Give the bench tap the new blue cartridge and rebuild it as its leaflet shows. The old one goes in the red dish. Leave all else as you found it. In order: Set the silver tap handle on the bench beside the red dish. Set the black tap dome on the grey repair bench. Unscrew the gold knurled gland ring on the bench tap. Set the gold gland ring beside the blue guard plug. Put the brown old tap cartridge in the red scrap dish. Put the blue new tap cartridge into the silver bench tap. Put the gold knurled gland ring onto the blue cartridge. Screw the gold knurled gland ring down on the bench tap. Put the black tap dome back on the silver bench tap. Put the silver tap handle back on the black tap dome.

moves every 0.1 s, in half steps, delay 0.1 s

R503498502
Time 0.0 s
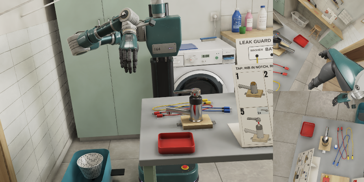C520 R488578538500600501491501400096t515488623i521606624m504606625r487607622l472604602e420557597

B500505500
B500516500
B500532500
B500546500
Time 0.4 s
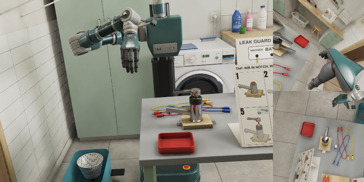C520 R491578538501600501491501400096t515488623i521606624m504606625r487607622l472604602e423557597

B500555500
R503500502 B500557500
B500553500
B500543500
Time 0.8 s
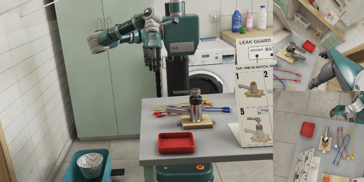C520 R516578536500600501491501400096t515488623i521606624m504606625r487607622l472604602e444557594

B500529500
B500513500
hold
hold
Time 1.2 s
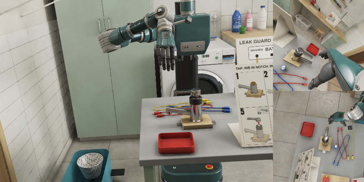C520 R527578535500600501491501400096t515488623i521606624m504606625r487607622l472604602e458558594

hold
hold
hold
hold
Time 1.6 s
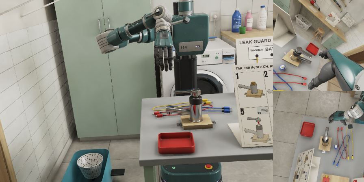C520 R525578535500600501491501400096t515488623i521606624m504606625r487607622l472604602e457557594

hold
hold
hold
Ri501500500r500495501
Rm501500500r500472499l501485506
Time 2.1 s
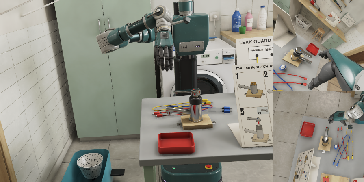C520 R525578535500600501491501400096t515488623i521606624m504606625r487607622l472604602e457557594

Ri502500500m502500500r501440477l505454502
Rr502443452l507438477
Rr505469449l506455454
Rr502494470l504484459
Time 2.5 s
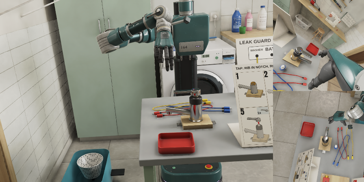C520 R525578535500600501491501400096t515488623i523605624m506606625r490541586l477544592e457557594

Rr500500493
Rr500500498l501500497
R510500494t500504501i500493501m500496500r500500498l501500498
R530500480t500510501i500487501m500490500
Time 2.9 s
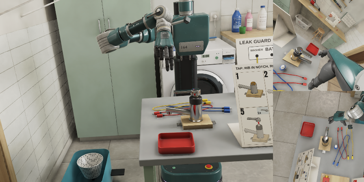C520 R526578535500600501491501400096t515488623i523605624m506606625r490540568l479538562e457557594

R548502463t500511501i501486500m500488500
R562504450500502500500t500513500i501489500m500488500
R569506445t500512500i500495500m500488500
R569510445497504501500t500503500m500499500
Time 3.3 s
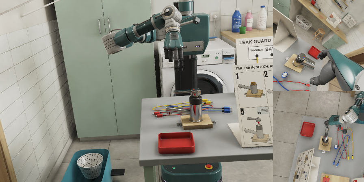C520 R536579526500600501490501400072t515503624i524588625m506591625r490540567l479539560e465557585

R565516449t500514500i499490500m500493500r500500498l500501498
R552524460t500503500i500497500m501496500r500500499l500500499
R536530472t500512499i500495500m500493499r500500499l500500499
R519528486t500497500i501503500m500499500r500500501l500500501
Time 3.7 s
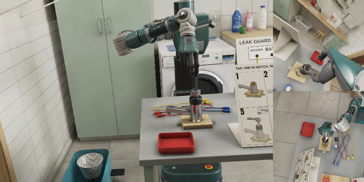C520 R548583516500600501489500401056t515512624i523582625m506584625r490540565l479539559e478558576

R509520496t500496500i500502500m500501500e500506500
R503510502
hold
hold
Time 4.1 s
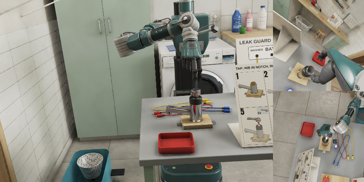C520 R549587514500600500489500401059t515510624i523584625m506584625r490540566l479539560e480560575

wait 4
R503498502
hold
R503498504
R503498504500502500500
hold
R503500502t500502500i500499500m500498500
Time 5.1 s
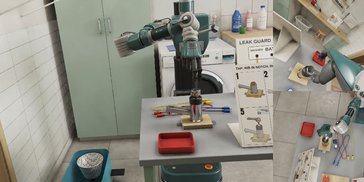C520 R550586515500600500488500401060t515510624i523584625m506584625r490540566l479539560e480560575

R502520505t500504500m500499500
R501544507t500511500i500495500m500495500r500500498l500500498
R501558507t500501500i501500500m500499500r499500500l500499500
R502558505t500508499i500495499m500495499r500500499l500500499
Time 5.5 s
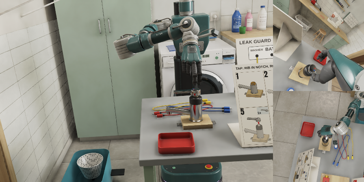C520 R550593515500600500488500401050t515516624i523581625m506581625r490540565l479539559e480562575

R503546504t500499500i500499500m500499500r500500501l500500501
R503532504t500505500i500493500m500494500
R503518504t500509500i500490500m500490500
Rt500511500i500488500m500488500
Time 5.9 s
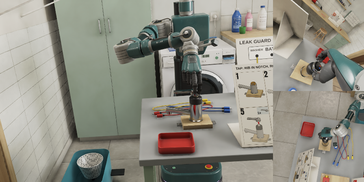C520 R550602516500600500488500401042t515519624i524576625m506577625r490540566l478539560e479568577

Ri500491500m500499500
Rt501513496i499495498m500493497r500501498l501500498
Rt503529489i498488496m500486494r500500497
Rt504536484i497483494m499481492r500500497l501500497
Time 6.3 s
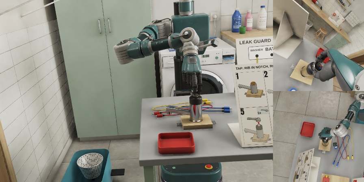C520 R550602516500600500488500401033t515525624i524571625m506574625r490540565l479539559e479568577

Rt503527490i498487496m499485495r500500497
Rt502526491r500500497l501500497
Rt503529489i498485496m500484495r500500497
Rt504533487i498483496m500482494r500500497l500500498
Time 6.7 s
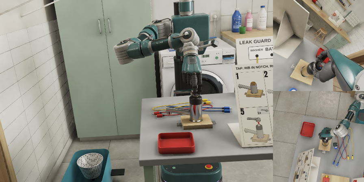C520 R550602516500600500488500401032t515526624i524571625m505573625r490540561l479539555e479568577

Rt504535485i498482495m500481493r500500497l500500498
Rl500500498
Rr500501498l500501498
hold
hold
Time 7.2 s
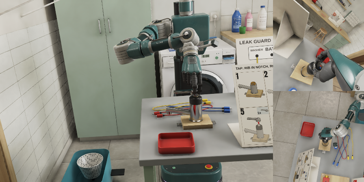C520 R550602516500600500488500401031t515526624i524571625m505573625r491540557l479540552e479568577

R502482501r499501499l500501499
R503464495500498500500
R512456470500494500500e517472486
R524464440500486500500t503535485r500502499l500501500e532474479
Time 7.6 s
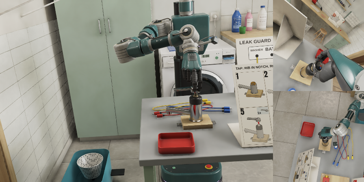C520 R550598515500600500489500401031t516526624i524571625m505573625r490541556l478541551e479567576

R534478418500476500500e543484476
R534492409500468500500e548492476
R534504409498464499500e552498476
R533514411497462501500
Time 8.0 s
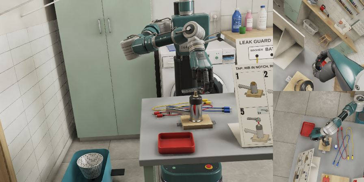C520 R556594497500600501508501400031t515526624i524571625m505573625r490543556l478542551e488563571

R530534421497462501500
R527558435497462498500
R518578455497462498500
R509592475497464501500
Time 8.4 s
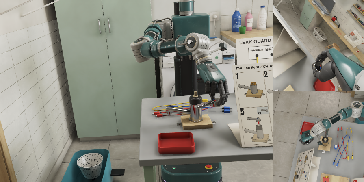C520 R562603481500600501535501406031t515526624i524571625m505573625r490543556l478542551e500565567

R505600491497468501500
R505604498498476499500
R502596501498486499500e517544507
R503582504e515534506
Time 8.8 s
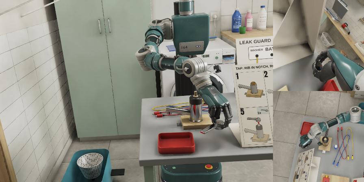C520 R562625478500600501554500416031t515526624i524571625m505573625r490543556l478542551e505576568

R503556504
R503536504t502527490i498486496m501485495
Rt500509498i499495499m500495499
Rt500499500i500501500m499500500
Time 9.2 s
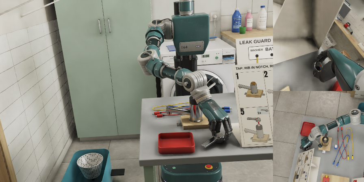C520 R562636478500600500555500417031t515526624i524571625m506573625r490543556l478542551e507581569

Rm499501500
Rt500499500i500502500m500502500
Rt500499500i500502500m500502500
Rt500494500i500506500m500506500r500499501l500499501
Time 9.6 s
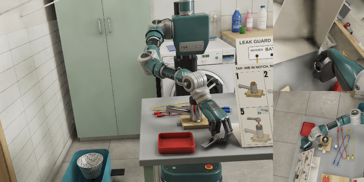C520 R562636478500600500555500417036t515523624i524573625m505576625r490543556l478542551e507582569

Rt500488500i500509500m501509500r500499502l500500503
Rt500490500i500507500m501506500r500498506l500499504
Rt500495500i499503500m501501500r500499504l501497504
R502492501t500498500i499501500m501500500l501498504
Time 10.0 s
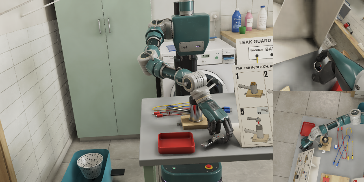C520 R562636478500600500555500416055t515513624i524581625m506583625r490541560l478541555e507582569

R501466503t500493500i500506500m500505500r500498503l501499504
R503434504m500505500r500498503l500500502
R501410503500504500500r500499503l500500502
R503398504500508500500
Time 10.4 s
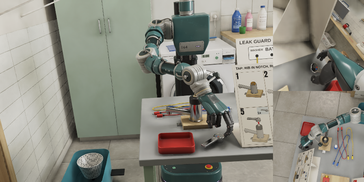C520 R562627478500600500555500416066t515506624i524587625m506587625r490539564l478539559e505579568

R502390505500516500500e490444490
R500392509502522501500r500501501e491440491
R492402527502524501500r500501501
R485416551500524500500
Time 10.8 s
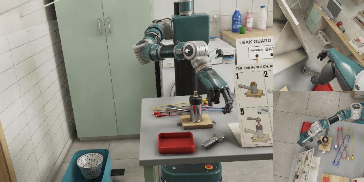C520 R562604479500600500543500410067t515505624i524587625m506588625r490540565l478539560e502568567

R473444577500524500500r500500501
R468472594502524501500
R466492602502524501500
R466504602502522501500e430506536
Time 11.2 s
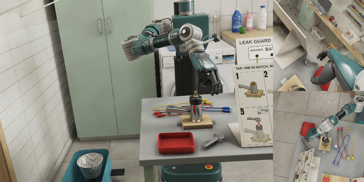C520 R556594496500600499526499404067t515505624i524587625m506588625r490540566l478539560e489564571

R467524596502518501500e436512538
R472544583502512501500e448522535
R486566550503506499500e469536526
R497576519t500505500i500496500m500497500e490536515
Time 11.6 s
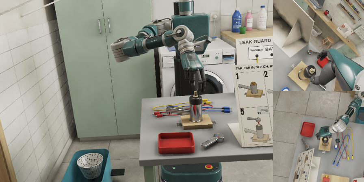C520 R549599514500600499515499401067t515505624i524587625m506588625r490540566l478539560e475566579

R503564504t500510500i500490500m500492500
R503542502t500513500i500487500m500488500
R503520504t500512500i500487500m500488500
Rt500498500i500490500m500488500
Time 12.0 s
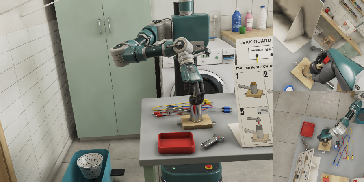C520 R549611515500600500514500401047t515515624i524576625m506578625r490540566l478539560e473572581

Rt501509499i499497500m500497499r500500499l501500499
Rt502527495i498490498m500491497r500500497l501500497
Rt504542487i497484495m500485493
Rt504541487i498481495m500482494r500500497l501500497
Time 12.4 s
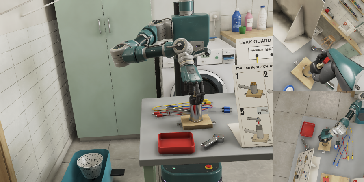C520 R549611515500600500515499401044t515516624i524575626m506577625r490540564l479539558e473573581

Rt504542485i498477494m499478493r500500497l501500497
Rr500500497
Ri497477494r500500497l500500498
Rr500500497l500500498
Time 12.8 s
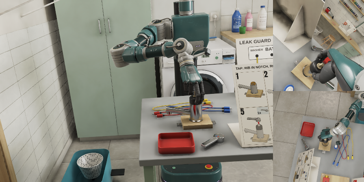C520 R549611515500600500515500401043t515518624i525575625m505576625r491540561l480539555e473573581

R502498501
R502482501
R502462501r499501499l500501499
R502432501
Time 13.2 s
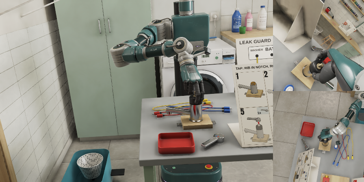C520 R549609515500600500515500401043t515517624i525575625m505576625r491539558l479539553e473572581

R494418503
R458432509500504500500r500501499l500501499
R418458516500510500500e446476539
R394480521502518501500e433484554
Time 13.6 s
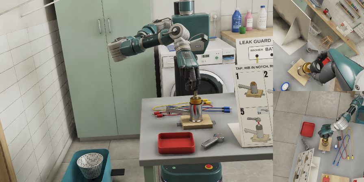C520 R543596516500600500513500401043t515518624i525575625m505576625r490541557l478541552e471566581

R392492522500522500500r500501499l500501499
R395502520500522500500
R397512521502524501500
R404530520502524501500m501479493r500502499
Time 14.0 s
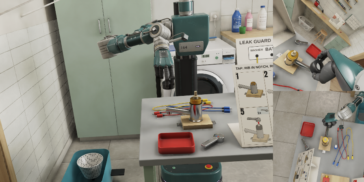C520 R520594521501600500497500400043t515518624i525575625m505576625r490542556l478542551e458564594

R417554518499524502500
R441580511499524502500e477520542
R467598507500522500500e491528525
R486606504500518500500e500534512
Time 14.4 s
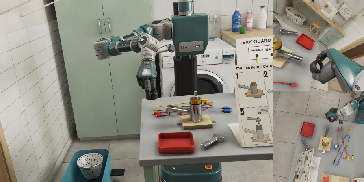C520 R504608524500600500479500402043t515517624i525575625m506576625r490543555l478542551e450567606

R496606503500514500500
R502596501
R503582502
R501556503
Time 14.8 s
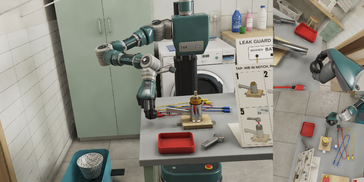C520 R502630524501600500471500404043t515517624i525575625m506576625r490543555l478542551e451575608

R501534503t503533491i497483496m500484495
Rt501511498i499494499m500494499
Rt500499500i500501500m500501500
Rt500499500i500501500m500501500
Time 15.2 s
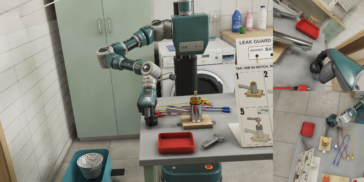C520 R502636524500600500471500404045t515516624i525575625m507577625r490543555l478542551e451579608

Rt500499500i500502500m500502500
Rt500499500i500502500m500502500
Rt500495500i500506500m500505500r500499501l500499501
Rt500490500i499510500m500510500r500499502l501497503
Ri499509500m500509500r500499505l500499504
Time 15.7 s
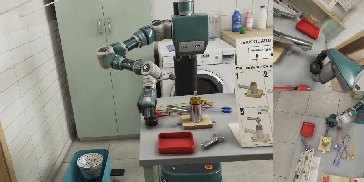C520 R502636524500600500471500404052t515513624i525579625m507580625r490543556l478542551e451579608

Rt500496500m500505500r500497505l500499503
R502492501m500501500r500498506l501499505
R502466501m500499500r499500504l501499504
R502436501t500503500i500497500m500497500r500500504l501500504
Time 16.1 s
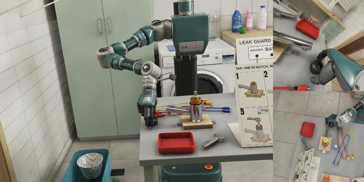C520 R502636524500600500471500404068t515505624i524588625m507589625r490540562l478539556e451579608

R503412504501502503500t500505500i500495500m500495500e495466493
R503400504502504501500m500495500e497462489
R503394502500510500500t501505500m500498500e499460486
R507396499500514500500t501513499i499493500m500494499r500501498l500500498
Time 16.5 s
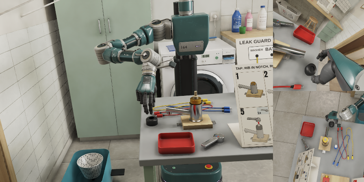C520 R502619524500600500470500405060t515509624i524583625m507584625r490540566l479539559e450572607

R524402497500518500500t500502500i500498500m500498500r499500500l499500500
R547414494502520501500t500497500i500501500m500501500r500500501l500500501
R575440489502522501500
R596466484502522501500i500502500
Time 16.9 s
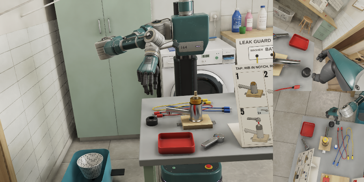C520 R507598523500600500458500409052t515514624i524581625m507581625r490540566l478539559e455566598

R604486482500522500500e582490418
R605496483500522500500e585480426
R604500485499522502500e588460432
R604506485499520502500e588446441
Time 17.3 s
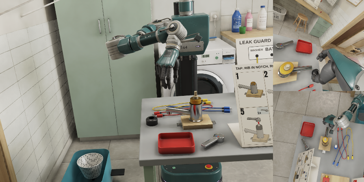C520 R528594519501600500444500417056t515511624i524582625m507583625r490540566l479539560e472563581

R595524486500514500500
R577542488500510500500
R544562495e537490482
R516570500t500503500i500497500m500497500e512492495
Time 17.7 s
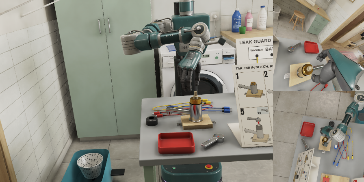C520 R548599515500600500434500424057t515511624i524582625m507583625r490540566l479539560e489558570

R499556502t500509500i500492500m500492500e500512500
R501540503t500512500i500488500m500488500
R502516501t500507500i500492500m500492500
Rt500509499m500497499r500500499l500500499
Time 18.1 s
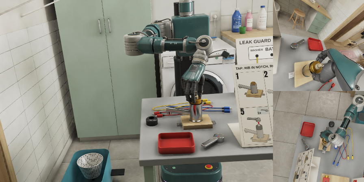C520 R549611515500600500434500425042t515518624i524575625m507575625r490540566l479539560e491559570

Rt502524494i499491498m499491497r500500497l500500497
Rt504538486i498483495m499483493
Rt505539485i498481494m499482493r500500497l501500497
Rt505541484i497478494m500479493r500500497
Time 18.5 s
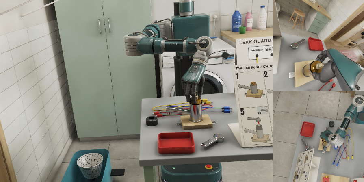C520 R549611515500600500434500425037t514521624i524573625m506574625r491540564l479539557e491559570

Rm500479493l501501498
Rt505540484i497479494r500500497l500500498
R502502501500492500500t505537487i498481495m500481494l500500498
R502502501500454500500t504534488i498482495m500483494r499500497l500500498
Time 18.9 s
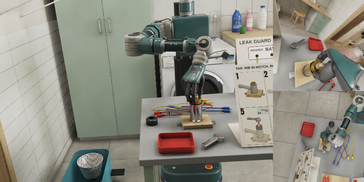C520 R549611515500600500434500425037t514521624i524573625m506574625r491540561l479540555e491559570

R502502501500412500500t504533489i498483496m500484495l500501498
R502502501500392500500t504531490i498485496m500485495r500501498l500501498e416492545
R502502501500388500500t503530491
R503502502498392499500t502529491m500486496r500501499l500501499
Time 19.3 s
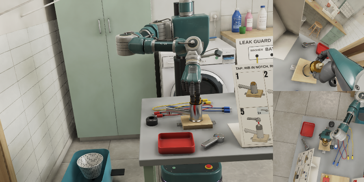C520 R549611515500600500481500402037t516521624i524572625m506573625r490540558l479540552e479558576

R503502502498396499500i498486497r499501499e451486535
R503502502498406499500t502530491i498485497l500501499
R503502502498416499500t502533489i498484496m500485495r500502499
R502502501499422497500
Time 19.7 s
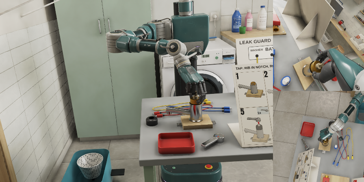C520 R549611515499600500553501415037t516520624i524572625m506573625r490541556l478542551e469556583

R503502499499422497500e506502494
R504502500498420499500
R504500500500418500500
R503502499500408500500t501532490m500486496
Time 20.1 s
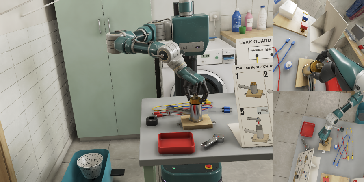C520 R549611515500600500590500457037t517520624i524572625m506572625r490543556l478542551e470558582

R504502500500398500500e569524458
R504502500500390500500
R504502500500386500500
R504502500500386500500e627496449
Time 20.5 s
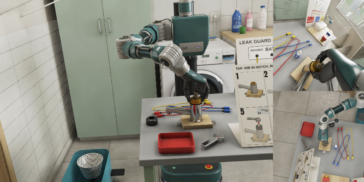C520 R549611515499600500596501527037t517520624i524572625m506572625r490543556l478542551e484563573

R504502500500388500500t498527493i498487497m500489497
R504502500500420500500t499511498i499494499m500495499
R503500502500460500500t500499500i500499500m500499500
R503500502500486500500t499499500i500501500m500501500
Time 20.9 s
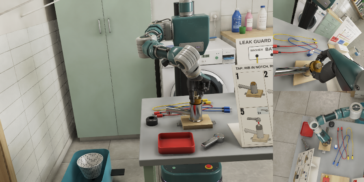C520 R549611515500600500553500585038t518520624i525573625m506573625r490543556l478542551e506561565

R503500502500498500500t499498500i500501500m500501500
R502500501499532502500t499498500i500502500m500502500e470502504
R501500503499572502500t499495500i500503500m500504500
R500498504500596500500t498493500i499508500m500507500r500499502l500499501e390506533
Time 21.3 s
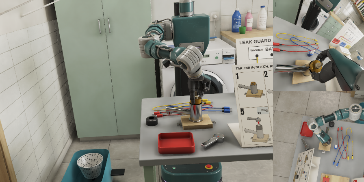C520 R550612515500600500556500583043t518517624i525576625m506575625r490543556l478542551e506561565

R500498504501602498500t498495500i499506500m500505500r500498506l501498505
R503496504501602498500t498498500i499502500r500499505l500498504
R505496503499602497500r500497504l501499506
R503496502499602497500t499501500r500498504e422484546
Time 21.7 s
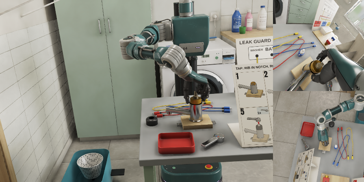C520 R549612515499600501597501526055t516511624i524582626m506581625r490541561l478540554e483563573

R503496504498598499500l501500504e436460542
R503496504498590499500l500500502e455450532
R504498505499580497500r500501501
R503498502499574497500r500501501e489452512
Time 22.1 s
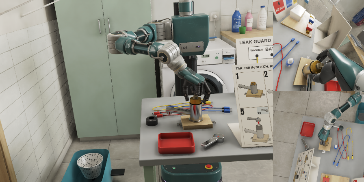C520 R549612515499600500590501456054t515512624i524581626m506581625r490539565l479539559e470556582

R503500502500572500500r500501501e497470505
R503498502500572500500e501514498
R503500504500576500500e508542490
R502500501500586500500
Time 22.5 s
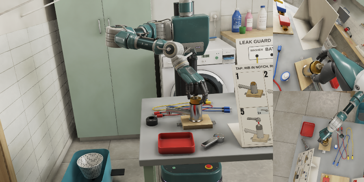C520 R549611515500600500555500417054t515512624i524581626m506581625r490540566l479539560e469551583

R503500502500596500500
R504498500499602502500
R502500501501602503500t500503500i500497500m500497500e570498456
R502500501502602501500t500509500i500491500m500491500
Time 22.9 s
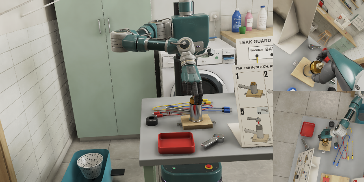C520 R549611515501600500490500400054t515512624i524581626m506581625r490540566l479539560e476555577

R502500501501592503500t500512500i500488500m500488500
R503500504501556503500t500504499i500498499m500498499
Rt502518496i499494498m500493497r500500498l500500498
R500500504502504501500t505533490i498486496m499485494r500500497
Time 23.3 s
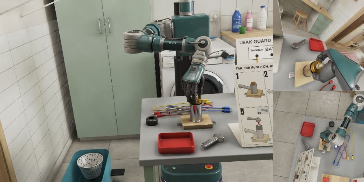C520 R549611515500600499435500424041t514518625i524573626m506575626r490540566l479539560e490556570

R501498503t505539486i498480495m499480493l501500497
Rr500500497
Rt504536487m500480493r500500497l501501498
Rt503528492i498485497m500484496l500500498
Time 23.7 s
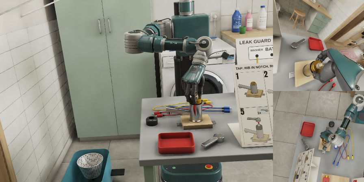C520 R549612515500600500434500425037t515521624i524573625m506574625r490540562l479539557e491556570

Ri498486497m500485496r500500497l500500498
R502498501500472500500t502527492l500500498e479492509
R502500501500426500500t502526493i498487498m500486496r500501497l500501498
R501498503498396499500t502525494i498488498m500487496l500501498e417492543
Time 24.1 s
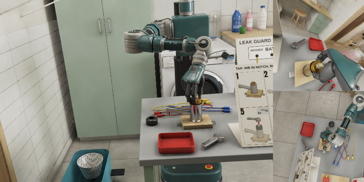C520 R549612515500600500440500420037t515521624i524573625m506573625r491540559l479540554e489555570

R501500503498388499500t502528492i498487497m500486495r499501498l500501498
R503500502500392500500t501530491i498485496m500485495r499501499
R503500502500400500500t501532490i498484496l500501499
R503500502500406500500t501533489m500484494r500502499
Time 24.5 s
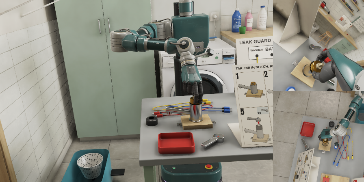C520 R549612515500600501513501401037t516520624i524573625m506573625r490541557l478541552e473555579

R502500501499416497500
R502498501499424497500
R502498501498426499500
R503498499498426499500t501533489
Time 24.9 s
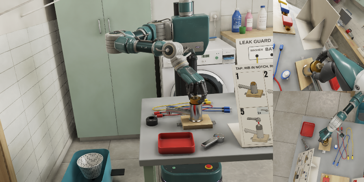C520 R549612515500600500569501428037t516521624i523572625m505573625r490543556l478542551e468557583

R503498499501424498500e523490479
R503498499500418500500t500532490m500485495
R503498499500408500500
R503500499501396498500e575522455
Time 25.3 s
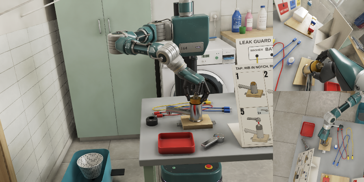C520 R549612515499600500597501476037t517520624i523572625m505573625r490543556l478542551e472558580

R504500500500390500500t499531490i499485496
R504500500500388500500
R504500500502386501500t498530490m501486495
R504500500502396501500t498521495i498489498m501490497
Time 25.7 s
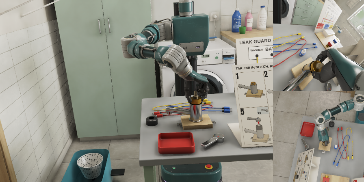C520 R549612515500600499586500552037t517521624i524573625m505573625r490543556l478542551e491561570

R506498501502432501500t499506499i499496499m500496499
R505498503499470502500t500499500i499500500m499500500
R503498502499490502500t499498500i500501500m499501500
R503498502501506503500t499498500i500501500m499501500e501494503
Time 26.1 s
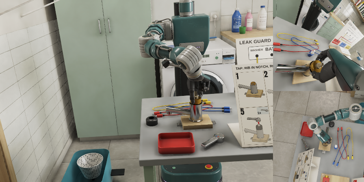C520 R549611515501600500549500587040t518520624i525575625m506574625r490543556l478542551e508561565

R503500504501546503500t499498500i500501500m500501500e455496507
R500498504500582500500t499493500i499505500m500505500r500499502l500499501
R499496506501598498500t499493500i499507500m500506500r500498504l501498503
R502500505501602498500t499495500i499504500m501504500r500499503l501497504e395510540
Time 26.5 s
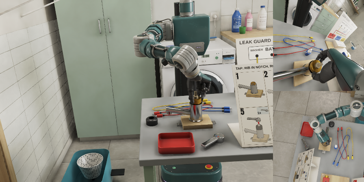C520 R549611515500600499572501569046t517516624i524578626m506577626r490543556l478542551e498560567

R503498504500604500500t499499500r500499506l500499505
R503498504501602498500e411486549
R503498504501600498500l501499503
R504498505501598498500r500500502l501499502
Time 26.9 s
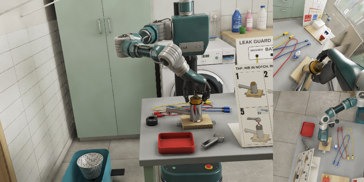C520 R549611515499600500600501502054t516512624i523582626m506581626r490541563l478539557e477560577

R504498505499586497500r500500502l500500502e463446530
R503498504498576499500
R503498502500570500500r500500501
R505500503500570500500e502480501
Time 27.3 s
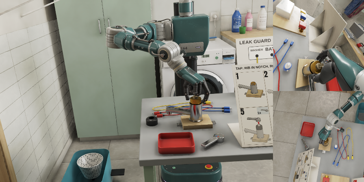C520 R549611515500600500581500441054t516512624i523582626m506581626r490541565l478539559e469549583

R503500502500570500500e499520497
R502500501500574500500e505536491
R502500501500584500500
R503498502500592500500
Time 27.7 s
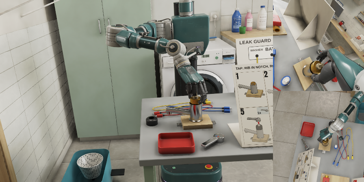C520 R549611515500600500541500409054t515512624i523582626m506581626r490541566l478539559e470550582

R503498502499598502500
R502500501501602503500t500503500i500497500m500496500
R502500501502602501500t500509500i500491500m500491500e579502457
R502500501502592501500t499512500i500488500m500488500
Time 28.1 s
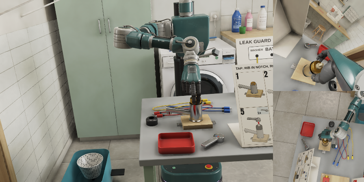C520 R549611515501600500472500404053t516513624i523581626m506580626r490541566l478539559e481551575

R503500504501556503500t499510500i500495500m500494500
R503500504501520503500t501500500m500498499
Rt503516496i499491498m499490496r500500499l501500499
Rt504531490i498483495m499482493r500500497l501500497
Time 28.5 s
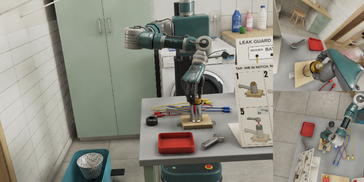C520 R549611515500600499434500425041t514519625i524574626m507575626r490541566l478539559e491552570

Rt505541484i498478493m499478491
Rr500500497l501500497
R503498504500490500500t504540485i497478494m499477492r500500497
R502498501500450500500m499478492l501501498e461494517
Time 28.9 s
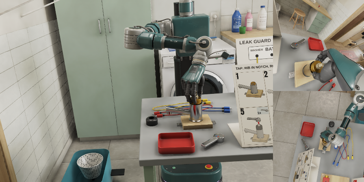C520 R549611515500600500434500425037t515521624i525572625m506573625r490541562l479539556e491552570

R502498501500410500500t503537486i497479494m500479492r500500497l500500498
R501498503500392500500t503534488i498482495m501481493l500500498e418496544
R503498504498390499500t502530491i499484496m501484495r500501497l500500498
R503498504498398499500t501528492i498485496m500485495l500501498e438504541
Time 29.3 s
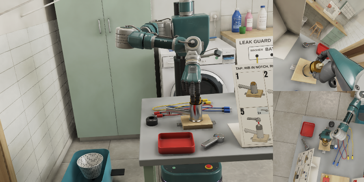C520 R549611515500600501483501401037t516520624i524572625m506572625r491540559l479539554e479550576

R503500504498406499500t501526493i498486497m500486496e457496531
R503500502500414500500t500524494i498487497r499501499l500501499
R503498502499420497500t500523494m500487496r499501499l500501499
R502498501499424497500t501525493m500486495
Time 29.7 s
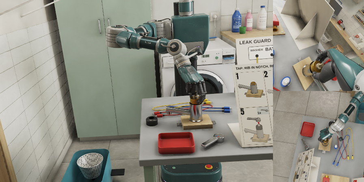C520 R549611515499600500551501414038t516520624i524572625m506573626r490542557l479540552e469550582

R502498501498424499500t501527493i498486497r500501499l500501499e505528496
R502498501500424500500t502530491i498485496m499484494
R502498501500422500500t502532490i498484496m499483494e525530480
R503498499498414499500
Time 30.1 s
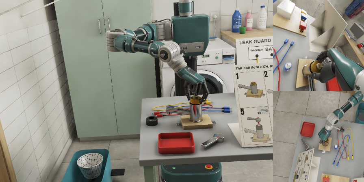C520 R549611515500600500589500454037t515520624i524572625m506572625r490543556l478542551e470555582

R503498499497402501500t501533490i498483496
R503500499499394502500e584518451
R503500499499388502500t499532490m500484495
R503500499499386502500t499531491i498484496m500485495
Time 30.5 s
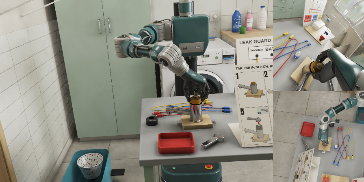C520 R549611515500600500598500521037t517520624i524572626m506572625r490543556l478542551e481561574

R503500499502386501500t498530491e636490457
R503500499501408503500t499515497i499492498m500492498
R504498500501448503500t500499500i500499500m500499500
R502498501499480502500i500501500m500501500
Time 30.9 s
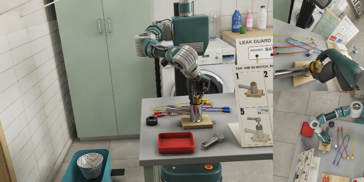C520 R549611515501600500555499583038t518520624i524573626m506572626r490543556l478542551e505560565

Rt498498500m500501500
R501498503500522504500t499498500i499501500m500502500
R501500503501562503500t499497500i499501500m500502500
R498500503500590500500t499494500i499507500m500508500r500500503l500499503
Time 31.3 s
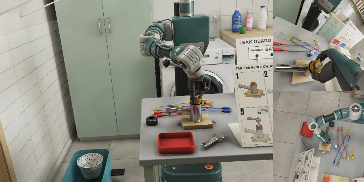C520 R550611515501600500553500585043t518517625i524575626m506574626r490543556l478542551e507560565

R498498503500600500500t498495500r500499504e389504539
R503496504500602500500m500504499r500498507l501498506
R503498504500604500500t499500500i500501500l500499503
R503500504500602500500r500501503
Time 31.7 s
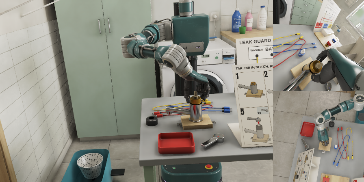C520 R549611515500600500595500531055t516512625i523582626m506581626r490541560l478540554e485561572

R503498504498598499500r500500502l500500502e434466541
R503498504499592497500t499500500r500500502e455444532
R503498504499582497500r500499502
R503500504500574500500l501500501
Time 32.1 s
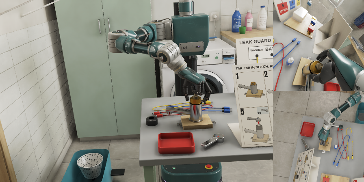C520 R549611515500600500592500461054t515512625i523582626m506581625r490541564l478540558e471554581

R502500501500570500500l501500501
R503500502500568500500e502484501
R503498504500570500500l500499501e503524495
R503498502500578500500e512532486
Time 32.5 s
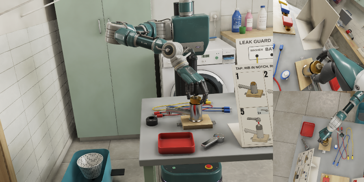C520 R549611515500600500560500420054t515512625i523582626m506581625r490541566l479540559e469546583

R502500501500588500500
R502500501499596502500
R503498499499600502500
R503500502502602501500t500505500i500495500m500495500e574498457
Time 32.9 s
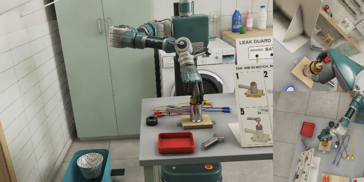C520 R549611515501600500501500400054t515512625i523582626m506581625r490540566l479539559e475550578

R502500501502602501500t500511500i500489500m500489500
R501498503501580503500t500512500i500488500m500488500
R503500504501540503500t500504499i500497499m500498499
Rt503519496i499493498m500492497r500500498l500501498
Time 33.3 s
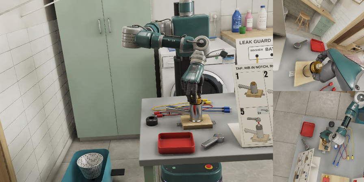C520 R549611515501600499438500422040t514518625i524573626m506574626r490540566l479539559e490551570

Rt505534489i498486496m500484494r500500497l501500497
Rt505540485i498481495m499480493r500500497l501501497
Rr500500497l501501498
Rt504540485i498478494m500477492r500500497l500500498
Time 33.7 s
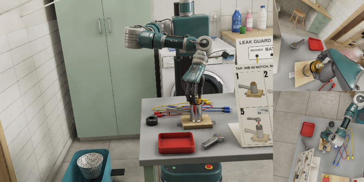C520 R549611515500600500434500425037t515521624i524573625m506574625r490540563l479539557e491551570

Rm500478492r500500497l500500498
Rt504538485i497479494m500479492r500500497l500500498
R500500500t503535487i497482495m499481493r500501497l500501498
Rt503532490i498484496m500483495l500501498
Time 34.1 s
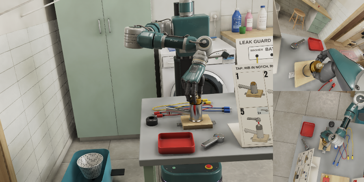C520 R549611515500600500434500425037t515521624i524572625m506573625r490540559l479540554e491551570

Rt503530491i498485496m500484495r500501498l500501498
Rt503529491m500485495
Rt502528492i498486497m500486495r499501499l500501499
R501500503500494500500t502527492i498487497
R501500503500454500500t502528492r499501499e463492516
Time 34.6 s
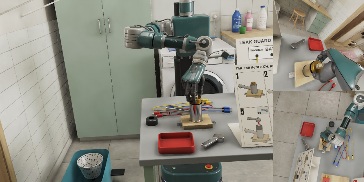C520 R549611515500600500434500425037t515520624i524572625m506573625r490542557l478541551e491551570

R502500501500412500500t502529491i498486496m500485495r500501499
R501498503500392500500t502532490i499485496e416498545
R501498503498388499500t501533490i499484496m500484495
R502498501498398499500t501534489e436506542
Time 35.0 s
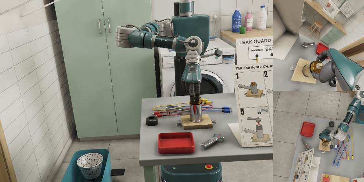C520 R549611515500600501481501402037t517520624i524572625m506573625r490543556l478542551e479550576

R502498501498410499500e457492531
R502500501498416499500t500533489
R502498501498420499500t500532490
R502498501498426499500
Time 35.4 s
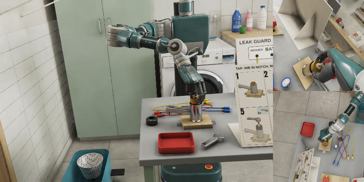C520 R549611515499600500548501412037t516520624i524572625m506573625r490543556l478542551e469549582

R503498499498426499500
R502498501501424498500
R503498499501422498500e522532480
R503498499498416499500t500531491i497485497
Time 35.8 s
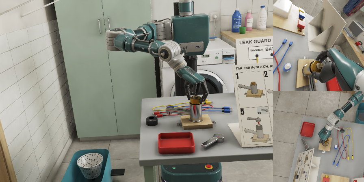C520 R549611515500600500587501450037t516520624i524572625m506573625r490543556l478542551e469555582

R503498499498406499500e554530464
R503500499500396500500
R503500499500390500500t499530491i498484496m500485495
R503500499500386500500t499529491e620504445
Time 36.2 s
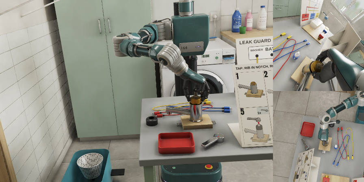C520 R549611515500600500599500515037t517521624i524573626m506573625r490543556l478542551e480560575

R503500499500386500500
R504500500500398500500t499519496i499490498m500490497
R504498500500436500500t500504500i500497500m500497500
R504498500501472503500t500499500i500501500m500501500
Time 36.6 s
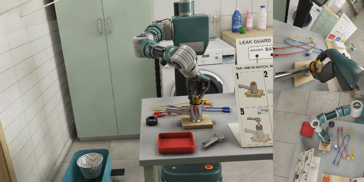C520 R549611515501600500559499581037t517521624i524573626m506573625r490543556l478542551e504561566

Rt499499500i499501500m500501500
R503500502499510502500t499498500i499501500m500501500
R503500504499548502500t499497500i499501500m500502500e446500511
R501498503500584500500t499493499i500505499m500506499r500499502l500499501
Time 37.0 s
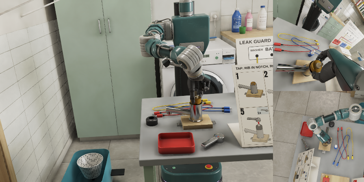C520 R549611515500600500551500586042t517519625i524576626m506576626r490543556l478542551e508560565

R500496504501600498500i500507499r500497503l500500503e389506535
R502498505499602497500t499496500i500505500r500498506l500499503
R504498505498602499500i500501500r500499504l501498506e400496548
R505498503501602498500
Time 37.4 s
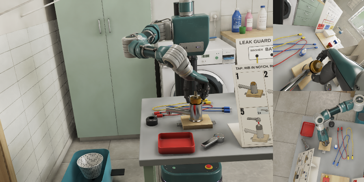C520 R548611515499600500593501536055t516512624i524583625m506581625r490540559l478541554e486561572

R503498502501600498500t499500500r500500502l500500503e430472544
R503498502499596497500i500499500r500500502l500500502e447450537
R504496505498584499500r500500502
R504498505498574499500r500500502
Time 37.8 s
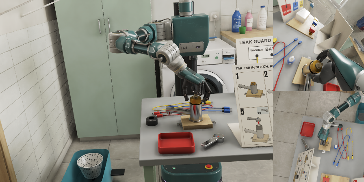C520 R549611515500600501594501465055t515512624i524582625m506582625r490540563l478540558e471554581

R503500502498570499500r500500502
R503500502500570500500r500500502e500472504
R503498504500570500500e505508496
R503498502500574500500e509534489
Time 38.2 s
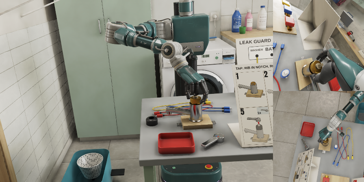C520 R549611515500600500563500422054t515512624i524581625m506582625r490540565l478539559e469545583

R502500501500586500500
R502500501500594500500
R504498500500598500500
R504500500500602500500t500504500i500496500m500497500e575498455
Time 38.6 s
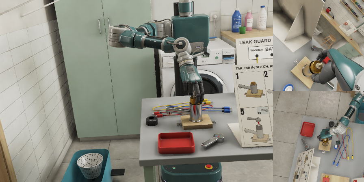C520 R549611515500600500507500400054t515512624i524581625m506582625r490540566l478539559e474549579

R502500501501602503500t500510500i500491500m500491500
R501500503501590503500t500512500i500488500m500489500
R503500504501552503500t500502500i500499500m501500500e548502479
R501500503502518501500t502511498i499497499m500498499r500500499l501500499
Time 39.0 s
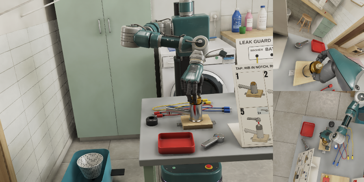C520 R549611515500600499440500420041t514518625i524573625m506574625r490540566l478539559e489550571

Rt504527493i499489497m500490496r500500497l501500497
Rt505540486i498481495m499482494
Rt504538486r500500497l501500497
Rt505541484i497478494m500480494r500500497
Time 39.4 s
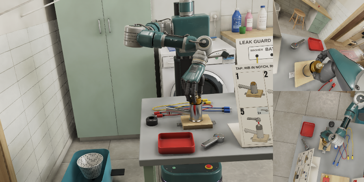C520 R549611515500600500434500425038t515521624i524573625m506574624r490540563l479540557e491549570

R500498500500488500500l500500498
R500500500500446500500t505540484r500500497l500500498
R502500501500406500500t504539485i498480495m499482494l500500498e425498536
R501500503500388500500t504537487i498482496m499484495r500501497l500501498
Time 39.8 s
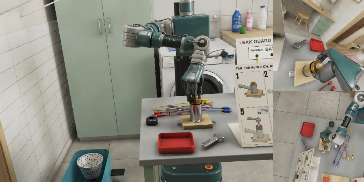C520 R549611515500600500447500415037t515521624i523572625m506573625r490540560l479540554e487549571

R502500501499390502500t502534488i498483495m500485495l500501498e424500547
R502500501498400499500t501531490i498483496m501487496
R502500501498410499500t500530491i498484496m501488496r500501499l500501499e457496531
R502500501500416500500t500529491i498485496
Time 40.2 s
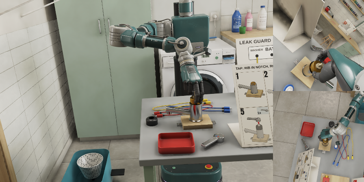C520 R549611515500600500522500402037t516521624i524572625m506573625r490541557l479541552e472549580

R502500501498422499500t500528492r499501499l500501499
R502500501499426497500i498486497r499501499
R502498501498426499500t501530491i498485496
R503500499498422499500t501531490i498484496m500487496r500502499
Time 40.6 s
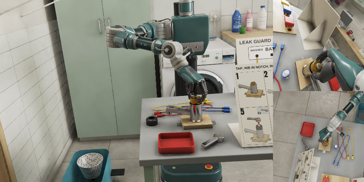C520 R549611515500600500571500430037t516520624i524572625m506573625r490542556l478542551e468551583

R503500499500420500500t501532490i498483496m500486496e522532480
R503498499500414500500t501533489
R503500499500404500500e562530459
R503500499501394498500
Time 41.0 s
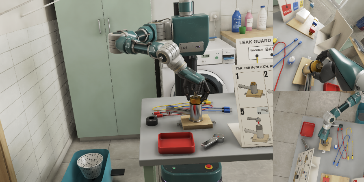C520 R549611515499600500598501481037t516521624i524573625m506573625r490543556l478542551e473557579

R503500499501388498500
R503500499498386499500t500531490e619502447
R503500499498386499500
R504500500500404500500t500518496i499490498m500492498
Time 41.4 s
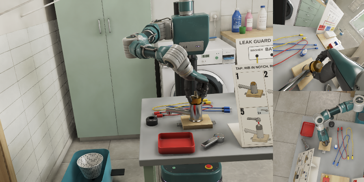C520 R549611515500600500582500557037t516521624i524573625m506573625r490543556l478542551e493561569

R504498500502444501500t500502500i500499500m500499500
R504498500499478502500t500499500i500501500m500501500
Rt499499500i499501500m500501500
R503500504499516502500t499498500i499501500m500501500
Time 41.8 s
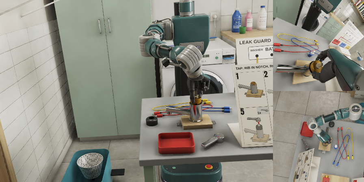C520 R549611515500600501549499587041t517520624i525575626m507575626r490543556l478542551e508560565

R503500504500556500500t499497500i500501500m500502500e439502512
R501500503500588500500t499491500i500507500m500507500r500499502l500499501
R498496503500600500500t499493500m500506500r500498506l501498505e391502536
R503496504499602497500t499496500i499503500m500503500r500499504l500499504
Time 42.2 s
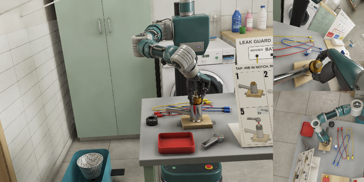C520 R549611515499600500576501565048t516515624i524578626m507579626r490543556l478542551e496560568

R505496503499602497500r500497504l501498504
R503498502499602497500t500501500r500498504l501498503e417484547
R503498504499600497500l501499503
R503498504499594497500e454446534
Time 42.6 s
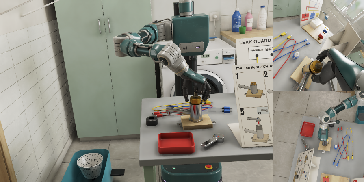C520 R549611515499600500600501496055t515511624i523581626m507582626r490540562l479539556e476559577

R505498503498582499500r500500502l500500501
R503498502498572499500l500500501
R503500504501570498500l500500501
R503500504501570498500r500501501e503486499
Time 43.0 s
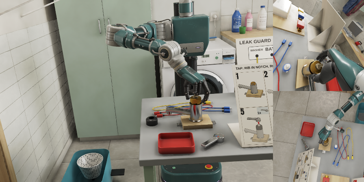C520 R549611515500600500579500438055t515512624i523581626m507582626r490540565l479538558e469547583

R503498502500570500500e500520496
R502500501500576500500e510532487
R502500501500588500500
R503498502499596502500
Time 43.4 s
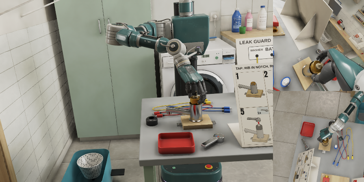C520 R549611515500600500537500407055t515512624i523581626m507582626r490540566l479539559e470548582

R503498502501600503500
R502500501502600501500t500505500i500495500m500495500e574498457
R502500501502602501500t500511500i500490500m500489500
R502500501501584503500t500512500i500488500m500488500
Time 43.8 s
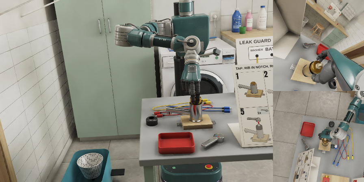C520 R549611515501600500467500406052t515513625i523580626m507580626r490540566l479539559e482548574

R503500504501544503500t500504499i500498499m500498499
Rt503517496i499494498m499494497r500500498l500501499
Rt505533490i498487496m499486494r500500497l501500497
Rt505539486i498481495m499482493r500500497l501501497
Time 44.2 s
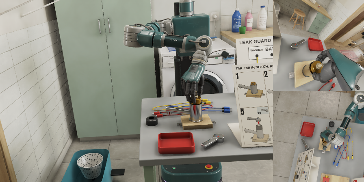C520 R549611515500600500434500425040t514519624i524574625m506574625r490540566l479539559e491549570

R502498501r500500497
Rt504540485i498478494m500479493r500500497l500500498
R500498500500482500500r500500497l500500498e484492507
R502498501500440500500m500480493r500500497l500500498
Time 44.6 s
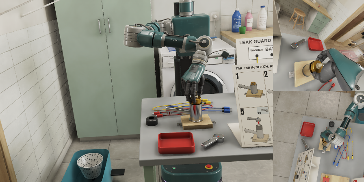C520 R549611515500600500434500425037t515521624i524573625m506573625r490540562l479540556e491549570

R502498501500408500500t504538486i498481495m500482494r500501497l500501498e428494535
R502498501498394499500t504536488i498483496m500484495l500501498
R503498502498394499500t503533489i498484496m499485495r500501498l500501498
R503498502498400499500t502531490i497485496m499486495e442504539
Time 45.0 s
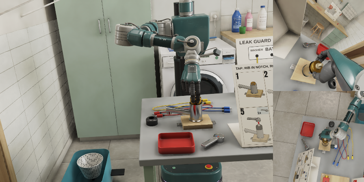C520 R549611515500600501486501401037t516520624i524572625m507572625r490541558l479540553e478548576

R503498502498406499500t501530491i498486496r499501498l500501499e460490531
R503498502498416499500t501529492i498486497m500487496
R502498501498422499500r499501499
R502498501499426497500t501529491r500501499
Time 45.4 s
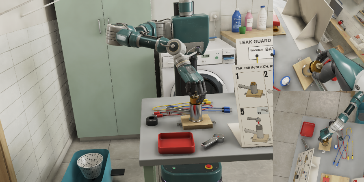C520 R549611515499600500552501414037t516520624i524573625m505572625r490542556l478542551e469548583

R502498501499426497500e503528495
R503498499500426500500t501531491i498484496m500486495
R504496500500432500500t501532490i498483496m500485495
R504494500498444499500
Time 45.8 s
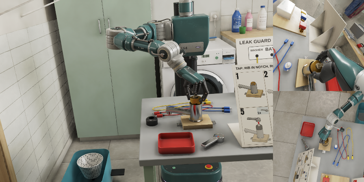C520 R549611515500600500589500454037t516520624i524573625m506573625r490543556l478542551e470553582

R502490501498446499500e528518479
R502490501500424500500t500532490e552514465
R503492499500402500500e579518452
R504492500500390500500t499530491e603512447
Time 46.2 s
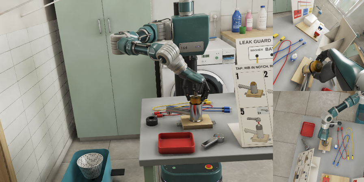C520 R549611515500600500600500499037t517521624i524574626m505573626r490543556l478542551e476558577

R504492500500386500500e624504445
R504492500499386502500e634494453
R503492502499400502500t498528491i498483496m501485495e626490462
R503492502501440503500e584494480
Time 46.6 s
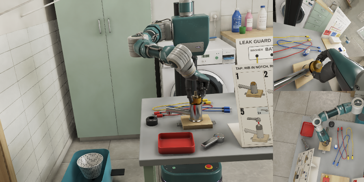C520 R549611515501600500569500572037t516521624i524574626m506573626r490543556l478542551e499560567

Re539498492
Rt499528492i498484496m499485495
hold
R503494502t501527492
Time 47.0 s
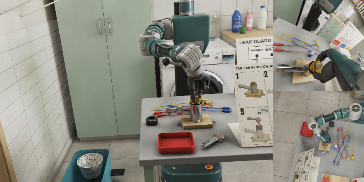C520 R549610515501600500548499588037t514521624i524573626m507574626r490543556l478542551e508559565

R503478502
R505454503
R510430506500502500500
R526426515500514500500t502529491e495460502
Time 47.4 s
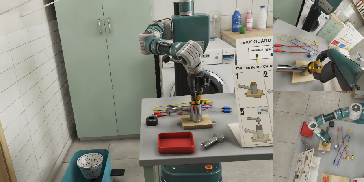C520 R549605515500600500548500588037t513521624i524573625m506573626r490543556l478542551e508557565

R554446526501542503500
R577472534501568503500
R583490537501582498500
R579504535499588497500e432504520
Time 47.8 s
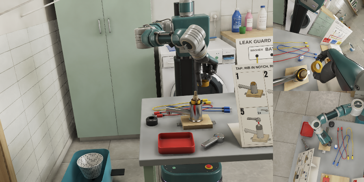C520 R559594519499600500570501571037t513521624i524573625m506573626r490543556l478542551e502551566

R576518533501590498500t504529491m500484494e440496522
R569532529501590498500e450494520
R555550524498590499500e461490517
R540562518498586499500e473472515
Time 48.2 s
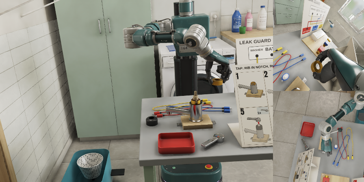C520 R575598525499600501599501514037t514521624i524573625m506573625r490543556l478542551e490550570

R525562512499574497500t503530491i497484496e492456510
R514556508499564497500e506450506
R509558505498560499500e516464500
R504572505500558500500t504531491e517510491
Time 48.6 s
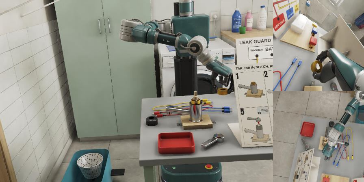C520 R580610527500600500591501459037t514520624i524573625m506573625r490543556l478542551e488542572

R503584504500558500500e510550487
R502586501498540499500
R504580500498518499500
R502564501
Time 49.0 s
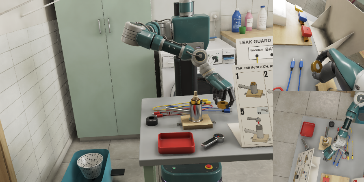C520 R581627527500600500570500429037t515520624i523573625m506573625r490543556l478542551e490548570

R501544503t502527493i498486497m500487496
R501520503t501512498i499494499m500494499
Rt500499500i500501500m500501500
hold
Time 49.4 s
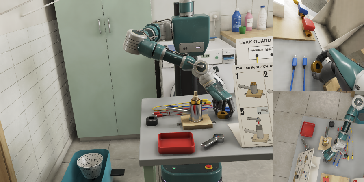C520 R581637527500600500568500427038t515520624i523573625m506573625r490543556l478542551e491556569

R502500501t500499500i500502500m500502500
Rt500499500i500502500m500502500
Rt500496500i500504500m500504500r500500501
Rt500490500i500509500m500509500r500499502l500499501
Rt500492500i500507500m500507500r500498506l501498505
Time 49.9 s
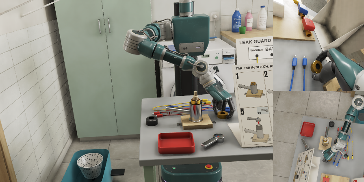C520 R581637527500600500568500427048t515515625i524578626m506578626r490543556l478542551e491556569

Rt500496500r500499504l500499504
Rr500499506l501498504
Rt500501500r500499505l501499504
R503498502
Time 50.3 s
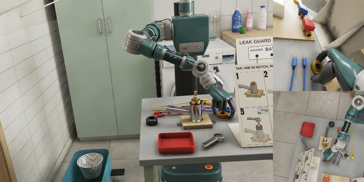C520 R581637527500600500569500427059t515509625i524583626m506583625r490540563l479539556e491556569

Rr500500502
Rl500500501
R503500504
hold
R501488503
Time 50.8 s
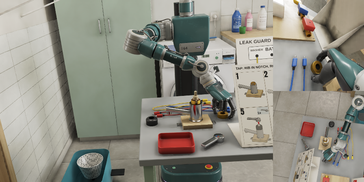C520 R581637527500600500568500427059t515510625i524583626m506583625r490540566l479539559e491556569

R502456501e496466503
R502422501500502500500t500504500i500496500m500495500e494442506
R502400501500508500500t500510500i500490500m500490500e492434510
R501390503500516500500t500503500i500499500m500499500e493436512
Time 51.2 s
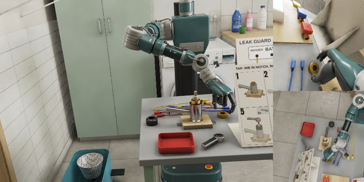C520 R581628527500600500568500427057t515511625i524583626m506582626r490540566l479539559e491549570

R499386502500526500500t500507499i500497499m500497499r500500498l500501499e499432513
R488392498499530502500t500502500i500496500m500496500r500500501l500500501
R466404488501532503500t500504500i500495500m500495500r500500501l500500501
R440426476502532501500t500499500i500499500m500499500
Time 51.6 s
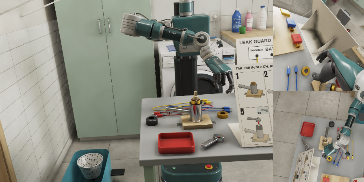C520 R580605527500600499555499416042t515519624i524576625m506576625r490540565l479539559e489535573

R415456467500532500500t500505499i500498499m500498499r500500499l500500499
R402484462500532500500t499500500i500499500m500499500r500500499l501500500e451494530
R399506460500530500500t500501500m500499500e452502528
R414524466500522500500t500505500i500497500m500497500r500500499l500500499
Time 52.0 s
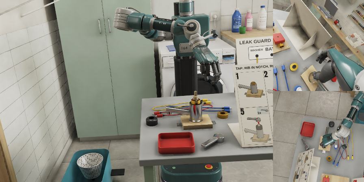C520 R563594521500600500533500406037t515521624i524573625m506573625r490540566l479539559e480530580

R445552479499512502500t500500501i500501500m500500501r500500501l500501500
R474566490t500504500i500498500m500498500r500500499l500500499
R492558498t500502500i500497500m500497500r500500501l500500501
R501536503t500505500i500496500m500494500
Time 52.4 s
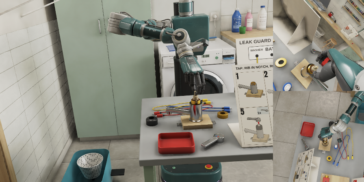C520 R549604515500600500523500403034t515523625i524572625m506572626r490540566l479539559e474536582

R503516504t500505500i500496500m500495500
Ri500496500m500495500
Rt500505500i500496500m500495500
Rt500504500i500496500m500495500
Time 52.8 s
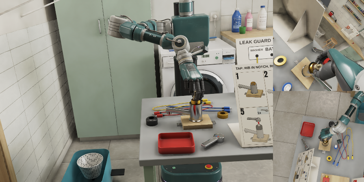C520 R549609515500600500523499403023t515528624i524567625m506565625r490540566l479539560e474539581

Rt500502500i500496500m500499500
Rt500499499i500496500
Ri500496500m500500499
Ri500496500
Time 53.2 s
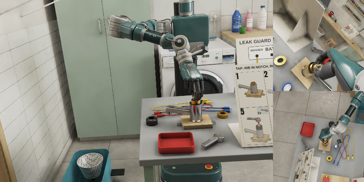C520 R549608515500600499523499403018t515529625i524562625m506564626r490540566l479539560e474539581

Ri500495500
Rt500502500i500499500m500498500
Rt500505499i499499499m500497499r500500498l500500498
Rt500504499m500498499r500500497l501500497
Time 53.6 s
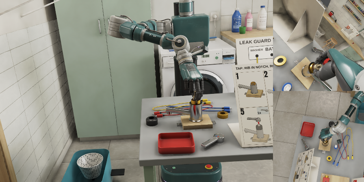C520 R549608515500600499523499403017t515529624i524559626m506563625r490540566l478539560e474539581

R503492502t500504499i499498499m500497499r500500497
R503474502t500504499r500500497l501500497e503482504
R499454497t500503500r500500497
R492436489500502500500t501504499i500497499
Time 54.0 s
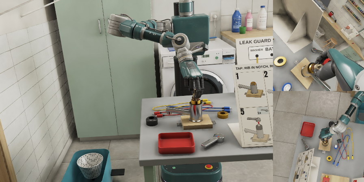C520 R549605515500600499523499403016t515530624i523560625m506562625r490540562l479539556e474537581

R481434469500508500500r500501498l500501499
R465454439500516500500t501505499i500497499m500498499l500501499
R452480418502522501500t500505499l500501499e519500486
R446494408500528500500r499501499l500501499e527504481
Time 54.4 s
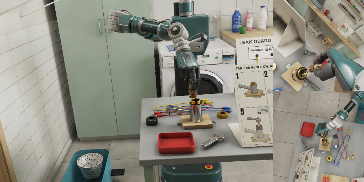C520 R543594506500600500515500401015t515530624i524559625m506562625r490541560l479540554e474533583

R446500408500532500500t500506499i499497499m500498499e531510476
R446506411499532502500i499496499m500497499r500501498l500500499e536520472
R449516415497532501500t501507498l500500498e543524469
R451540423497532501500r500501498
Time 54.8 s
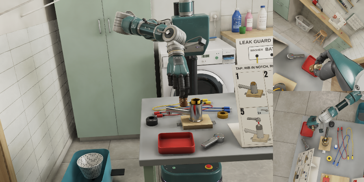C520 R531595486500600501493501400015t515531624i524559625m506561625r490542558l478541553e481535577

R461560437499530502500t501508498m500496499r500501498l500501498
R475578459499524502500
R488576480497516501500
R497562494497508501500
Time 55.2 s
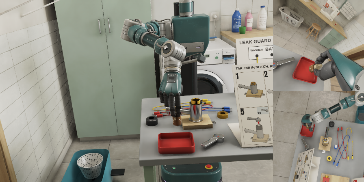C520 R523609474500600501473501404014t515531624i524559625m507561625r490543556l478542551e490543571

R500538500t500506499
R503518502t500504499i500497499m499497499l501500501
Rr500500501l501499501
Rt501505499l501499502
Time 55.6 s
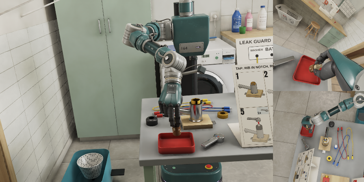C520 R523616473500600500471500404015t515530624i524559625m506561625r490543556l478542551e491549570

Rr500500501
R501506503e505500498
R501524503
R503540504
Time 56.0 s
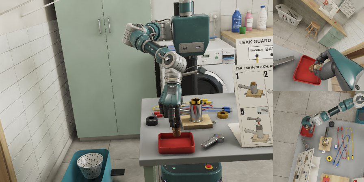C520 R523617473500600500471500404014t515530624i524559625m506561625r490543558l479541553e492548570

R503546502
R502536501
R501526503
R501516503t500503499i500499500m500499499
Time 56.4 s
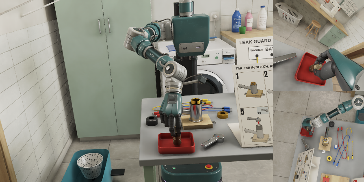C520 R523626473500600500471500404014t515530624i524559625m506561625r490543558l479541553e493553569

R501506503t500501500i500499500m500499500
R503498504t500499500i500501500m500501500
Rt500498500i500502500m500502500
Rt500498500i500503500m500503500
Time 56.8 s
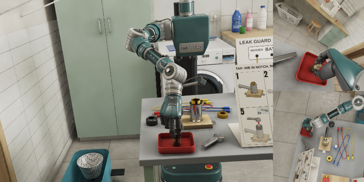C520 R523627473500600500471500404016t515529624i524560625m506562625r490543558l479541553e493554569

Rt500497500i500503500m500503500
Rt500493500i500509500m500507500r500500502l500500502
Ri500510500m500508500r500498504l500500503
Rr500500504
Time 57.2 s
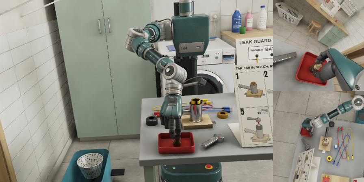C520 R523627473500600500471500404028t515524624i524566625m506568625r490542559l479541554e493554569

Rr499500503l500500503
R502486501r500500502
R502454501i499501500r500500502
R501422503500502500500r500500502l500499501e494462506
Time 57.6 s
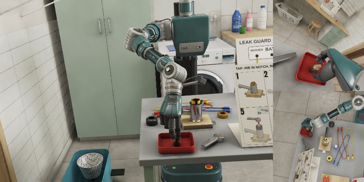C520 R523625473500600500471500404036t515521624i524572625m506572625r490542563l478541557e493554569

R502402505500504500500e500446504
R506396510500506500500r500499501l500499501
R514398524500512500500r500499501
R523414545500518500500l501500501
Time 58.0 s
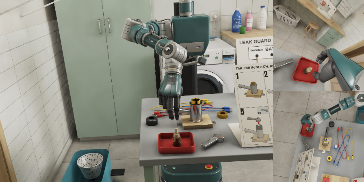C520 R523605474500600499468500405036t515521624i523573625m506572625r490541565l478540558e491543571

R535440572502522501500r500499501l501500501
R544468590502524501500e490454517
R549488598502524501500e497460514
R549498598502524501500e501470510
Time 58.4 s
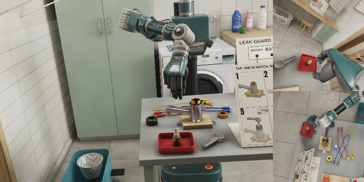C520 R531594490500600499453499412036t515521624i523573625m506572625r490540566l479539559e488532575

R548502600502524501500e505476507
R549502601503524499500e511478504
R549502601503524499500e518480501
R550504599502524501500e524482497
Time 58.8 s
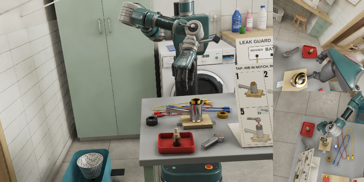C520 R541594510500600499438500421036t515521624i523573625m506572625r490540566l479539559e489525577

R550508599502524501500e532488492
R548522595502524501500e536496488
R543546583502522501500e538512480
R536566568503518499500e539526476
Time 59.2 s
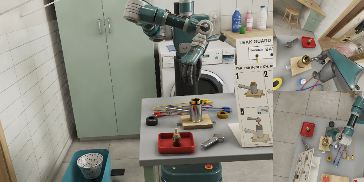C520 R551597530500600499425499433036t515521624i523573625m506572625r490540566l479539559e495522576

R523578545503512499500
R511572525500506500500
R506552510500502500500
R504530505
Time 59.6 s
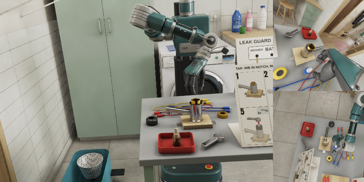C520 R555612538500600499421500439036t515521624i523573625m506572625r490540566l479539559e501529571

hold
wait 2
R502500501
hold
hold
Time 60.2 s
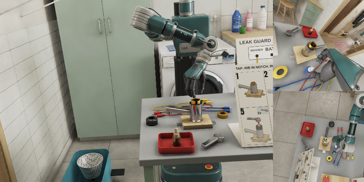C520 R555614538500600500421500439036t515521624i523573625m506572625r490540566l479539559e502531570

hold
R503522502t500501500
R503544502t500506500i500498500m500498500r500500498l500500499
R502554501t500501500m501499500r500501500l500499500e505544487
R502548501500502500500t500503500m500498500e495552488
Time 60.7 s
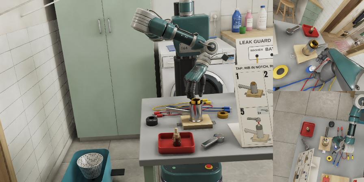C520 R555619538500600500421500439034t515523624i523572625m506572625r490540566l479539559e503534569

R502538501i500499500r500500501l500500501
R502526501t500504500i500496500m500496500
R502512501t500504500i500496500m500496500
R501504503t500504500i500495500m500496500
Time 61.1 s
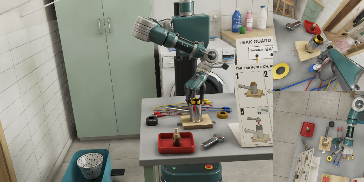C520 R555628538500600500420500440028t515526624i523569625m506569625r490540566l478539560e503542567

Rt500504500i500495500m500496500
Rt500504500i500495500m500496500
Rt500504500i500495500m500496500
Rt500499500i500495500m500501500
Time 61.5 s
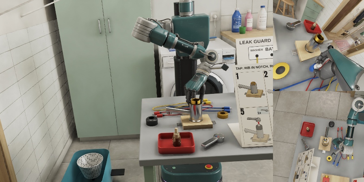C520 R555628538500600500420500440018t515530625i523563625m506564625r490540566l478539560e503543567

R503500502i500495500
Rt500506498i500499499m500498499r500500499l501500499
Rt500508498m500497499r500500497l501500497
hold
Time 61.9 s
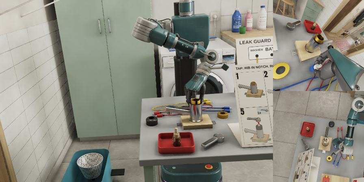C520 R555628538500600500420500440017t515530625i524560626m506565625r490540566l479539560e503543567

Rt501505499r500500497l500500497
Ri499498499r500501498
R502496501m500496499r500501498l500501498
R502476501
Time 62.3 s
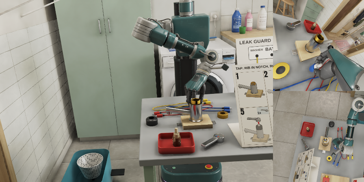C520 R555628538500600500420500440016t515532624i524561625m506565625r490540562l479539556e503543567

R502452501500498500500
R501424503500486500500i500497500m500499500
R502406501500470500500
R499406497500446500500e448436535
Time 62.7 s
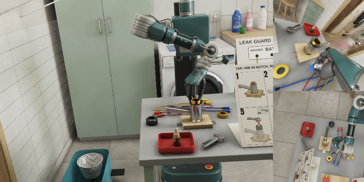C520 R555619538500600500423500437015t515532624i523562625m506563625r490541561l479540555e500538569

R500418491500424500500e429444545
R497426480500414500500e417464550
R492436468500412500500e412486552
R489452453498410499500m500498499r500500499e417506547
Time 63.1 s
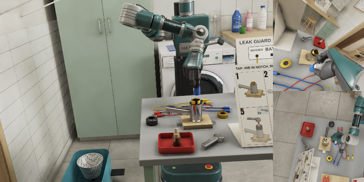C520 R554601536500600501463501407015t515532624i524561626m506563625r490541561l479540555e487526578

R487470440498412499500t500505499i499496499l500500499e429522538
R485488432500418500500r500501498e449536522
R484502430500426500500e468540508
R488512443499450497500t501506499i500497499e485534498
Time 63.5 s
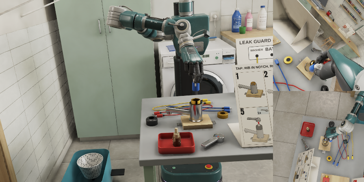C520 R551594524499600501525501403015t515532624i523561626m506563625r490541560l479540554e473529585

R493516464497478496500
R499514486498494499500
hold
hold
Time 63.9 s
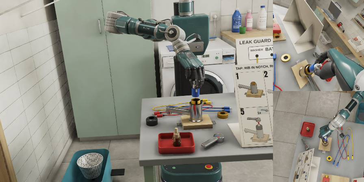C520 R549596515500600500547500412015t515532624i524561626m506563625r490542559l478540554e471534585

hold
hold
R503508504495500502500
R503516506491500504500
R503524506
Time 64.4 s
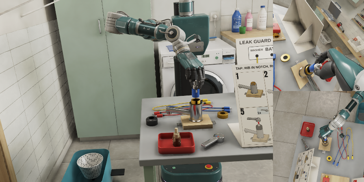C520 R549597515500600498547499412015t515532625i524561626m506563625r490542559l478540554e471534585

R503526504
R502518501499500502500
hold
hold
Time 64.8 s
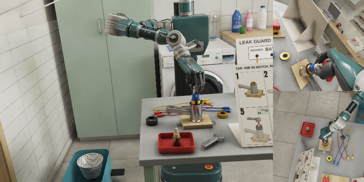C520 R549602515498600496547497412015t515532625i524561625m506563625r490542559l478540554e471536584

R503498502
hold
hold
R503512502
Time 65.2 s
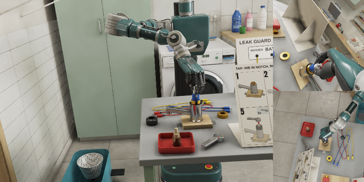C520 R549602515497600496547497412015t515532625i524561626m506563625r490542559l478540554e471536584

R503524502
R501530503
R501526503e502510497
R501518503
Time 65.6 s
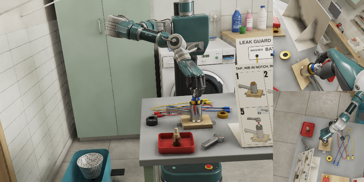C520 R549606515497600496547497412015t515532625i524561625m506563625r490542559l478540554e471539583

hold
hold
R503498502t501504499
Rt500501500i500499500m500499500
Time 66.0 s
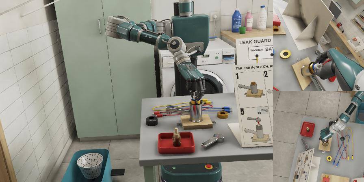C520 R549609516497600496547497412015t515532625i524561625m506563625r490542559l478540554e471539583

Rt500499500i500501500m500501500
R502498501t500499500i500502500m500502500
Rt500498500i500502500m500502500
Rt500498500i500503500m500503500
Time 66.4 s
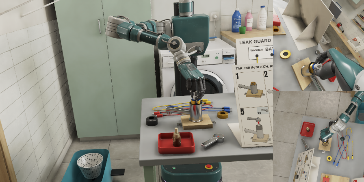C520 R549608515497600496547497412018t515531625i524563626m506564625r490542559l478540554e471539583

Rt500494500i500506500m500506500r500500501l500500501
Rt500493500i500507500m500506500r500500502l500500502
Rm500503500r499500503
Rl500500502
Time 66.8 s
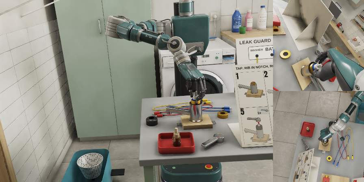C520 R549608515497600496547497412031t515524625i524569626m506571625r490542561l478540555e471539583

R503494504r500500502
R503466504t500494500i500506500m500506500r500500502l500500502
R507436504t500488500i500512500m500512500r500500502
R533430514500496500500t500487500i500513500m500513500e516464500
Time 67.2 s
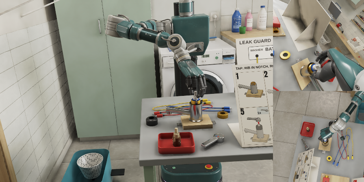C520 R549604515498600495547497412039t515520625i524574626m506574625r490542563l478540558e471538584

R566444525503492499500r500499501l501500501e533466486
R591470534503488499500r500499501e546478475
R598494538503484499500e551490469
R595520539503482499500r500499501l500499501e553506466
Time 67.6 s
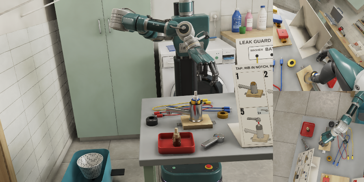C520 R564594521498600497553498415061t515509625i524585626m506585625r490541565l479540559e477531581

R585542533503482499500e549522465
R564570524504482497500e541538468
R541588516504482497500e526550473
R520594509503486499500e513556480
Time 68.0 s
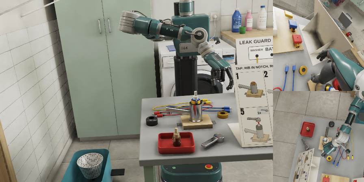C520 R580605527500600499564500423061t515509625i524585626m506585625r490540566l478539560e488534574

R509586505501490498500e508552486
R503564504
R501540503
R502518501
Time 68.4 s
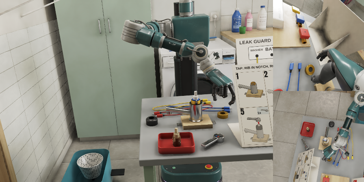C520 R581621527500600500569500427061t515509625i524585626m506585625r490540566l478539560e490545571

R502506501
hold
hold
hold
R502522501t500501500m500499500
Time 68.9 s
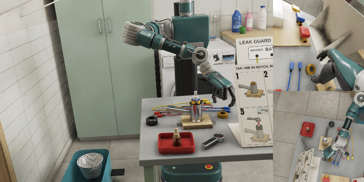C520 R581623527500600500568500427061t515509625i524585626m506585625r490540566l478539560e490546571

R502544501t501508500i499496500m500496500r500500499l501500499
R502554501t500501500i499499500m500499500r500500501l501500500
R502548501t500510499i499495499m500495499r500500499l500500499
R503538504t500501500i500498500m500498500r500500501l500500501
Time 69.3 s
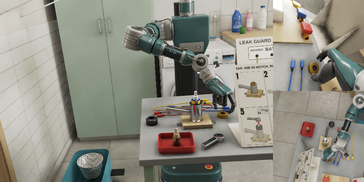C520 R581632527500600500568500427055t515512625i523583626m506583625r490540566l479539559e491552570

R503526504t500505500i501493500m500493501e509514496
R502514501t500508500i501489500m500489501
R502504501t500504500i500497500m500497500
Rt501518496i499494499m500494497r500500498l500500498
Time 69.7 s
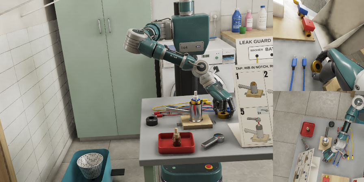C520 R581637527500600500568500427040t515518625i524574625m506574626r490540566l479539560e492555569

Rt503533490i498487497m500488495r500500497l501500497
Rt504539485i498481495m499483493r500500497
Rt503536486m499482494r500500497l501501497
Rt504539485i498477494m500478493r500500497
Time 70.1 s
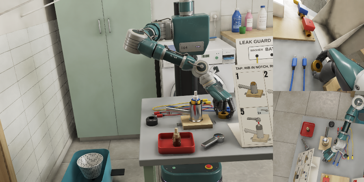C520 R581637527500600500568500427037t516523624i524575625m505575625r490540563l479539557e492555569

Rr500500497l500500498
Rr500500497l500500498
Rt503537486i497480494m499481493l500500498
R502496501t503532489i497483496m499483495r500501497l500501498
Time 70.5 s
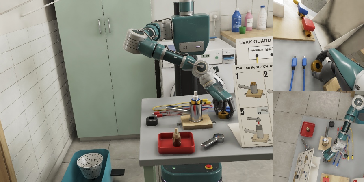C520 R581637527500600500568500427037t515522624i525574625m507574625r490540560l479540554e492555569

R502478501t502530490i497484496m499484495l500501498
R501454503500498500500t502529491m500485495r500501498l500501498
R503426504499492502500t502528491i497485496r500501499
R503408504499482502500t502528492r500501499l500501499e494432510
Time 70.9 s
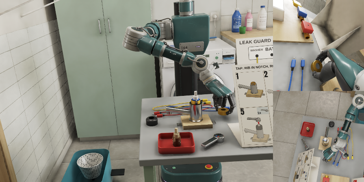C520 R581630527500600500569500428037t515522624i524574625m506574625r490541557l478541552e491552570

R502412501500464500500m500486496r499501499e492432514
R500428500500450500500t503530490i498484496m500485495r499501499
R499436497500442500500t503532489m500485495r500501499e484496507
R495438497500436500500t503533489i498483496m500484495e486526501
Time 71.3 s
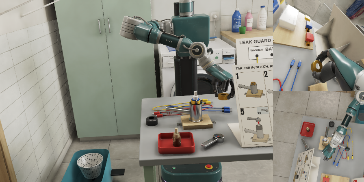C520 R581613527500600500587500450037t515521624i524574625m506574625r490542556l478542551e489540572

R490438497500430500500t503535487i498481495m500483494e493538496
R480440496500424500500t503536487
R467440489500418500500
R452452483502414501500t503535487
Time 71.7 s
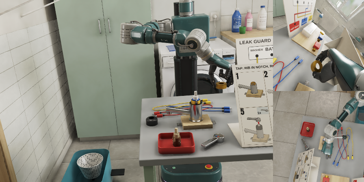C520 R577600526500600499600500500037t515522624i524574625m506574625r490543556l478542551e487546572

R440468476502412501500t503534488i498482496e554516477
R434484475502412501500e562508479
R429494475499414502500t503533489i497483496m499484495e570506477
R428504474499422502500e570504481
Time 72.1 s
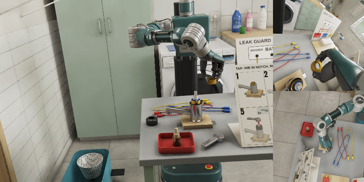C520 R564594520501600500580499560037t515522624i525573625m507574625r490543556l478542551e496550568

R426512473500434504500t503531490e569502483
R443516480500456504500i498483496m500485495e552502488
R465520490500478504500
R483516497
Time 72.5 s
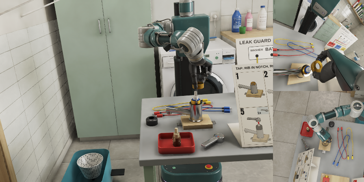C520 R550596515502600500549499587037t515522624i524574625m506574625r490543556l478542551e507551565

R495506502
hold
hold
hold
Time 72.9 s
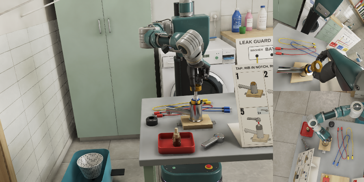C520 R549598515500600500548500588037t515522624i524574625m506574625r490543556l478542551e508551565

R501510503
R500520504
R500524504e501508498
R501522503
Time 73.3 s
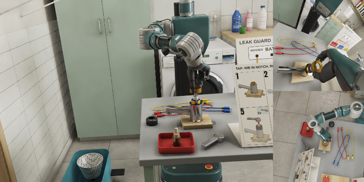C520 R549601515500600500548500588037t515522624i524574625m506574625r490543556l478542551e508552565

R503526504
R503532504
R501530503
R501526503
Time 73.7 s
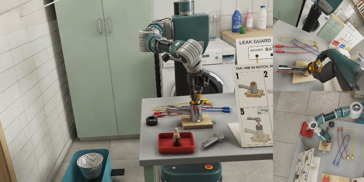C520 R548607515500600500548500588037t515522624i524574625m506574625r490543556l478542551e507555565

R503516504
hold
hold
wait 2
R501504503
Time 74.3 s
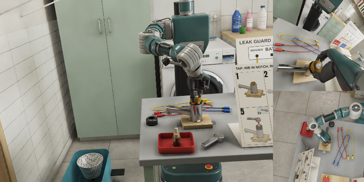C520 R549610515500600500548500588037t515522624i524574625m506574625r490543556l478542551e507557565

R503508504500502500500
R503506502500514500500
R503502502500534500500
R503502504500566500500e430504516
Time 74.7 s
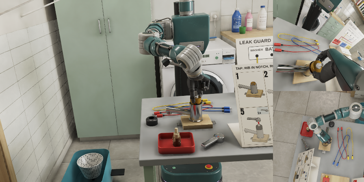C520 R549611515500600500552500586037t515522624i524574625m506574625r490543556l478542551e506558565

R501502503500594500500t501531490
R501502503500608500500e383496545
R502502501501612498500
R503500502499610497500
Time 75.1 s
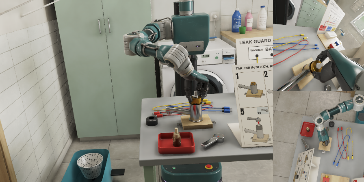C520 R549611515499600500591501541037t515522624i524574625m506574625r490543556l478542551e487557571

R503500502498606499500e426464546
R503500502498594499500e449442538
R502502501499582497500
R502502501501576498500e491438516
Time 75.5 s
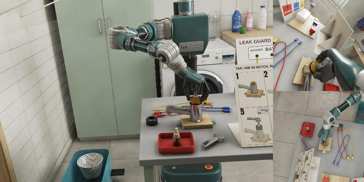C520 R549611515499600500594501466037t514521624i524573625m506574625r490543556l478542551e472550581

R502502501500570500500
R502502501500566500500
R503502502500564500500e511480497
R502502501502570501500e506524490
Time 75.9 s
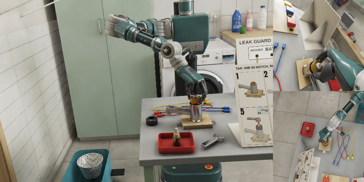C520 R549611515500600500565500424037t514521624i524573625m506574625r490543556l478542551e472537583

R502502501502582501500t505531490i498484496e508552482
R500502500500594500500
R500502500499604502500
R502502501501610503500
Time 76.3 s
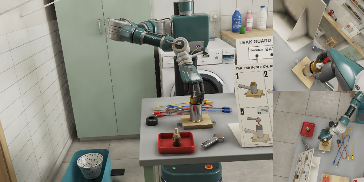C520 R549611515501600500513500401037t514521624i524573625m506574625r490543556l478542551e474542580

R500502500502614501500
R500502500502604501500t502523494i498489497m500490497e584510460
R500502500501568503500t501507499i500497500m500497500
R501500503501530503500t501500500i500501500m500501500
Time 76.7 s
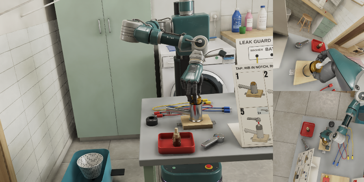C520 R549611515501600499439500421037t514521624i524573625m506573625r490543556l478542551e490544571

R500500504502506501500t501500500i500502500m500502500
R501500503502486501500t501499500i500503500m500502500
R501500503502450501500t501499500i500503500m500503500
R501500503502416501500t500494500i500506500m500506500r500499502l500499501e432492531
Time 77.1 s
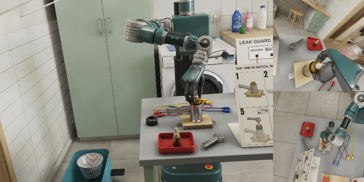C520 R549611515501600500433500426042t514518624i524575625m506575625r490543556l478542551e492544570

R501498503500400500500t500492500i500506500m500507500r500499504l500498504
R501498503498398499500t500495500i500503500m500503500l501497504
R503498504498400499500r500499506l501499505e434504541
R503498502498402499500t500501500
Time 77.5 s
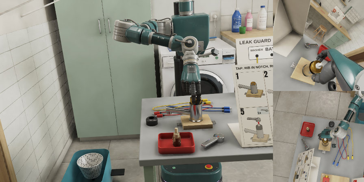C520 R549611515500600501493501400055t515511625i524581625m506582625r490542559l478540554e478544577

R503496502498412499500i499500500r500500503l500500503e469496524
R500498500498424499500r500500502
R501496498498428499500r500500502l500500502
R503498499500430500500
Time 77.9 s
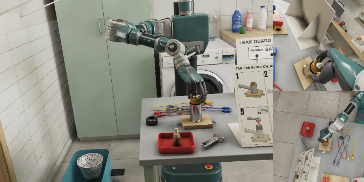C520 R549611515499600500555500416054t515512624i524581625m506581625r490541564l478539558e470543583

R502498501500430500500r500499501e498562495
R503498502498426499500
R501500503500416500500
R502498501500406500500e552574465
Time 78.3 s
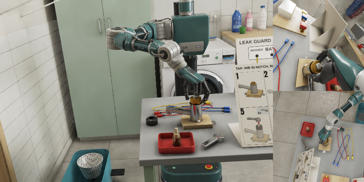C520 R549611515500600500589500455054t515512624i523581625m506581625r490540566l478539559e470554582

R502500501500400500500
R501504503500398500500
R503498502499396502500
R503500502499396502500t500503500i500497500m500497500e610484454
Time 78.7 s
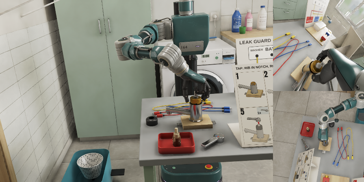C520 R548611515500600500597500525054t515512624i523581625m506581625r490540566l478539559e483564574

R503500502499398502500t500509500i500491500m500491500
R502498501499408502500t500512500i500488500m500488500
R501498503500442504500t500501500i500499500m501500500
Rt501513497i500495499m500497498r500501499l501500499
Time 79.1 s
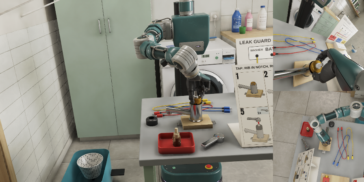C520 R549611515502600500556499583041t515518625i523574626m506573625r490540566l478539559e505562565

Rt502529492i499487497m500489496r500500497l501500497
R499498502499500502500t504540485i498480495m499481494
Rm500482494r500500497l501500497
Rt504540485i498477494m500479493r500500497
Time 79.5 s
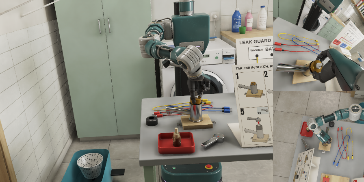C520 R549611515501600501548499588037t515521624i524574625m506574625r490540563l479539557e508561565

Rl500500498
Rt503538485i497478494r500500497l500500498
R501498503499526502500t503537487i497480495m499482494l500500498
R501498503499566502500t503534488i497482495m499483494r499501497l500501498
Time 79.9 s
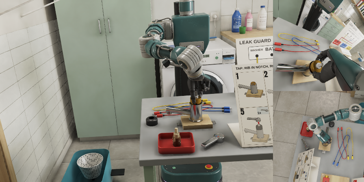C520 R549611515500600500548500588037t515521624i525573625m506573625r491540560l479539554e508561565

R501498503500594500500t503531490i497483496m499484495l500501498e396510531
R501498503499602497500t504529491i497484496m500485495
R501498503498604499500t504528492i498485497m500486496r500501499l500501499
R502498501500604500500
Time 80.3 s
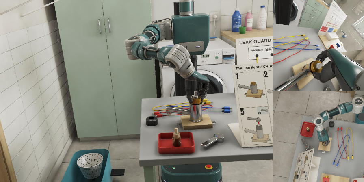C520 R549611515499600500589500546037t514521624i524573625m506573625r490541557l479540552e489563571

R502496501501600498500t504527492r500502499l500501499e421490548
R503498504499596497500
R503498504498592499500
R503498502498586499500t503529491i498484496e466462525
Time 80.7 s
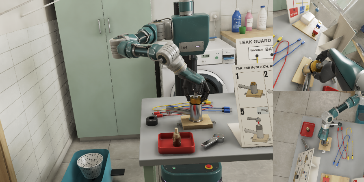C520 R549611515500600501597500475037t515521624i524573626m506573625r490542556l478542551e472561580

R503498502500582500500
R503498502500580500500e493482505
R503498502500580500500
R503498502500586500500
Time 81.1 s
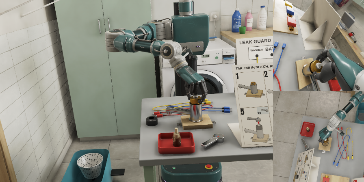C520 R549611515500600500565500424037t514521624i524573625m506573625r490543556l478542551e468555584

R503498502502594501500
R503498502500600500500e550494464
R502498501500602500500
R502498501501604503500t504530491m500485495
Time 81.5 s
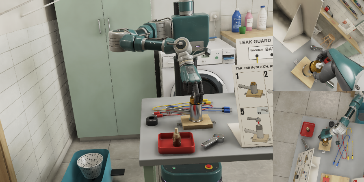C520 R549611515501600500503500400037t514521624i524573625m506573625r490543556l478542551e474554579

R503498499502604501500e587504454
R502498501502590501500t502519496i498490498m500491498
R502498501501554503500t501504500i500499500m500499500
R502498501502522501500t501500500i500501500m500501500
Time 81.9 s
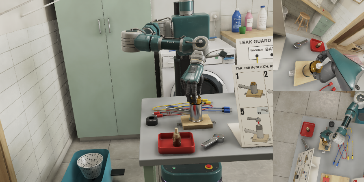C520 R549611515501600499437500423038t513520624i524573625m506573625r490543556l478542551e489555570

R501500503502502501500t501500500i500502500m500502500
R501500503502478501500t501500500i500503500m500502500
R503500502502442501500t501499499i500503500m500503500e452490521
R501500503500412500500t501493499i500507500m500507500r500499502l500499502
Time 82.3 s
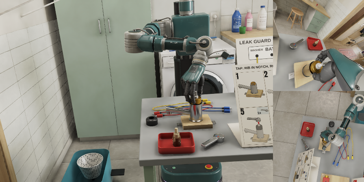C520 R549611515500600500434500425043t514517625i524575625m506575625r490543556l478542551e490555570

R500498504500398500500t501492499r500499504l500499503e418494544
R503498504500396500500t501495500m500503500r500497505l501497504
R503498502500396500500t500500501i500501500r500499506l501499505
R503500502498400499500
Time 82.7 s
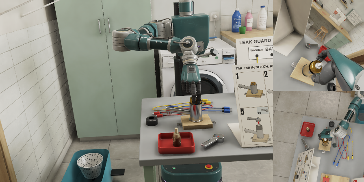C520 R549611515500600501497501400056t515510624i524581625m506581625r490541560l478540554e475554578

R502500501499410497500t500502500r500501503l500500503
R502498501499418497500r500500502
R502496501499422497500r500500502l500500502
R502498501498424499500e505504496
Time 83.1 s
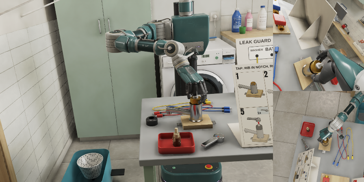C520 R549611515499600500560501420054t515512624i524582625m506581625r490541565l478539558e468556583

R503500502500422500500e516520488
R504498500500416500500e533552477
R502502501500406500500
R500500500498400499500
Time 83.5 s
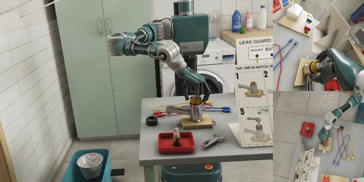C520 R549611515499600500594501467054t515512624i524582625m506581625r490541566l478539560e471562581

R503498502500398500500
R503498504499398502500
R503500502499398502500t500502500i500498500m500498500e607478452
R502500501499396502500t500508500i500492500m500492500
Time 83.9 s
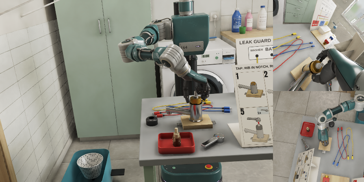C520 R549611515501600500592500539054t515512624i524582625m506581625r490541566l478539560e487566572

R502498501499402502500t500512500i500488500m500488500
R501498503501436503500t500503500i500498500m500499500
R500498504500474504500t501514498i499494499m500495498r500500498l501500498
R498498503t502530491i498487496m500488495r500500497
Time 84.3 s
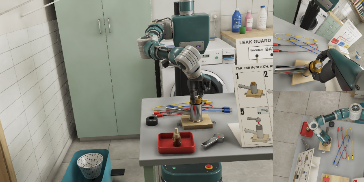C520 R549611515502600501550498586041t515518625i524575626m506573626r490541566l478539560e508562565

Rt504539486i498481495m500482493r500500497l501500497
Rt505539485i498481495m500482493r500500497
Rr500500497l500500498
R500496504499504502500r500500497l500500498
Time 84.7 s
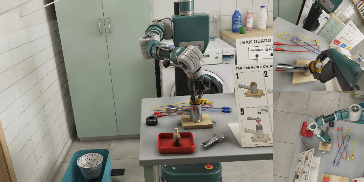C520 R549611515501600501548499588037t514521624i524574625m506573624r490540563l479539557e508562565

R500498504499538502500t505537486m500483494r500500497l500500498e458500509
R500498504499578502500t505535487l500501498
R498498503500598500500t504534488i498483496m500485495r500501497l500501498
R500498504500604500500t505532489i498484496l500501498
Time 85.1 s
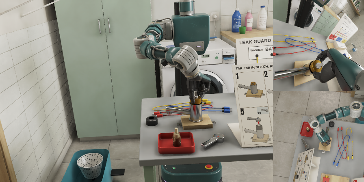C520 R549611515500600500570500572037t514521624i524574625m506573624r490540559l479540554e499562567

R500496504500604500500t506531490m499486496l500501498e399504547
R503496504500604500500t506530491i498485497r499501499
R503496504498602499500t506529491l500501499
R503496504498598499500m500487496r500501499e439478540
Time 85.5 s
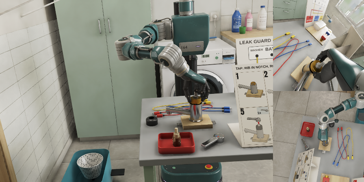C520 R549611515499600501600501505037t513521624i524574625m505573625r490541557l478541552e478564576

R503496504499590497500t505528491i498485497r500501499
R504498505499584497500
R504498505498582499500t505529490i498484496
R504496505500582500500t505530490m501486495
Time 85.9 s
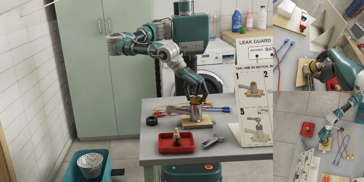C520 R548612515500600500582500442037t514522624i524574625m505573625r490543556l478542551e468558583

R505496503500582500500
R505498503500588500500t506532489i497483496m500485495
R505498503500596500500
R506498501500602500500
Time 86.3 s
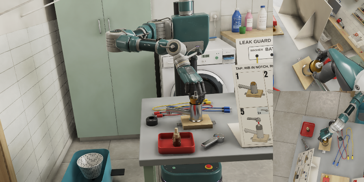C520 R548611515500600501534501406037t514521624i524574625m506573625r490543556l478542551e469555582

R506498501499604502500e568498455
R504496500499604502500t505533488
R505496498499604502500t504532490m501486496
R505498498499580502500t502516496i499492498m500493498e568506469
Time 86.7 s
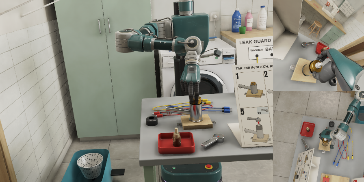C520 R548611516500600501461501408037t515521624i523574625m505572624r490543556l478542551e483555573

R503498499497542501500t501500500i500501500m499500500
Rt501499500m500501500
R503498499500498500500t501499500i500502500m500502500
R503498499500470500500t501500500i500503500m500502500
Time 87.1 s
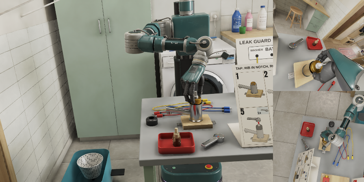C520 R549611515500600500430500428041t514518624i523575625m505574625r490543556l478542551e491556569

R502498501500432500500t501498500i500504500m500503500
R501498503498406499500t501492500i500507500m501507500r500498503l500500502e422492537
R501498503498398499500i500504500m501505500r500498506l501498505
R503498504498396499500t500496500i500501500r500498506l501497504
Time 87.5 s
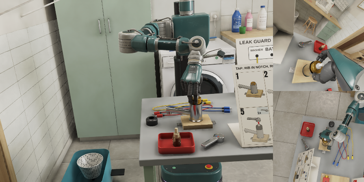C520 R549611515500600501466501406049t515515624i523580625m505578625r490542557l478542551e482555574

R503500504498396499500t500501500r500500502l501498504
R503498502498402499500r500500502l500500503
R502498501498414499500t500501500r500500502l500500503
R502498501499420497500
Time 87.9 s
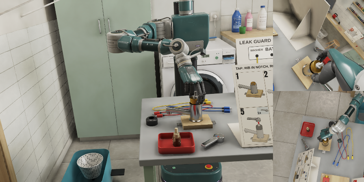C520 R549612515499600501539501408054t515512624i523581625m506581625r490540562l479539557e469556582

R502498501499422497500r500500502e497496501
R502498501498424499500r500500502l500500501
R504496500498422499500r500500502e518542487
R503498502500412500500e536562476
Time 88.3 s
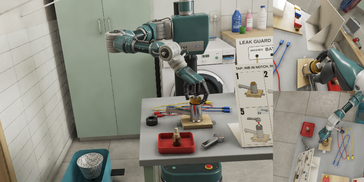C520 R548611515499600500583500444054t515512624i523581625m506581625r490540565l478539559e468556583

R502500501500404500500
R502500501500400500500
R503500502500398500500
R503500502499396502500e601488451
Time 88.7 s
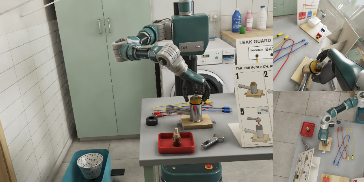C520 R549611515500600500600500508054t515512624i523581625m506581625r490540566l478539560e479566576

R503500502499396502500t500504500i500496500m501497500
R502498501499398502500t500510500i500491500m501491500
R501498503499410502500t500512500i500488500m500489500e608476471
R501496503500448504500t500506500i500498500m500498500
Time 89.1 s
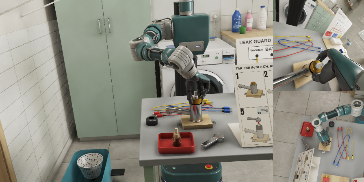C520 R549612515502600500567499574046t515516624i523577625m506577625r490540566l478539560e500564567

R499496502500482504500t501519496i499492498m500495498r500500498l501500498
Rt502534489i498484496m499487495r500500497
Rt503539485i498480495m499483494r500500497l501500497
Rr500500497
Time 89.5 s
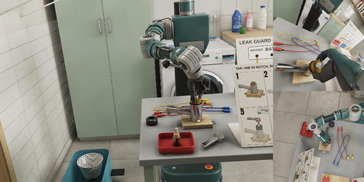C520 R549612515501600501548499588038t515521624i523575625m506574625r490540564l479539558e509561565

Rt504539485i498476494m500479493r500500497l501500498
R502498505499512502500r500500497l500500498
R500498504499550502500t504538485i498477494m500480493r500500497l500500498
R501498503497586501500t504536487i497480495m500483494l500500498
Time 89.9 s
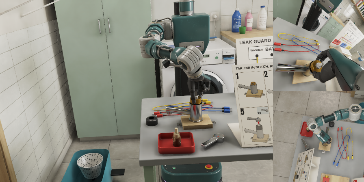C520 R549611515500600501551499586037t515521624i524574625m506573625r490540561l479539555e507561565

R501498503498600499500t503532489i497482496m500485495r500501497l500501498e391516536
R501498503501602498500t503529491i498484496m500487496l500501498
R501498503501604498500t503527492i498485496m500488496
R501498503498604499500t503526493i498485497r500501499l500501499e411494549
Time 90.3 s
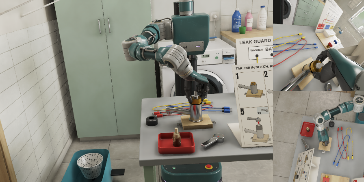C520 R549612515499600500593500536037t514521624i524574625m506573625r490541557l479540553e486564572

R501498503498600499500t503525493i498486497l500501499
R503498504498594499500t503526493r499501499
R503498504500588500500t504528492i498485496r499501499l500501499e463464525
R503498502500582500500t504530491i498483496m500486496r499502499
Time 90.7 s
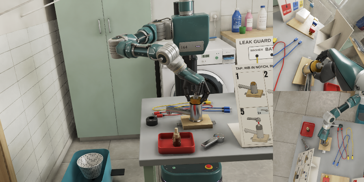C520 R549612515499600500594501465038t514521624i524574625m506573625r490542556l478541551e471562581

R503498502500580500500t505532490i498482496
R503498504498580499500t505533489m500485495r500501500
R503498504500584500500e510502490
R503498502500590500500
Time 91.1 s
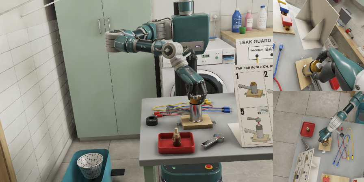C520 R549612515500600500558500418037t514521624i524574625m506573625r490543556l478542551e468555583

R503498502499598502500t505531490m500485495
R503498502499602502500e560496458
R504498500502604501500
R503498499502604501500
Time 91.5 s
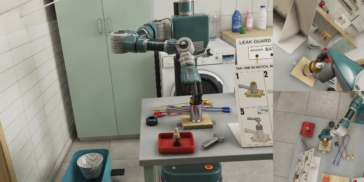C520 R549612515501600500492500400037t515521624i524574626m506573625r490543556l478542551e476556578

R503498499501600503500t503525493i498487497m500489497e585504458
R504498500501568503500t501510498i499495499m500496499
R503498499499532502500t501500500i500501500m500501500
R502498501499508502500t501499500i500502500m500501500
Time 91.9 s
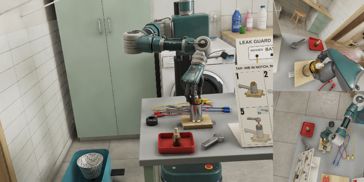C520 R549612515500600500433500426038t514520624i524573625m506573625r490543556l478542551e490557570

R502498501499492502500t502499500i500502500m500502500
R502500501500458500500t501499500i500503500m500502500
R501500503502422501500t501496500i500505500m500505500r500499501l500500501
R501498503500402500500t500492500i500506500m500509500r500498503l500498503e421492539
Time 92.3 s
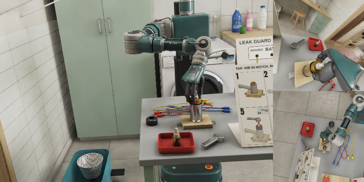C520 R549612515500600500440500420043t515517625i524576626m506575625r490543556l478542551e488557571

R501498503500396500500t500495500i500504500m500506500r500497504l501498505
R503498504500396500500t500498500m500502500r500499506l501499503
R503500502498398499500r500499504l501498503e445500538
R502500501498406499500t500501500l501498503
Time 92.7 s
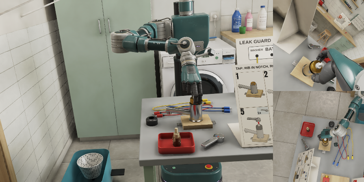C520 R549612515499600501509501400056t515511625i524581626m506582625r490540561l478540555e473556579

R502498501498416499500r500500502
R502498501499420497500r500500502e489502508
R502498501499420497500r500500502l500500501
R500498500498422499500r500500502
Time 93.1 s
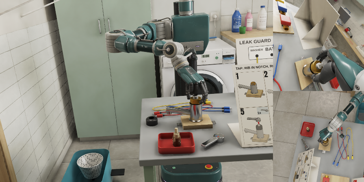C520 R549612515499600500567501426055t515512625i524581626m506582625r490540564l479538558e468555583

R502500501500416500500l500501501e529562482
R502498501500408500500
R503502502500402500500
R503498502500398500500l500500501
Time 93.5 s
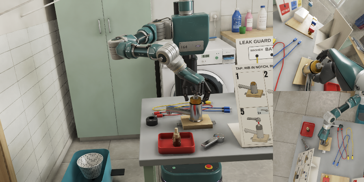C520 R548612515500600500598500479055t515512625i524581626m506582625r490540566l479539559e473565580

R503500502500398500500
R502500501499398502500i500499500e603484450
R502500501499396502500t500506500i500494500m500494500
R502498501498396503500t500512500i500488500m500489500e621470464
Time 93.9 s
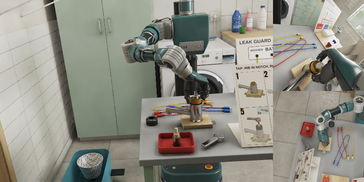C520 R549612515501600500586499551055t515512625i524581626m506582625r490540566l478539560e491565570

R501498503498424503500t500511500i500489500m500488500
R501496503498464503500t501504499i500497499m500498499l501500499
Rt501521495i498491498m500494498r500500498l501500498
Rt503536488i498484496m500487495r500500497l501500497
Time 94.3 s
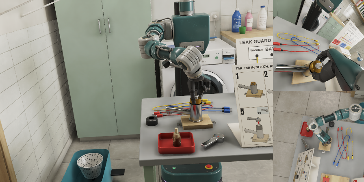C520 R549612515501600500548499588040t515518625i524574626m506573625r490540566l479539560e508562565

R499496502t503540485i498480495m500483494r500500497
Rt504541484i498476493m500480493r500500497l501500497
Rr500500497
R501496503500526500500r500500497l500500498
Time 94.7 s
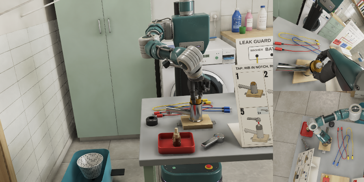C520 R549612515500600500548500588037t515522624i525574625m506573625r490540562l479539556e508561565

R501496503500566500500t504538486i496478494m499481493r500500497l500500498
R501496503500594500500t505534488i496481495m499483494l500500498e398516531
R501496503500602500500t505531490i497482496m499484495r500501497l500501498
R501496503500604500500t505529491i497483496m500486496
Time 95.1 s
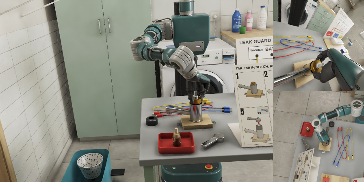C520 R549612515500600500579500562037t513521624i525573625m506573625r490540559l479539553e495564568

R501496503498604499500t505527492i497484496l500501499e404498550
R503496504499602497500t505526492i497485496m500487496r500501499l500501499
R503496504499598497500t504525493
R503496504498592499500r499501499l500501499
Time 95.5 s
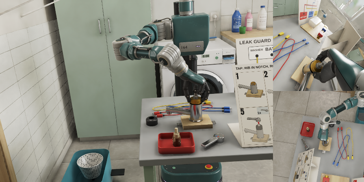C520 R549612515499600500600501492038t514521624i524574626m506573625r490541557l478541552e475564578

R503496502500584500500t504529491i498483496m499485495r499502499
R503496502500580500500t505531491i498482496
R503496502498580499500t505532490m500484495
R503496502498582499500m500485495
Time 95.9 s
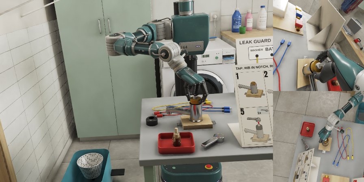C520 R548612515500600501575501434037t514521624i524573625m505573625r490543556l478542551e468559583

R503496502500586500500t504531490
R503496502502592501500
R503496502499600502500t504530491m500486496
R503498502499604502500
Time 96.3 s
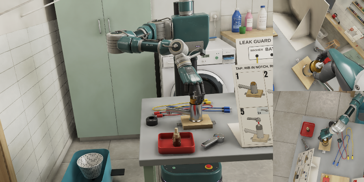C520 R548612515501600501522501402037t515521624i524573626m506573625r490543556l478542551e471557581

R504496500499604502500
R503496499502602501500t504529492i498484496m500487496e582500456
R502498501502588501500t503518496i499490498m500492498
R502498501501554503500t501504500i500499500m500499500
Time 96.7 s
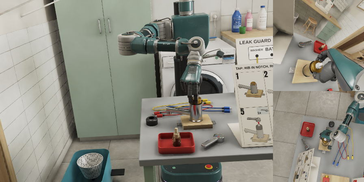C520 R549612515501600500449500414037t514520624i524572626m506572625r490543556l478542551e485558572

R502498501501522503500t501500500i500501500m500501500
R502498501502502501500t501500500i500502500m500502500
R503500502502480501500t501500500i500503500m500502500
R503500502500442500500t501499500i500503500m500503500e452492521
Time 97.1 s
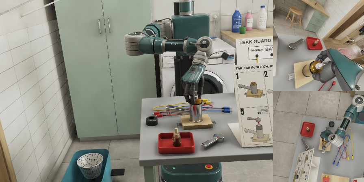C520 R549612515500600500430500428042t514517625i525574626m506574625r490543556l478542551e491558569

R501500503500410500500t501494499i500507500m500507500r500499502l500499502
R500500504500398500500t501492499i499506500m500508500r500499504l500499503
R500502504500396500500t501495500m500504500r501497505l501497504e425496545
R503498504500396500500t500499500r500499506l501499505
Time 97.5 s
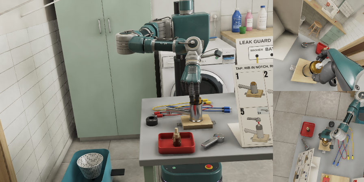C520 R549612515500600501479501402053t515512624i524580626m506581626r490542558l478541553e479557576

R503496502498400499500t500502500
R503496502498410499500r500501503l500501503e469492524
R502500501498418499500r500500502l500500502
R503498499499422497500
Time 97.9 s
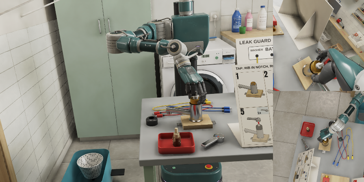C520 R549612515499600501548501412055t515512624i524582626m506582625r490541564l478540558e469556583

R502500501501422498500r500499501
R502498501500420500500l501500501
R502500501500412500500r500500501e532550479
R502500501498404499500
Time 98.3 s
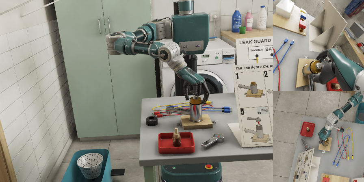C520 R549612515499600501588501453055t515512624i524582626m506582625r490540565l479539559e469559582

R502500501500400500500
R503498502500398500500
R503500502500398500500
R503500502499398502500t500503501i500497500m501497500e609484453
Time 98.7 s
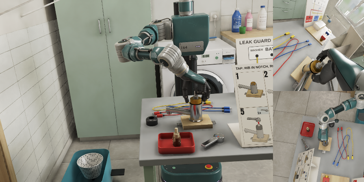C520 R549612515500600500597500523055t515512624i524582626m506582625r490540566l479539560e483566574

R502498501498396503500t500509501i500492500m501491500
R501496503498404503500t500512500i500488500m500488500
R501498503501440503500t500501500i500499500m500499500
R498498503501476503500t500512497i499494498m500496498r500500499l500500499
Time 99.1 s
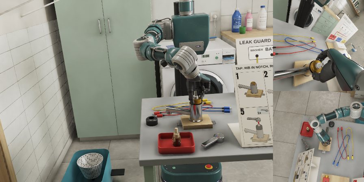C520 R549612515501600500557499582041t515519625i524575626m506574626r490540566l479539560e505563566

Rt502528492i498487497m500489496r500500497l500500497
Rt504541484i498479494m499480492
R501498503m499481493r500500497l501500497
Rt505540484i498477493m499479492r500500497
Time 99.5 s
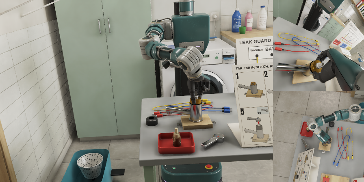C520 R549612515501600501548499588038t515522624i523574625m506574625r490540564l479539557e508563565

R503498504499508502500i498477494r500500497l501501498
R501498503499542502500t505539485m500479493r500500497l500500498e455504512
R501498503499580502500t505537486i498478495m500481494r500500497l500500498
R500498504500600500500t504535487i498480495m500482494l500500498
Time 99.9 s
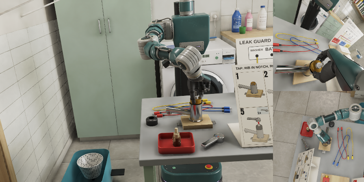C520 R549612515500600500558500581037t515522624i524574625m506573625r490540560l479540555e504563566

R500498504501606498500t504533489i498481496m500484495r500501498l500501498e392518543
R501498503500606500500t504530490i498483496m500485495r500501498
R501498503498604499500t504529491i498484496l500501499e408494550
R503498504498600499500t504527492m499486496r499501499l500501499
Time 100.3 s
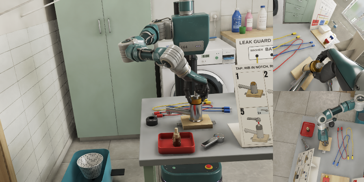C520 R549612515499600501598501520037t514521624i524574626m506573625r490541557l479541552e482566574

R503498504498596499500t504526493i499485497
R503498504498590499500m500487496r500501499
R503498504500584500500t504528492m500487496r500502499
R503498504500580500500t504529491i498484496m500486495
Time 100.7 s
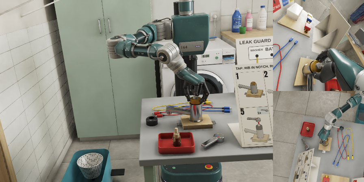C520 R549612515500600500588500452038t514521624i524574626m506573625r490542556l478542551e469562583

R503498504500582500500t504530491i498483496m500485495
R503498502500584500500t505531490
R505498503500590500500t505532490i498482496m499484495
R505498503499596502500
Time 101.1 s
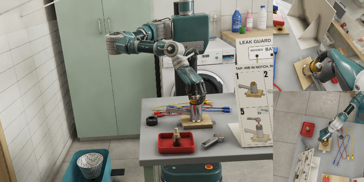C520 R548612515500600501545501411038t514521624i524574626m507573625r490543556l478542551e468558583

R503498502499602502500
R504498500499604502500
R504498500501602503500e577504456
R503498499501598503500
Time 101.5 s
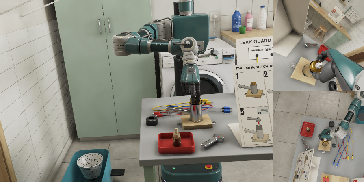C520 R549612515501600500475500403037t514521624i524573626m506573625r490543556l478542551e479559575

R502498501499570502500t507530491i498484496m500486495
R502498501499532502500t510529491i498486496
Rt513527493m500487496
Rt514527493i497487497
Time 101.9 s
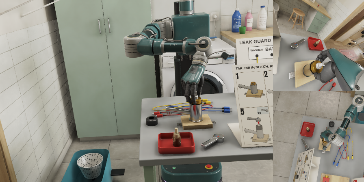C520 R549612515500600500433500426037t508521624i525572625m506573625r490543556l478542551e490560570

Rt514527493
Rt515527493
hold
R501496498
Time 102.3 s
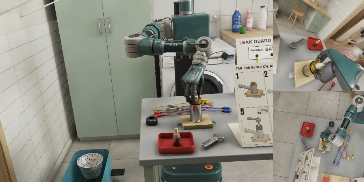C520 R549612515500600500433500426037t510521624i525572625m506573625r490543556l478542551e491560570

hold
Rt515527493m500489497
hold
Rt516527493
Rt511518496i497492498m500493498
R503496499t502504500i499498500m500498500
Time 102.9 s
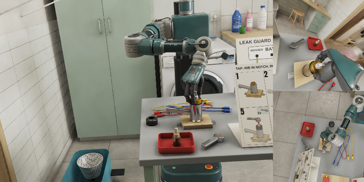C520 R549612515500600500433500426038t512519624i525572625m506572625r490543556l478542551e491560570

R502494501t496500500i500501500m500501500
Rt496499500i501502500m500501500
R502496501500502500500i501502500m500502500
Rt499499499i500503500m500503500
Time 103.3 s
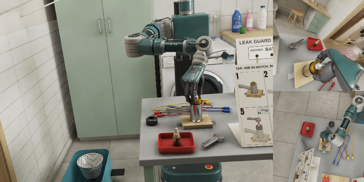C520 R549611515500600500432500427042t511517625i525574625m506574626r490543556l478542551e491560570

Rt501494499i500506500m500507500r500499502l500499501
Rt503491499i499509500m500509500r500497503l500499504
R503500504t503494500m500506500r500499505l500499503
Rt502498501r500499503l501499505
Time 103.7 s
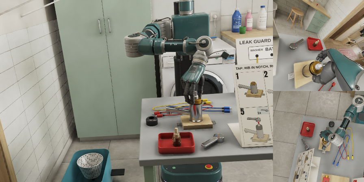C520 R549611515500600500432500427057t513510624i524581626m506582626r490541558l478541554e491560570

R503500504500496500500t501503501i500499500m500499500r500500502
R502500501500482500500r500500502l501499504
R502502501500460500500t501503500r500500502e464492515
R502500501500426500500r500500502
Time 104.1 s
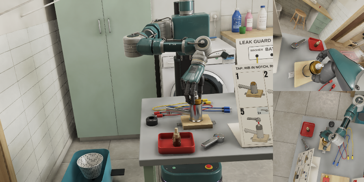C520 R549611515500600500439500421056t514511625i524582625m506582626r490541562l479539558e490560570

R501498503500400500500t501502500i500496500m500496500r500499504l500500501
R501496503498390499500t500507500i500491500m500490500e418492548
R503498504498402499500t500511500i500488500m500487500r500500502
R502496501498444499500t500511500i499494500m500494500
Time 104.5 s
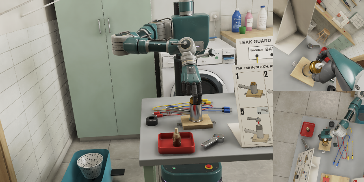C520 R548612515500600500505500400044t515516625i524575626m506575626r490540566l479539560e475558578

Rt500501499m500498499
Rt501518496i498490498m500492497r500500498l500500498
R505500503498498499500t502533489i498483495m500484493r500500497
Rt504541484i498479493m499481492r500500497l501500497
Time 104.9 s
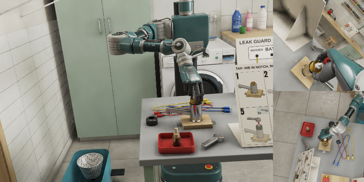C520 R548612515500600500520500402039t515519625i523573626m506572625r490540565l478539559e471558581

R503498502500500500500i498479494r500500497
Rt504541484i498477493m500479492r500500497l501501497
Rt504540486i498477494m500480493r500500497
R503498502500514500500t504537487i498479494m500482493r500500497l500500498
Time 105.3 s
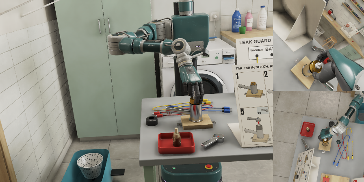C520 R548612515500600500520500402037t515520624i524572625m506571625r490540561l479540555e471558581

R505498503500554500500t503534489i498482496m500484495r500501497l500500498
R505500503500592500500t503530491i498484496m500486495l500500498
R503500502500610500500t508526494i497486497m499487496r500501498l500501498e582502452
R500498500502602501500t513522495i497489497m499487496
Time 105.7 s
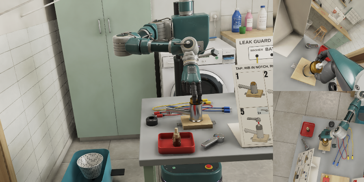C520 R549612515501600500476500403036t505521623i526570625m507573626r490541558l479540553e477559576

R496498503501562503500t517519497i497492498m499488497r499501498l500501499
Rt518518497i497494499l500501499
R501498503t519520496i497491498m499488496r499501499
Rt515523495i496488497m499489496r500501499
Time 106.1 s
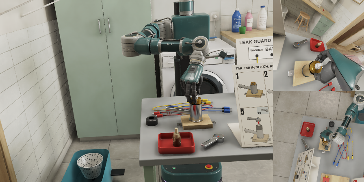C520 R548611515500600500442500418037t509520624i525572626m506571626r490542556l478541551e487559571

Rt509516498i498491498m500493498r500501500
Rt501504500i500498500m500499500r500499500
R507496499t499500500i501501500m500502501r500499500
Rt500499500i501502500m500502500
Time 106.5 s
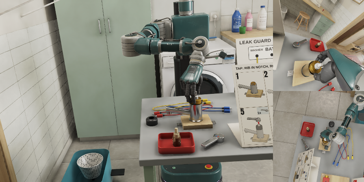C520 R548611515500600500442500419038t508518624i525572626m506571626r490542556l478542551e487559571

Rt501498500i501502500m500503500
Rt501498500i501502500m500502500
Rt502494500i500506500m500507500r500499502l500499501
Rt504492500i499509500m500512499r500499504l501497503
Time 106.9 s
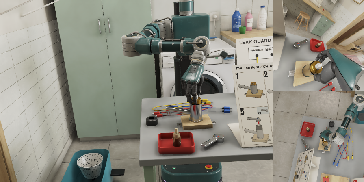C520 R549611515500600500442500419044t509516624i526575626m506575626r490541556l478542551e488559571

Rt505495500m500508499r500499507l501498505
hold
Rt502500500i499501499r500499503l500500502
R501500503r500500502l500500502
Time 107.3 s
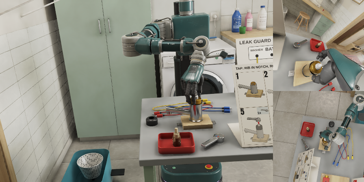C520 R549611515500600500442500419059t514510624i525584626m506584625r490540563l479539556e488559571

Rt501500500i499500500r500500502
Rr500500502
Rm500499500r500500502l500500502
hold
Rt500499500i500501500m500501500
R502474501t500494500i500506500m500506500l501500501
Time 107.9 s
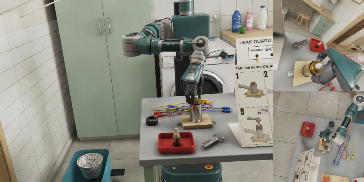C520 R549611515500600500442500419058t515510624i523584625m506583625r490540566l478539559e488559571

R501438503
R483420506500498500500
R457424511500496500500e459460521
R425448516500492500500e430468539
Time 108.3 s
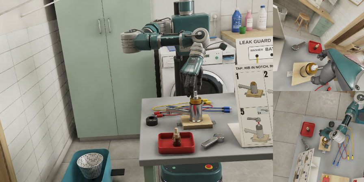C520 R547601515500600500442500418069t515505624i524589626m506589625r490540566l479539560e486555572

R404474520500486500500
R392494522500482500500
R393498521500480500500
R397512521500480500500e415510583
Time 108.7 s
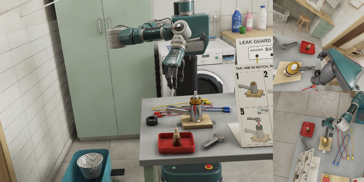C520 R528594519500600500450500413070t515504624i524589625m506589625r490540566l479539560e468551583

R402528521500482500500e426512585
R417556518500482500500
R440582513500482500500
R467594507500484500500
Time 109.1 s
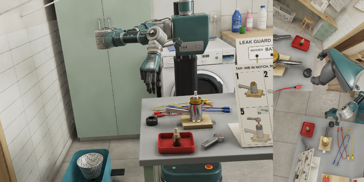C520 R507600523500600500463500407070t515504624i524589625m506589625r490540566l479539560e452555601

R486592504500488500500
R498574503
R501550503
R503524502
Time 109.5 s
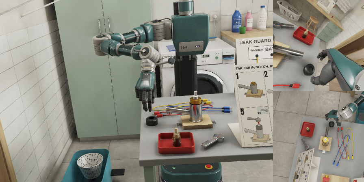C520 R502619524500600501471501404070t515504624i524589625m506589625r490540566l479539560e449562606

R503508502
hold
hold
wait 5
R502520501t500502500m500499500e501502498
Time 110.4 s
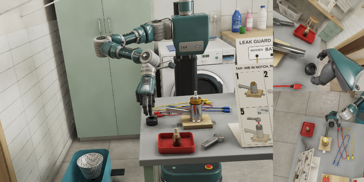C520 R502623524500600500471500404070t515504624i524589625m506589625r490540566l479539560e449564606

R503544499499500502500t500501500i500498500e501510498
R503552499e505518496
R502548501t500504500i500498500m500497500e504518497
R501538503t500510500i500493500m500492500
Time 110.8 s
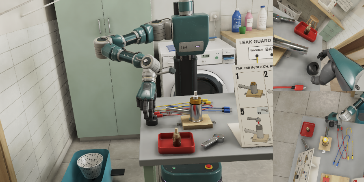C520 R502630524500600500471500404068t515505624i523588625m506588625r490540566l479539560e450566605

R501526503t500513500i500488500m500488500
Rt500512500i500488500m500488500
R502502501t500510500i500488500m500488500
Rt501506499i500497499m500498499
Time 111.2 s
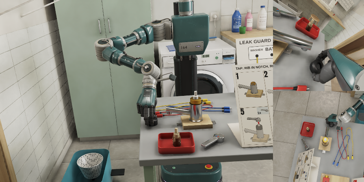C520 R502636524500600500471500404047t515516624i524578626m506578625r490540566l479539560e451568605

Rt502523495i499491498m500492497r500500498l500500498
Rt504539488i498484496m500485494r500500497l500500497
Rt504541486i498480496m500482494r500500497l501500497
Rt504542485i498477494m499479493r500500497l501501497
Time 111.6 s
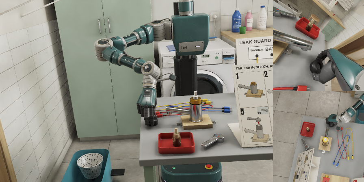C520 R502636524500600500471500404044t515518624i524577625m506577625r490540564l479539558e451568605

Rr500500497
Rr500500497l500500498
Rm500479493r500500497l500500498
R502496501
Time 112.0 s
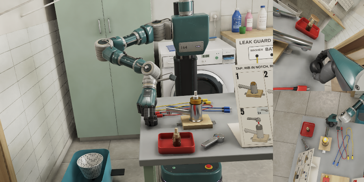C520 R502636524500600500471500404043t515518624i525576625m505576625r490540561l479540555e451568605

R502478501i497478495r500501497l500501498
R502454501
R501428503500498500500
R503410504500496500500r500501499l500501499
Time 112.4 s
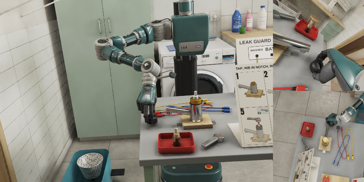C520 R502632524500600500471500404043t515518624i525576625m506576625r490540558l479541552e450567605

R503398502500490500500e490458510
R508398502500486500500
R522400498500482500500r499501499
R540406495500478500500
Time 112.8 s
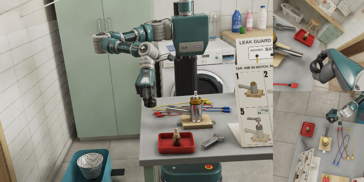C520 R502611524500600500477500403043t515518624i525576625m506576625r490541557l478542551e448559607

R563424489500476500500
R583446487502478501500e532478451
R597470485500478500500e545482440
R603488484499478502500e546490441
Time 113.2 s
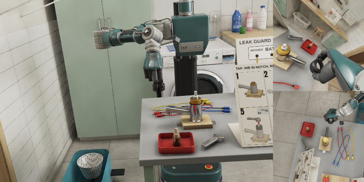C520 R514595521500600500493500400043t515518624i525576625m506576625r490542556l478542551e453553600

R603498484500478500500e551498441
R603500484500480500500e554498443
R595506486498484499500
R584508489498488499500
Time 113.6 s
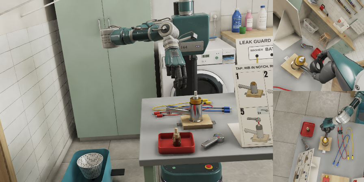C520 R536594517500600500509500400043t515518624i525576625m506576625r490542556l478542551e464551587

R556512494
R530514499
R512510500
hold
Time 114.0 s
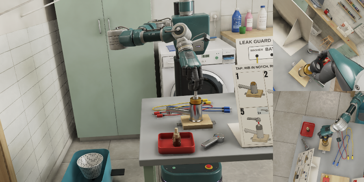C520 R548596515500600500514500401043t515518624i525576625m506576625r490542556l478542551e472553580

hold
R503500504
hold
hold
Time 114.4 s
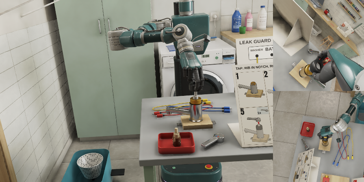C520 R549597515500600500514500401043t515518624i525576625m506576625r490542556l478542551e472553580

hold
R502502501
R501508503499500502500
R501518503t506542484i497477494m500479493r500501499
R503526502
R503532502
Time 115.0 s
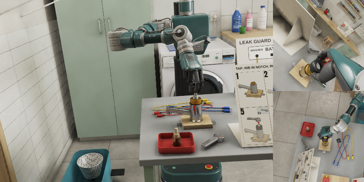C520 R549599515499600499514499401043t515518624i524576625m506576625r490542556l478542551e472554580

R503532502
R501532503
R502530501e500506500
R502530501t503541484e503508499
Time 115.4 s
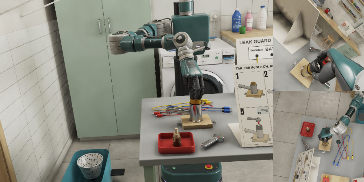C520 R549606515500600499514499401043t516518624i524577625m506576625r490543556l478542551e472558580

R503526502
R502520501
hold
hold
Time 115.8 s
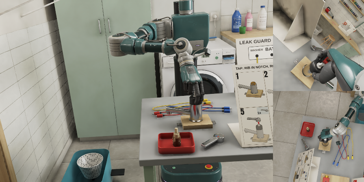C520 R549611515500600499514499401043t515518624i524576625m506576625r490543556l478542551e472560580

R502508501
R502516501
R502520501
R501524503
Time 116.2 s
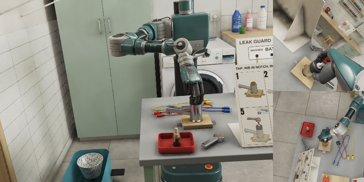C520 R549612515500600499514499401043t515518624i524576625m506576625r490543556l478542551e472560580

R501526503
R501528503
hold
hold
R501518503
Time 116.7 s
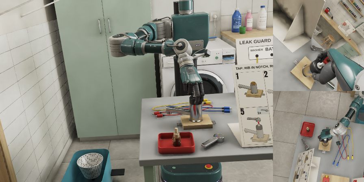C520 R549612515500600498514498401043t515517624i524575625m506575624r490543556l478542551e472561580

R501508503
R501502503
R501498503
R501496503
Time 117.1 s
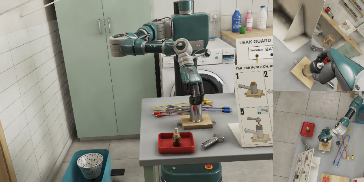C520 R549612515500600499514500401043t515517624i524575625m506575624r490543556l478542551e472561580

R501494503
hold
hold
R503494502t502522495i499489498m500490497
R503492502t499500500i500499500m500499500
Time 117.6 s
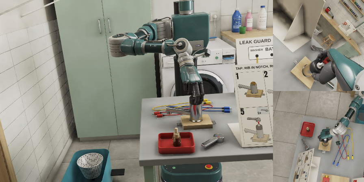C520 R549612515500600499514500401043t515517624i524576625m506575625r490543556l478542551e472560580

Rt500499500i500501500m500501500
Rt500499500i500501500m500501500
Rt500499500i500502500m500502500
Rt500498500i500502500m500502500
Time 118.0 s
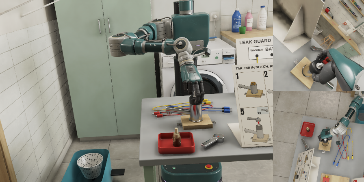C520 R549611515500600499514499401048t515514624i525578625m506578625r490543556l478542551e472560580

Rt500492500i499509500m500509500r500500503l500499502
Rt500490500i499511500m500511500r500499503l500498505
Rt500493500i499507500m500507500r500498507l500499504
Rt500498500r500499504
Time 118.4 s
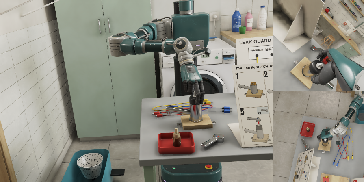C520 R549611515500600499514499401066t515506624i524588625m506588625r490542559l478540554e472560580

R501502503l501500502
Rr500500502
Rl500500502
Rr500500502l500500502
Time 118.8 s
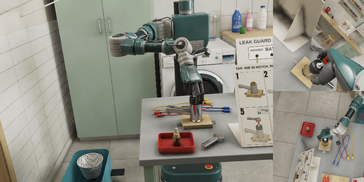C520 R549611515500600499514499401068t515506624i523588625m506588625r490541563l479540557e472560580

Rr500500502
hold
R502482501l501499501
R502452501r500499501
R507428492500498500500t500505500i500494500m501495500e506462494
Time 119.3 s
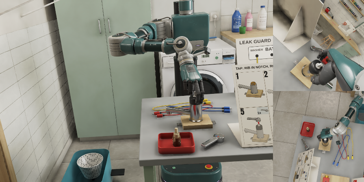C520 R549609515499600499514499401068t515506624i523588625m506588625r490541565l479539559e472560580

R515424474500496500500
R523440446500490500500t500503500i500499500m500499500
R532468422502482501500t501509500i500497500m500497500r500500499l500500499
R535490407500478500500t500501500i500499500m499500500r500501500l500501500
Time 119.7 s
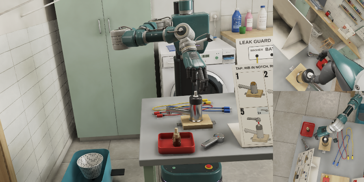C520 R552595507500600500520500402059t515510624i523584625m506585625r490540566l479539559e476553577

R537500404498476499500t500505500i500496500m500496500r500500499
R534516409498474499500t500497500i500501500m500499500r500500501l500500501
R533536415497474501500i500501500
R529562431497474501500m500501500e574534474
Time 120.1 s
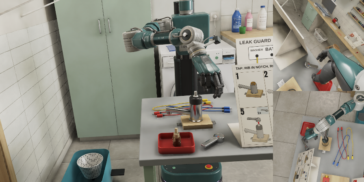C520 R559597487500600501538501407054t515513624i523582625m506582625r490540566l479539560e490554570

R522582453498474499500e559544485
R510592474498478499500e541552493
R503588490498486499500
R502574501497492501500
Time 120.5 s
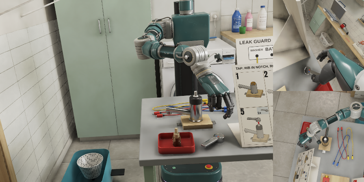C520 R562614477500600501553501415056t515511624i523583625m506583625r490540566l478539560e503562566

R501550503
R501526503
R503510504
hold
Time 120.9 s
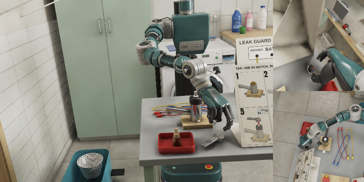C520 R562623477500600500555500416056t515511624i523583625m506583625r490540566l478539560e504569567

hold
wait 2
R501520503t500501500i500499500m500499500
R501542503
R503552504
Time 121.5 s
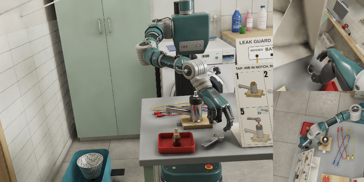C520 R562625477500600500555500416056t515511624i523582625m506582625r490540566l478539560e504570567

R503544502t500503500i500497500m500498500
R503536502t500508500i500492500m500492500
R502524501500500500500t500512500i500488500m500488500
R501512503t500511500i500488500m500488500
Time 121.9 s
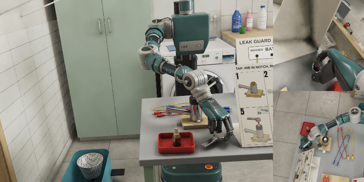C520 R562635477500600500555500416049t515515624i523578625m506579625r490540566l478539560e507575567

Rt500510500i500489500m500489500
Rt500501499i500500499m500500499r500500499l500500499
Rt501508498i499499499m500499498r500500497l501500497
Rt502514496i499497498m500497497
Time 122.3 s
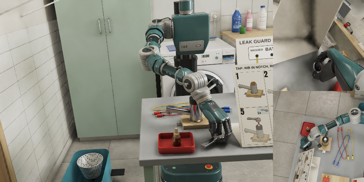C520 R562636477500600500555500416035t515520625i524570626m506570626r490540566l478539560e507576567

Rt501512498r500500497l501501497
R503504504t501513498i499492499m500492499r500500497l501500497
R503508504m500492499r500500497l500500498
R501508503r500500497l500500498
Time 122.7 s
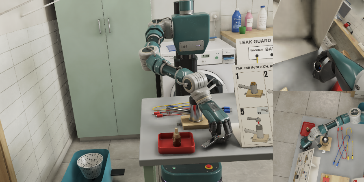C520 R562637477500600500555500416033t516523624i524571625m506571625r490540562l479540556e507576568

Rm500493498r500500497l500500498
hold
Rr500501498l500501498
R501502503t500517496i499492498m500492497
R501482503t502529491i499485496m499486495r499502499
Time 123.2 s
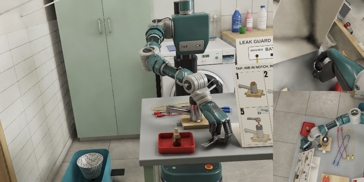C520 R562637477500600500555500416032t516523624i523570625m506570625r490540558l479540553e508576568

R501456503t503538484i498480493m499481492l500501499e491474495
R501422503498502499500t504539484r500501499e484458491
R502400505500506500500t503536486i497481494r500501499e483448493
R502390505500516500500t504539483i497479493m499479491r500501499e485442494
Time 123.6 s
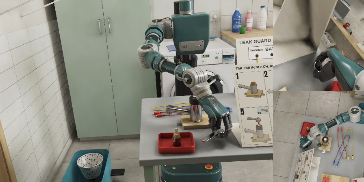C520 R562629477500600500554500416029t515525624i524568625m506570625r490542557l478541552e505572567

R501390510500528500500
R494394524500534500500r500501499
R487402543500536500500
R477426567502538501500
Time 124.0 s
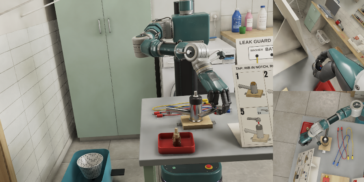C520 R562606479500600500539500408029t515525624i524568625m504569625r490543556l478541551e500559567

R469452588502538501500e436460524
R465476600502538501500
R465492604502536501500
R469504597502528501500
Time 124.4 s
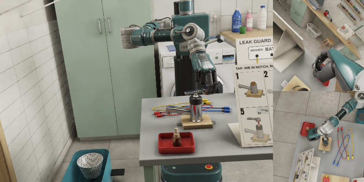C520 R555594496500600499511499401029t515525624i524568625m504569625r490543556l478541551e486550572

R471512585502520501500
R480518560503512499500
R490520535
R498514515
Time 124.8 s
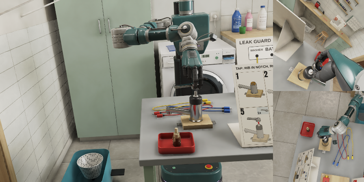C520 R549596513501600499495499400029t515525624i524568625m504569625r490543556l478541551e476551577

hold
R503500504501500503500
R503500504
hold
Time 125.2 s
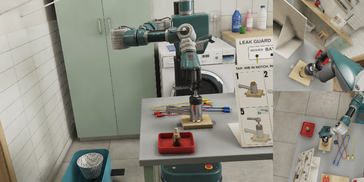C520 R549598515500600500494500400029t515525624i524568625m504569625r490543556l478541551e475552578

hold
hold
R503504502500506500500e504496497
R506510501500510500500
R506514501
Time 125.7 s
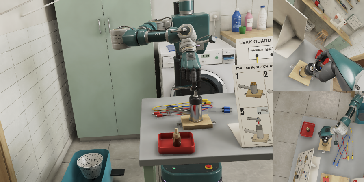C520 R549598515500600500493500400029t515525624i524568625m504569625r490543556l478541551e476551578

R503518502
R502520501
R502520501
R502510501
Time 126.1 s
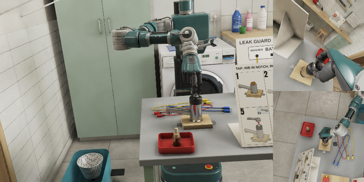C520 R549602515500600500490500400029t515525624i524568625m504569625r490543556l478541551e477553577

hold
hold
R502512501502502501500
R502518501
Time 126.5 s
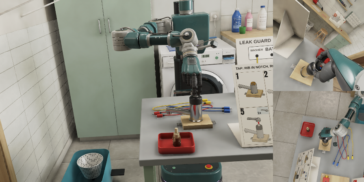C520 R549603515500600500490500400029t515524624i524568625m504569625r490543556l478541551e477554577

R502522501
R501528503
R501530503
R501530503
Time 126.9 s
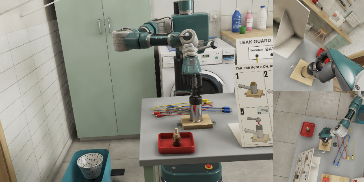C520 R549603515500600499489499401028t515524624i524567625m504568624r490543556l478541551e477554577

hold
R501526503
R501518503
R501510503
R501504503
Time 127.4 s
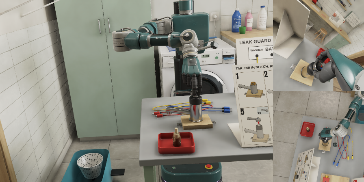C520 R549604515500600499489499401028t515524624i524566624m504568623r490543556l478541551e477555577

R501500503
R501496503
R501494503
R501494503
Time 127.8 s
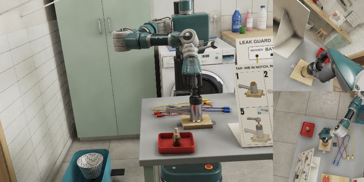C520 R549603515500600500489500401028t516524624i524566624m504568624r490543556l478541551e477554577

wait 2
R501496503t502522494i499490498m501490497
R501498503t500499500i500499500m500499500
Ri500501500m500501500
Rt500499500i499501500m499501500
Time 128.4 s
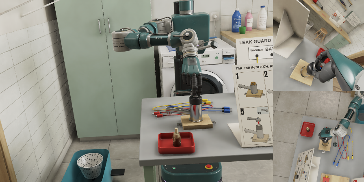C520 R549603515500600500489500401030t516523624i524567625m504569624r490543556l478541551e477554577

Rt500499500i499502500m500502500
R502496501t500498500i500502500m500502500
R502474501t499492500i500509500m501509500r500498504l500499501e503482499
R503448502t499488500i500516500m501514501r500499503l501498505e503470499
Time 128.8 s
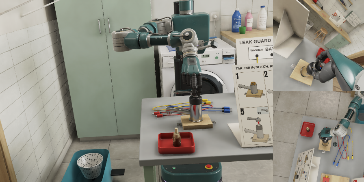C520 R549603515500600500489500401036t516520624i524570625m504571625r490543556l478541551e477554577

R503426504m502512501r500498507l500499504e502464501
R503416504t500495500i500506500m501505500l500499502e501460503
R502414501r500500504l500500502e506460501
R502414501i500499500r500500502e505460503
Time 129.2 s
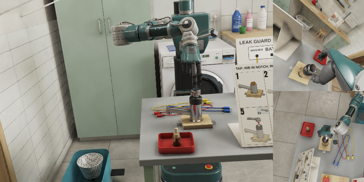C520 R549589515500600500489500401061t515509624i524585625m506585625r490540563l478540555e477546577

R503430502m501500500r500500502
R503448502l500500502
R503472502r500500501
hold
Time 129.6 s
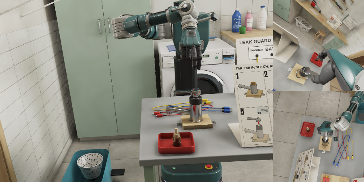C520 R549574515500600500489500401061t515509624i524585625m506584625r490541565l478540557e479539577

Rl501500501
hold
hold
hold
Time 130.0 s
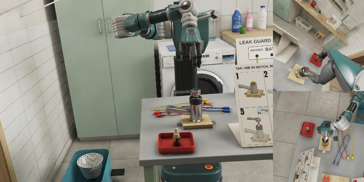C520 R549573515500600501489501401061t515509624i524585625m507584625r490541566l479540559e479539577

hold
hold
hold
hold
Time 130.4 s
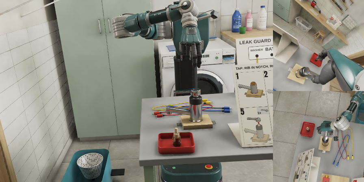C520 R549573515500600501489501401061t515509624i524585625m507584625r490541566l479540559e479539577

done
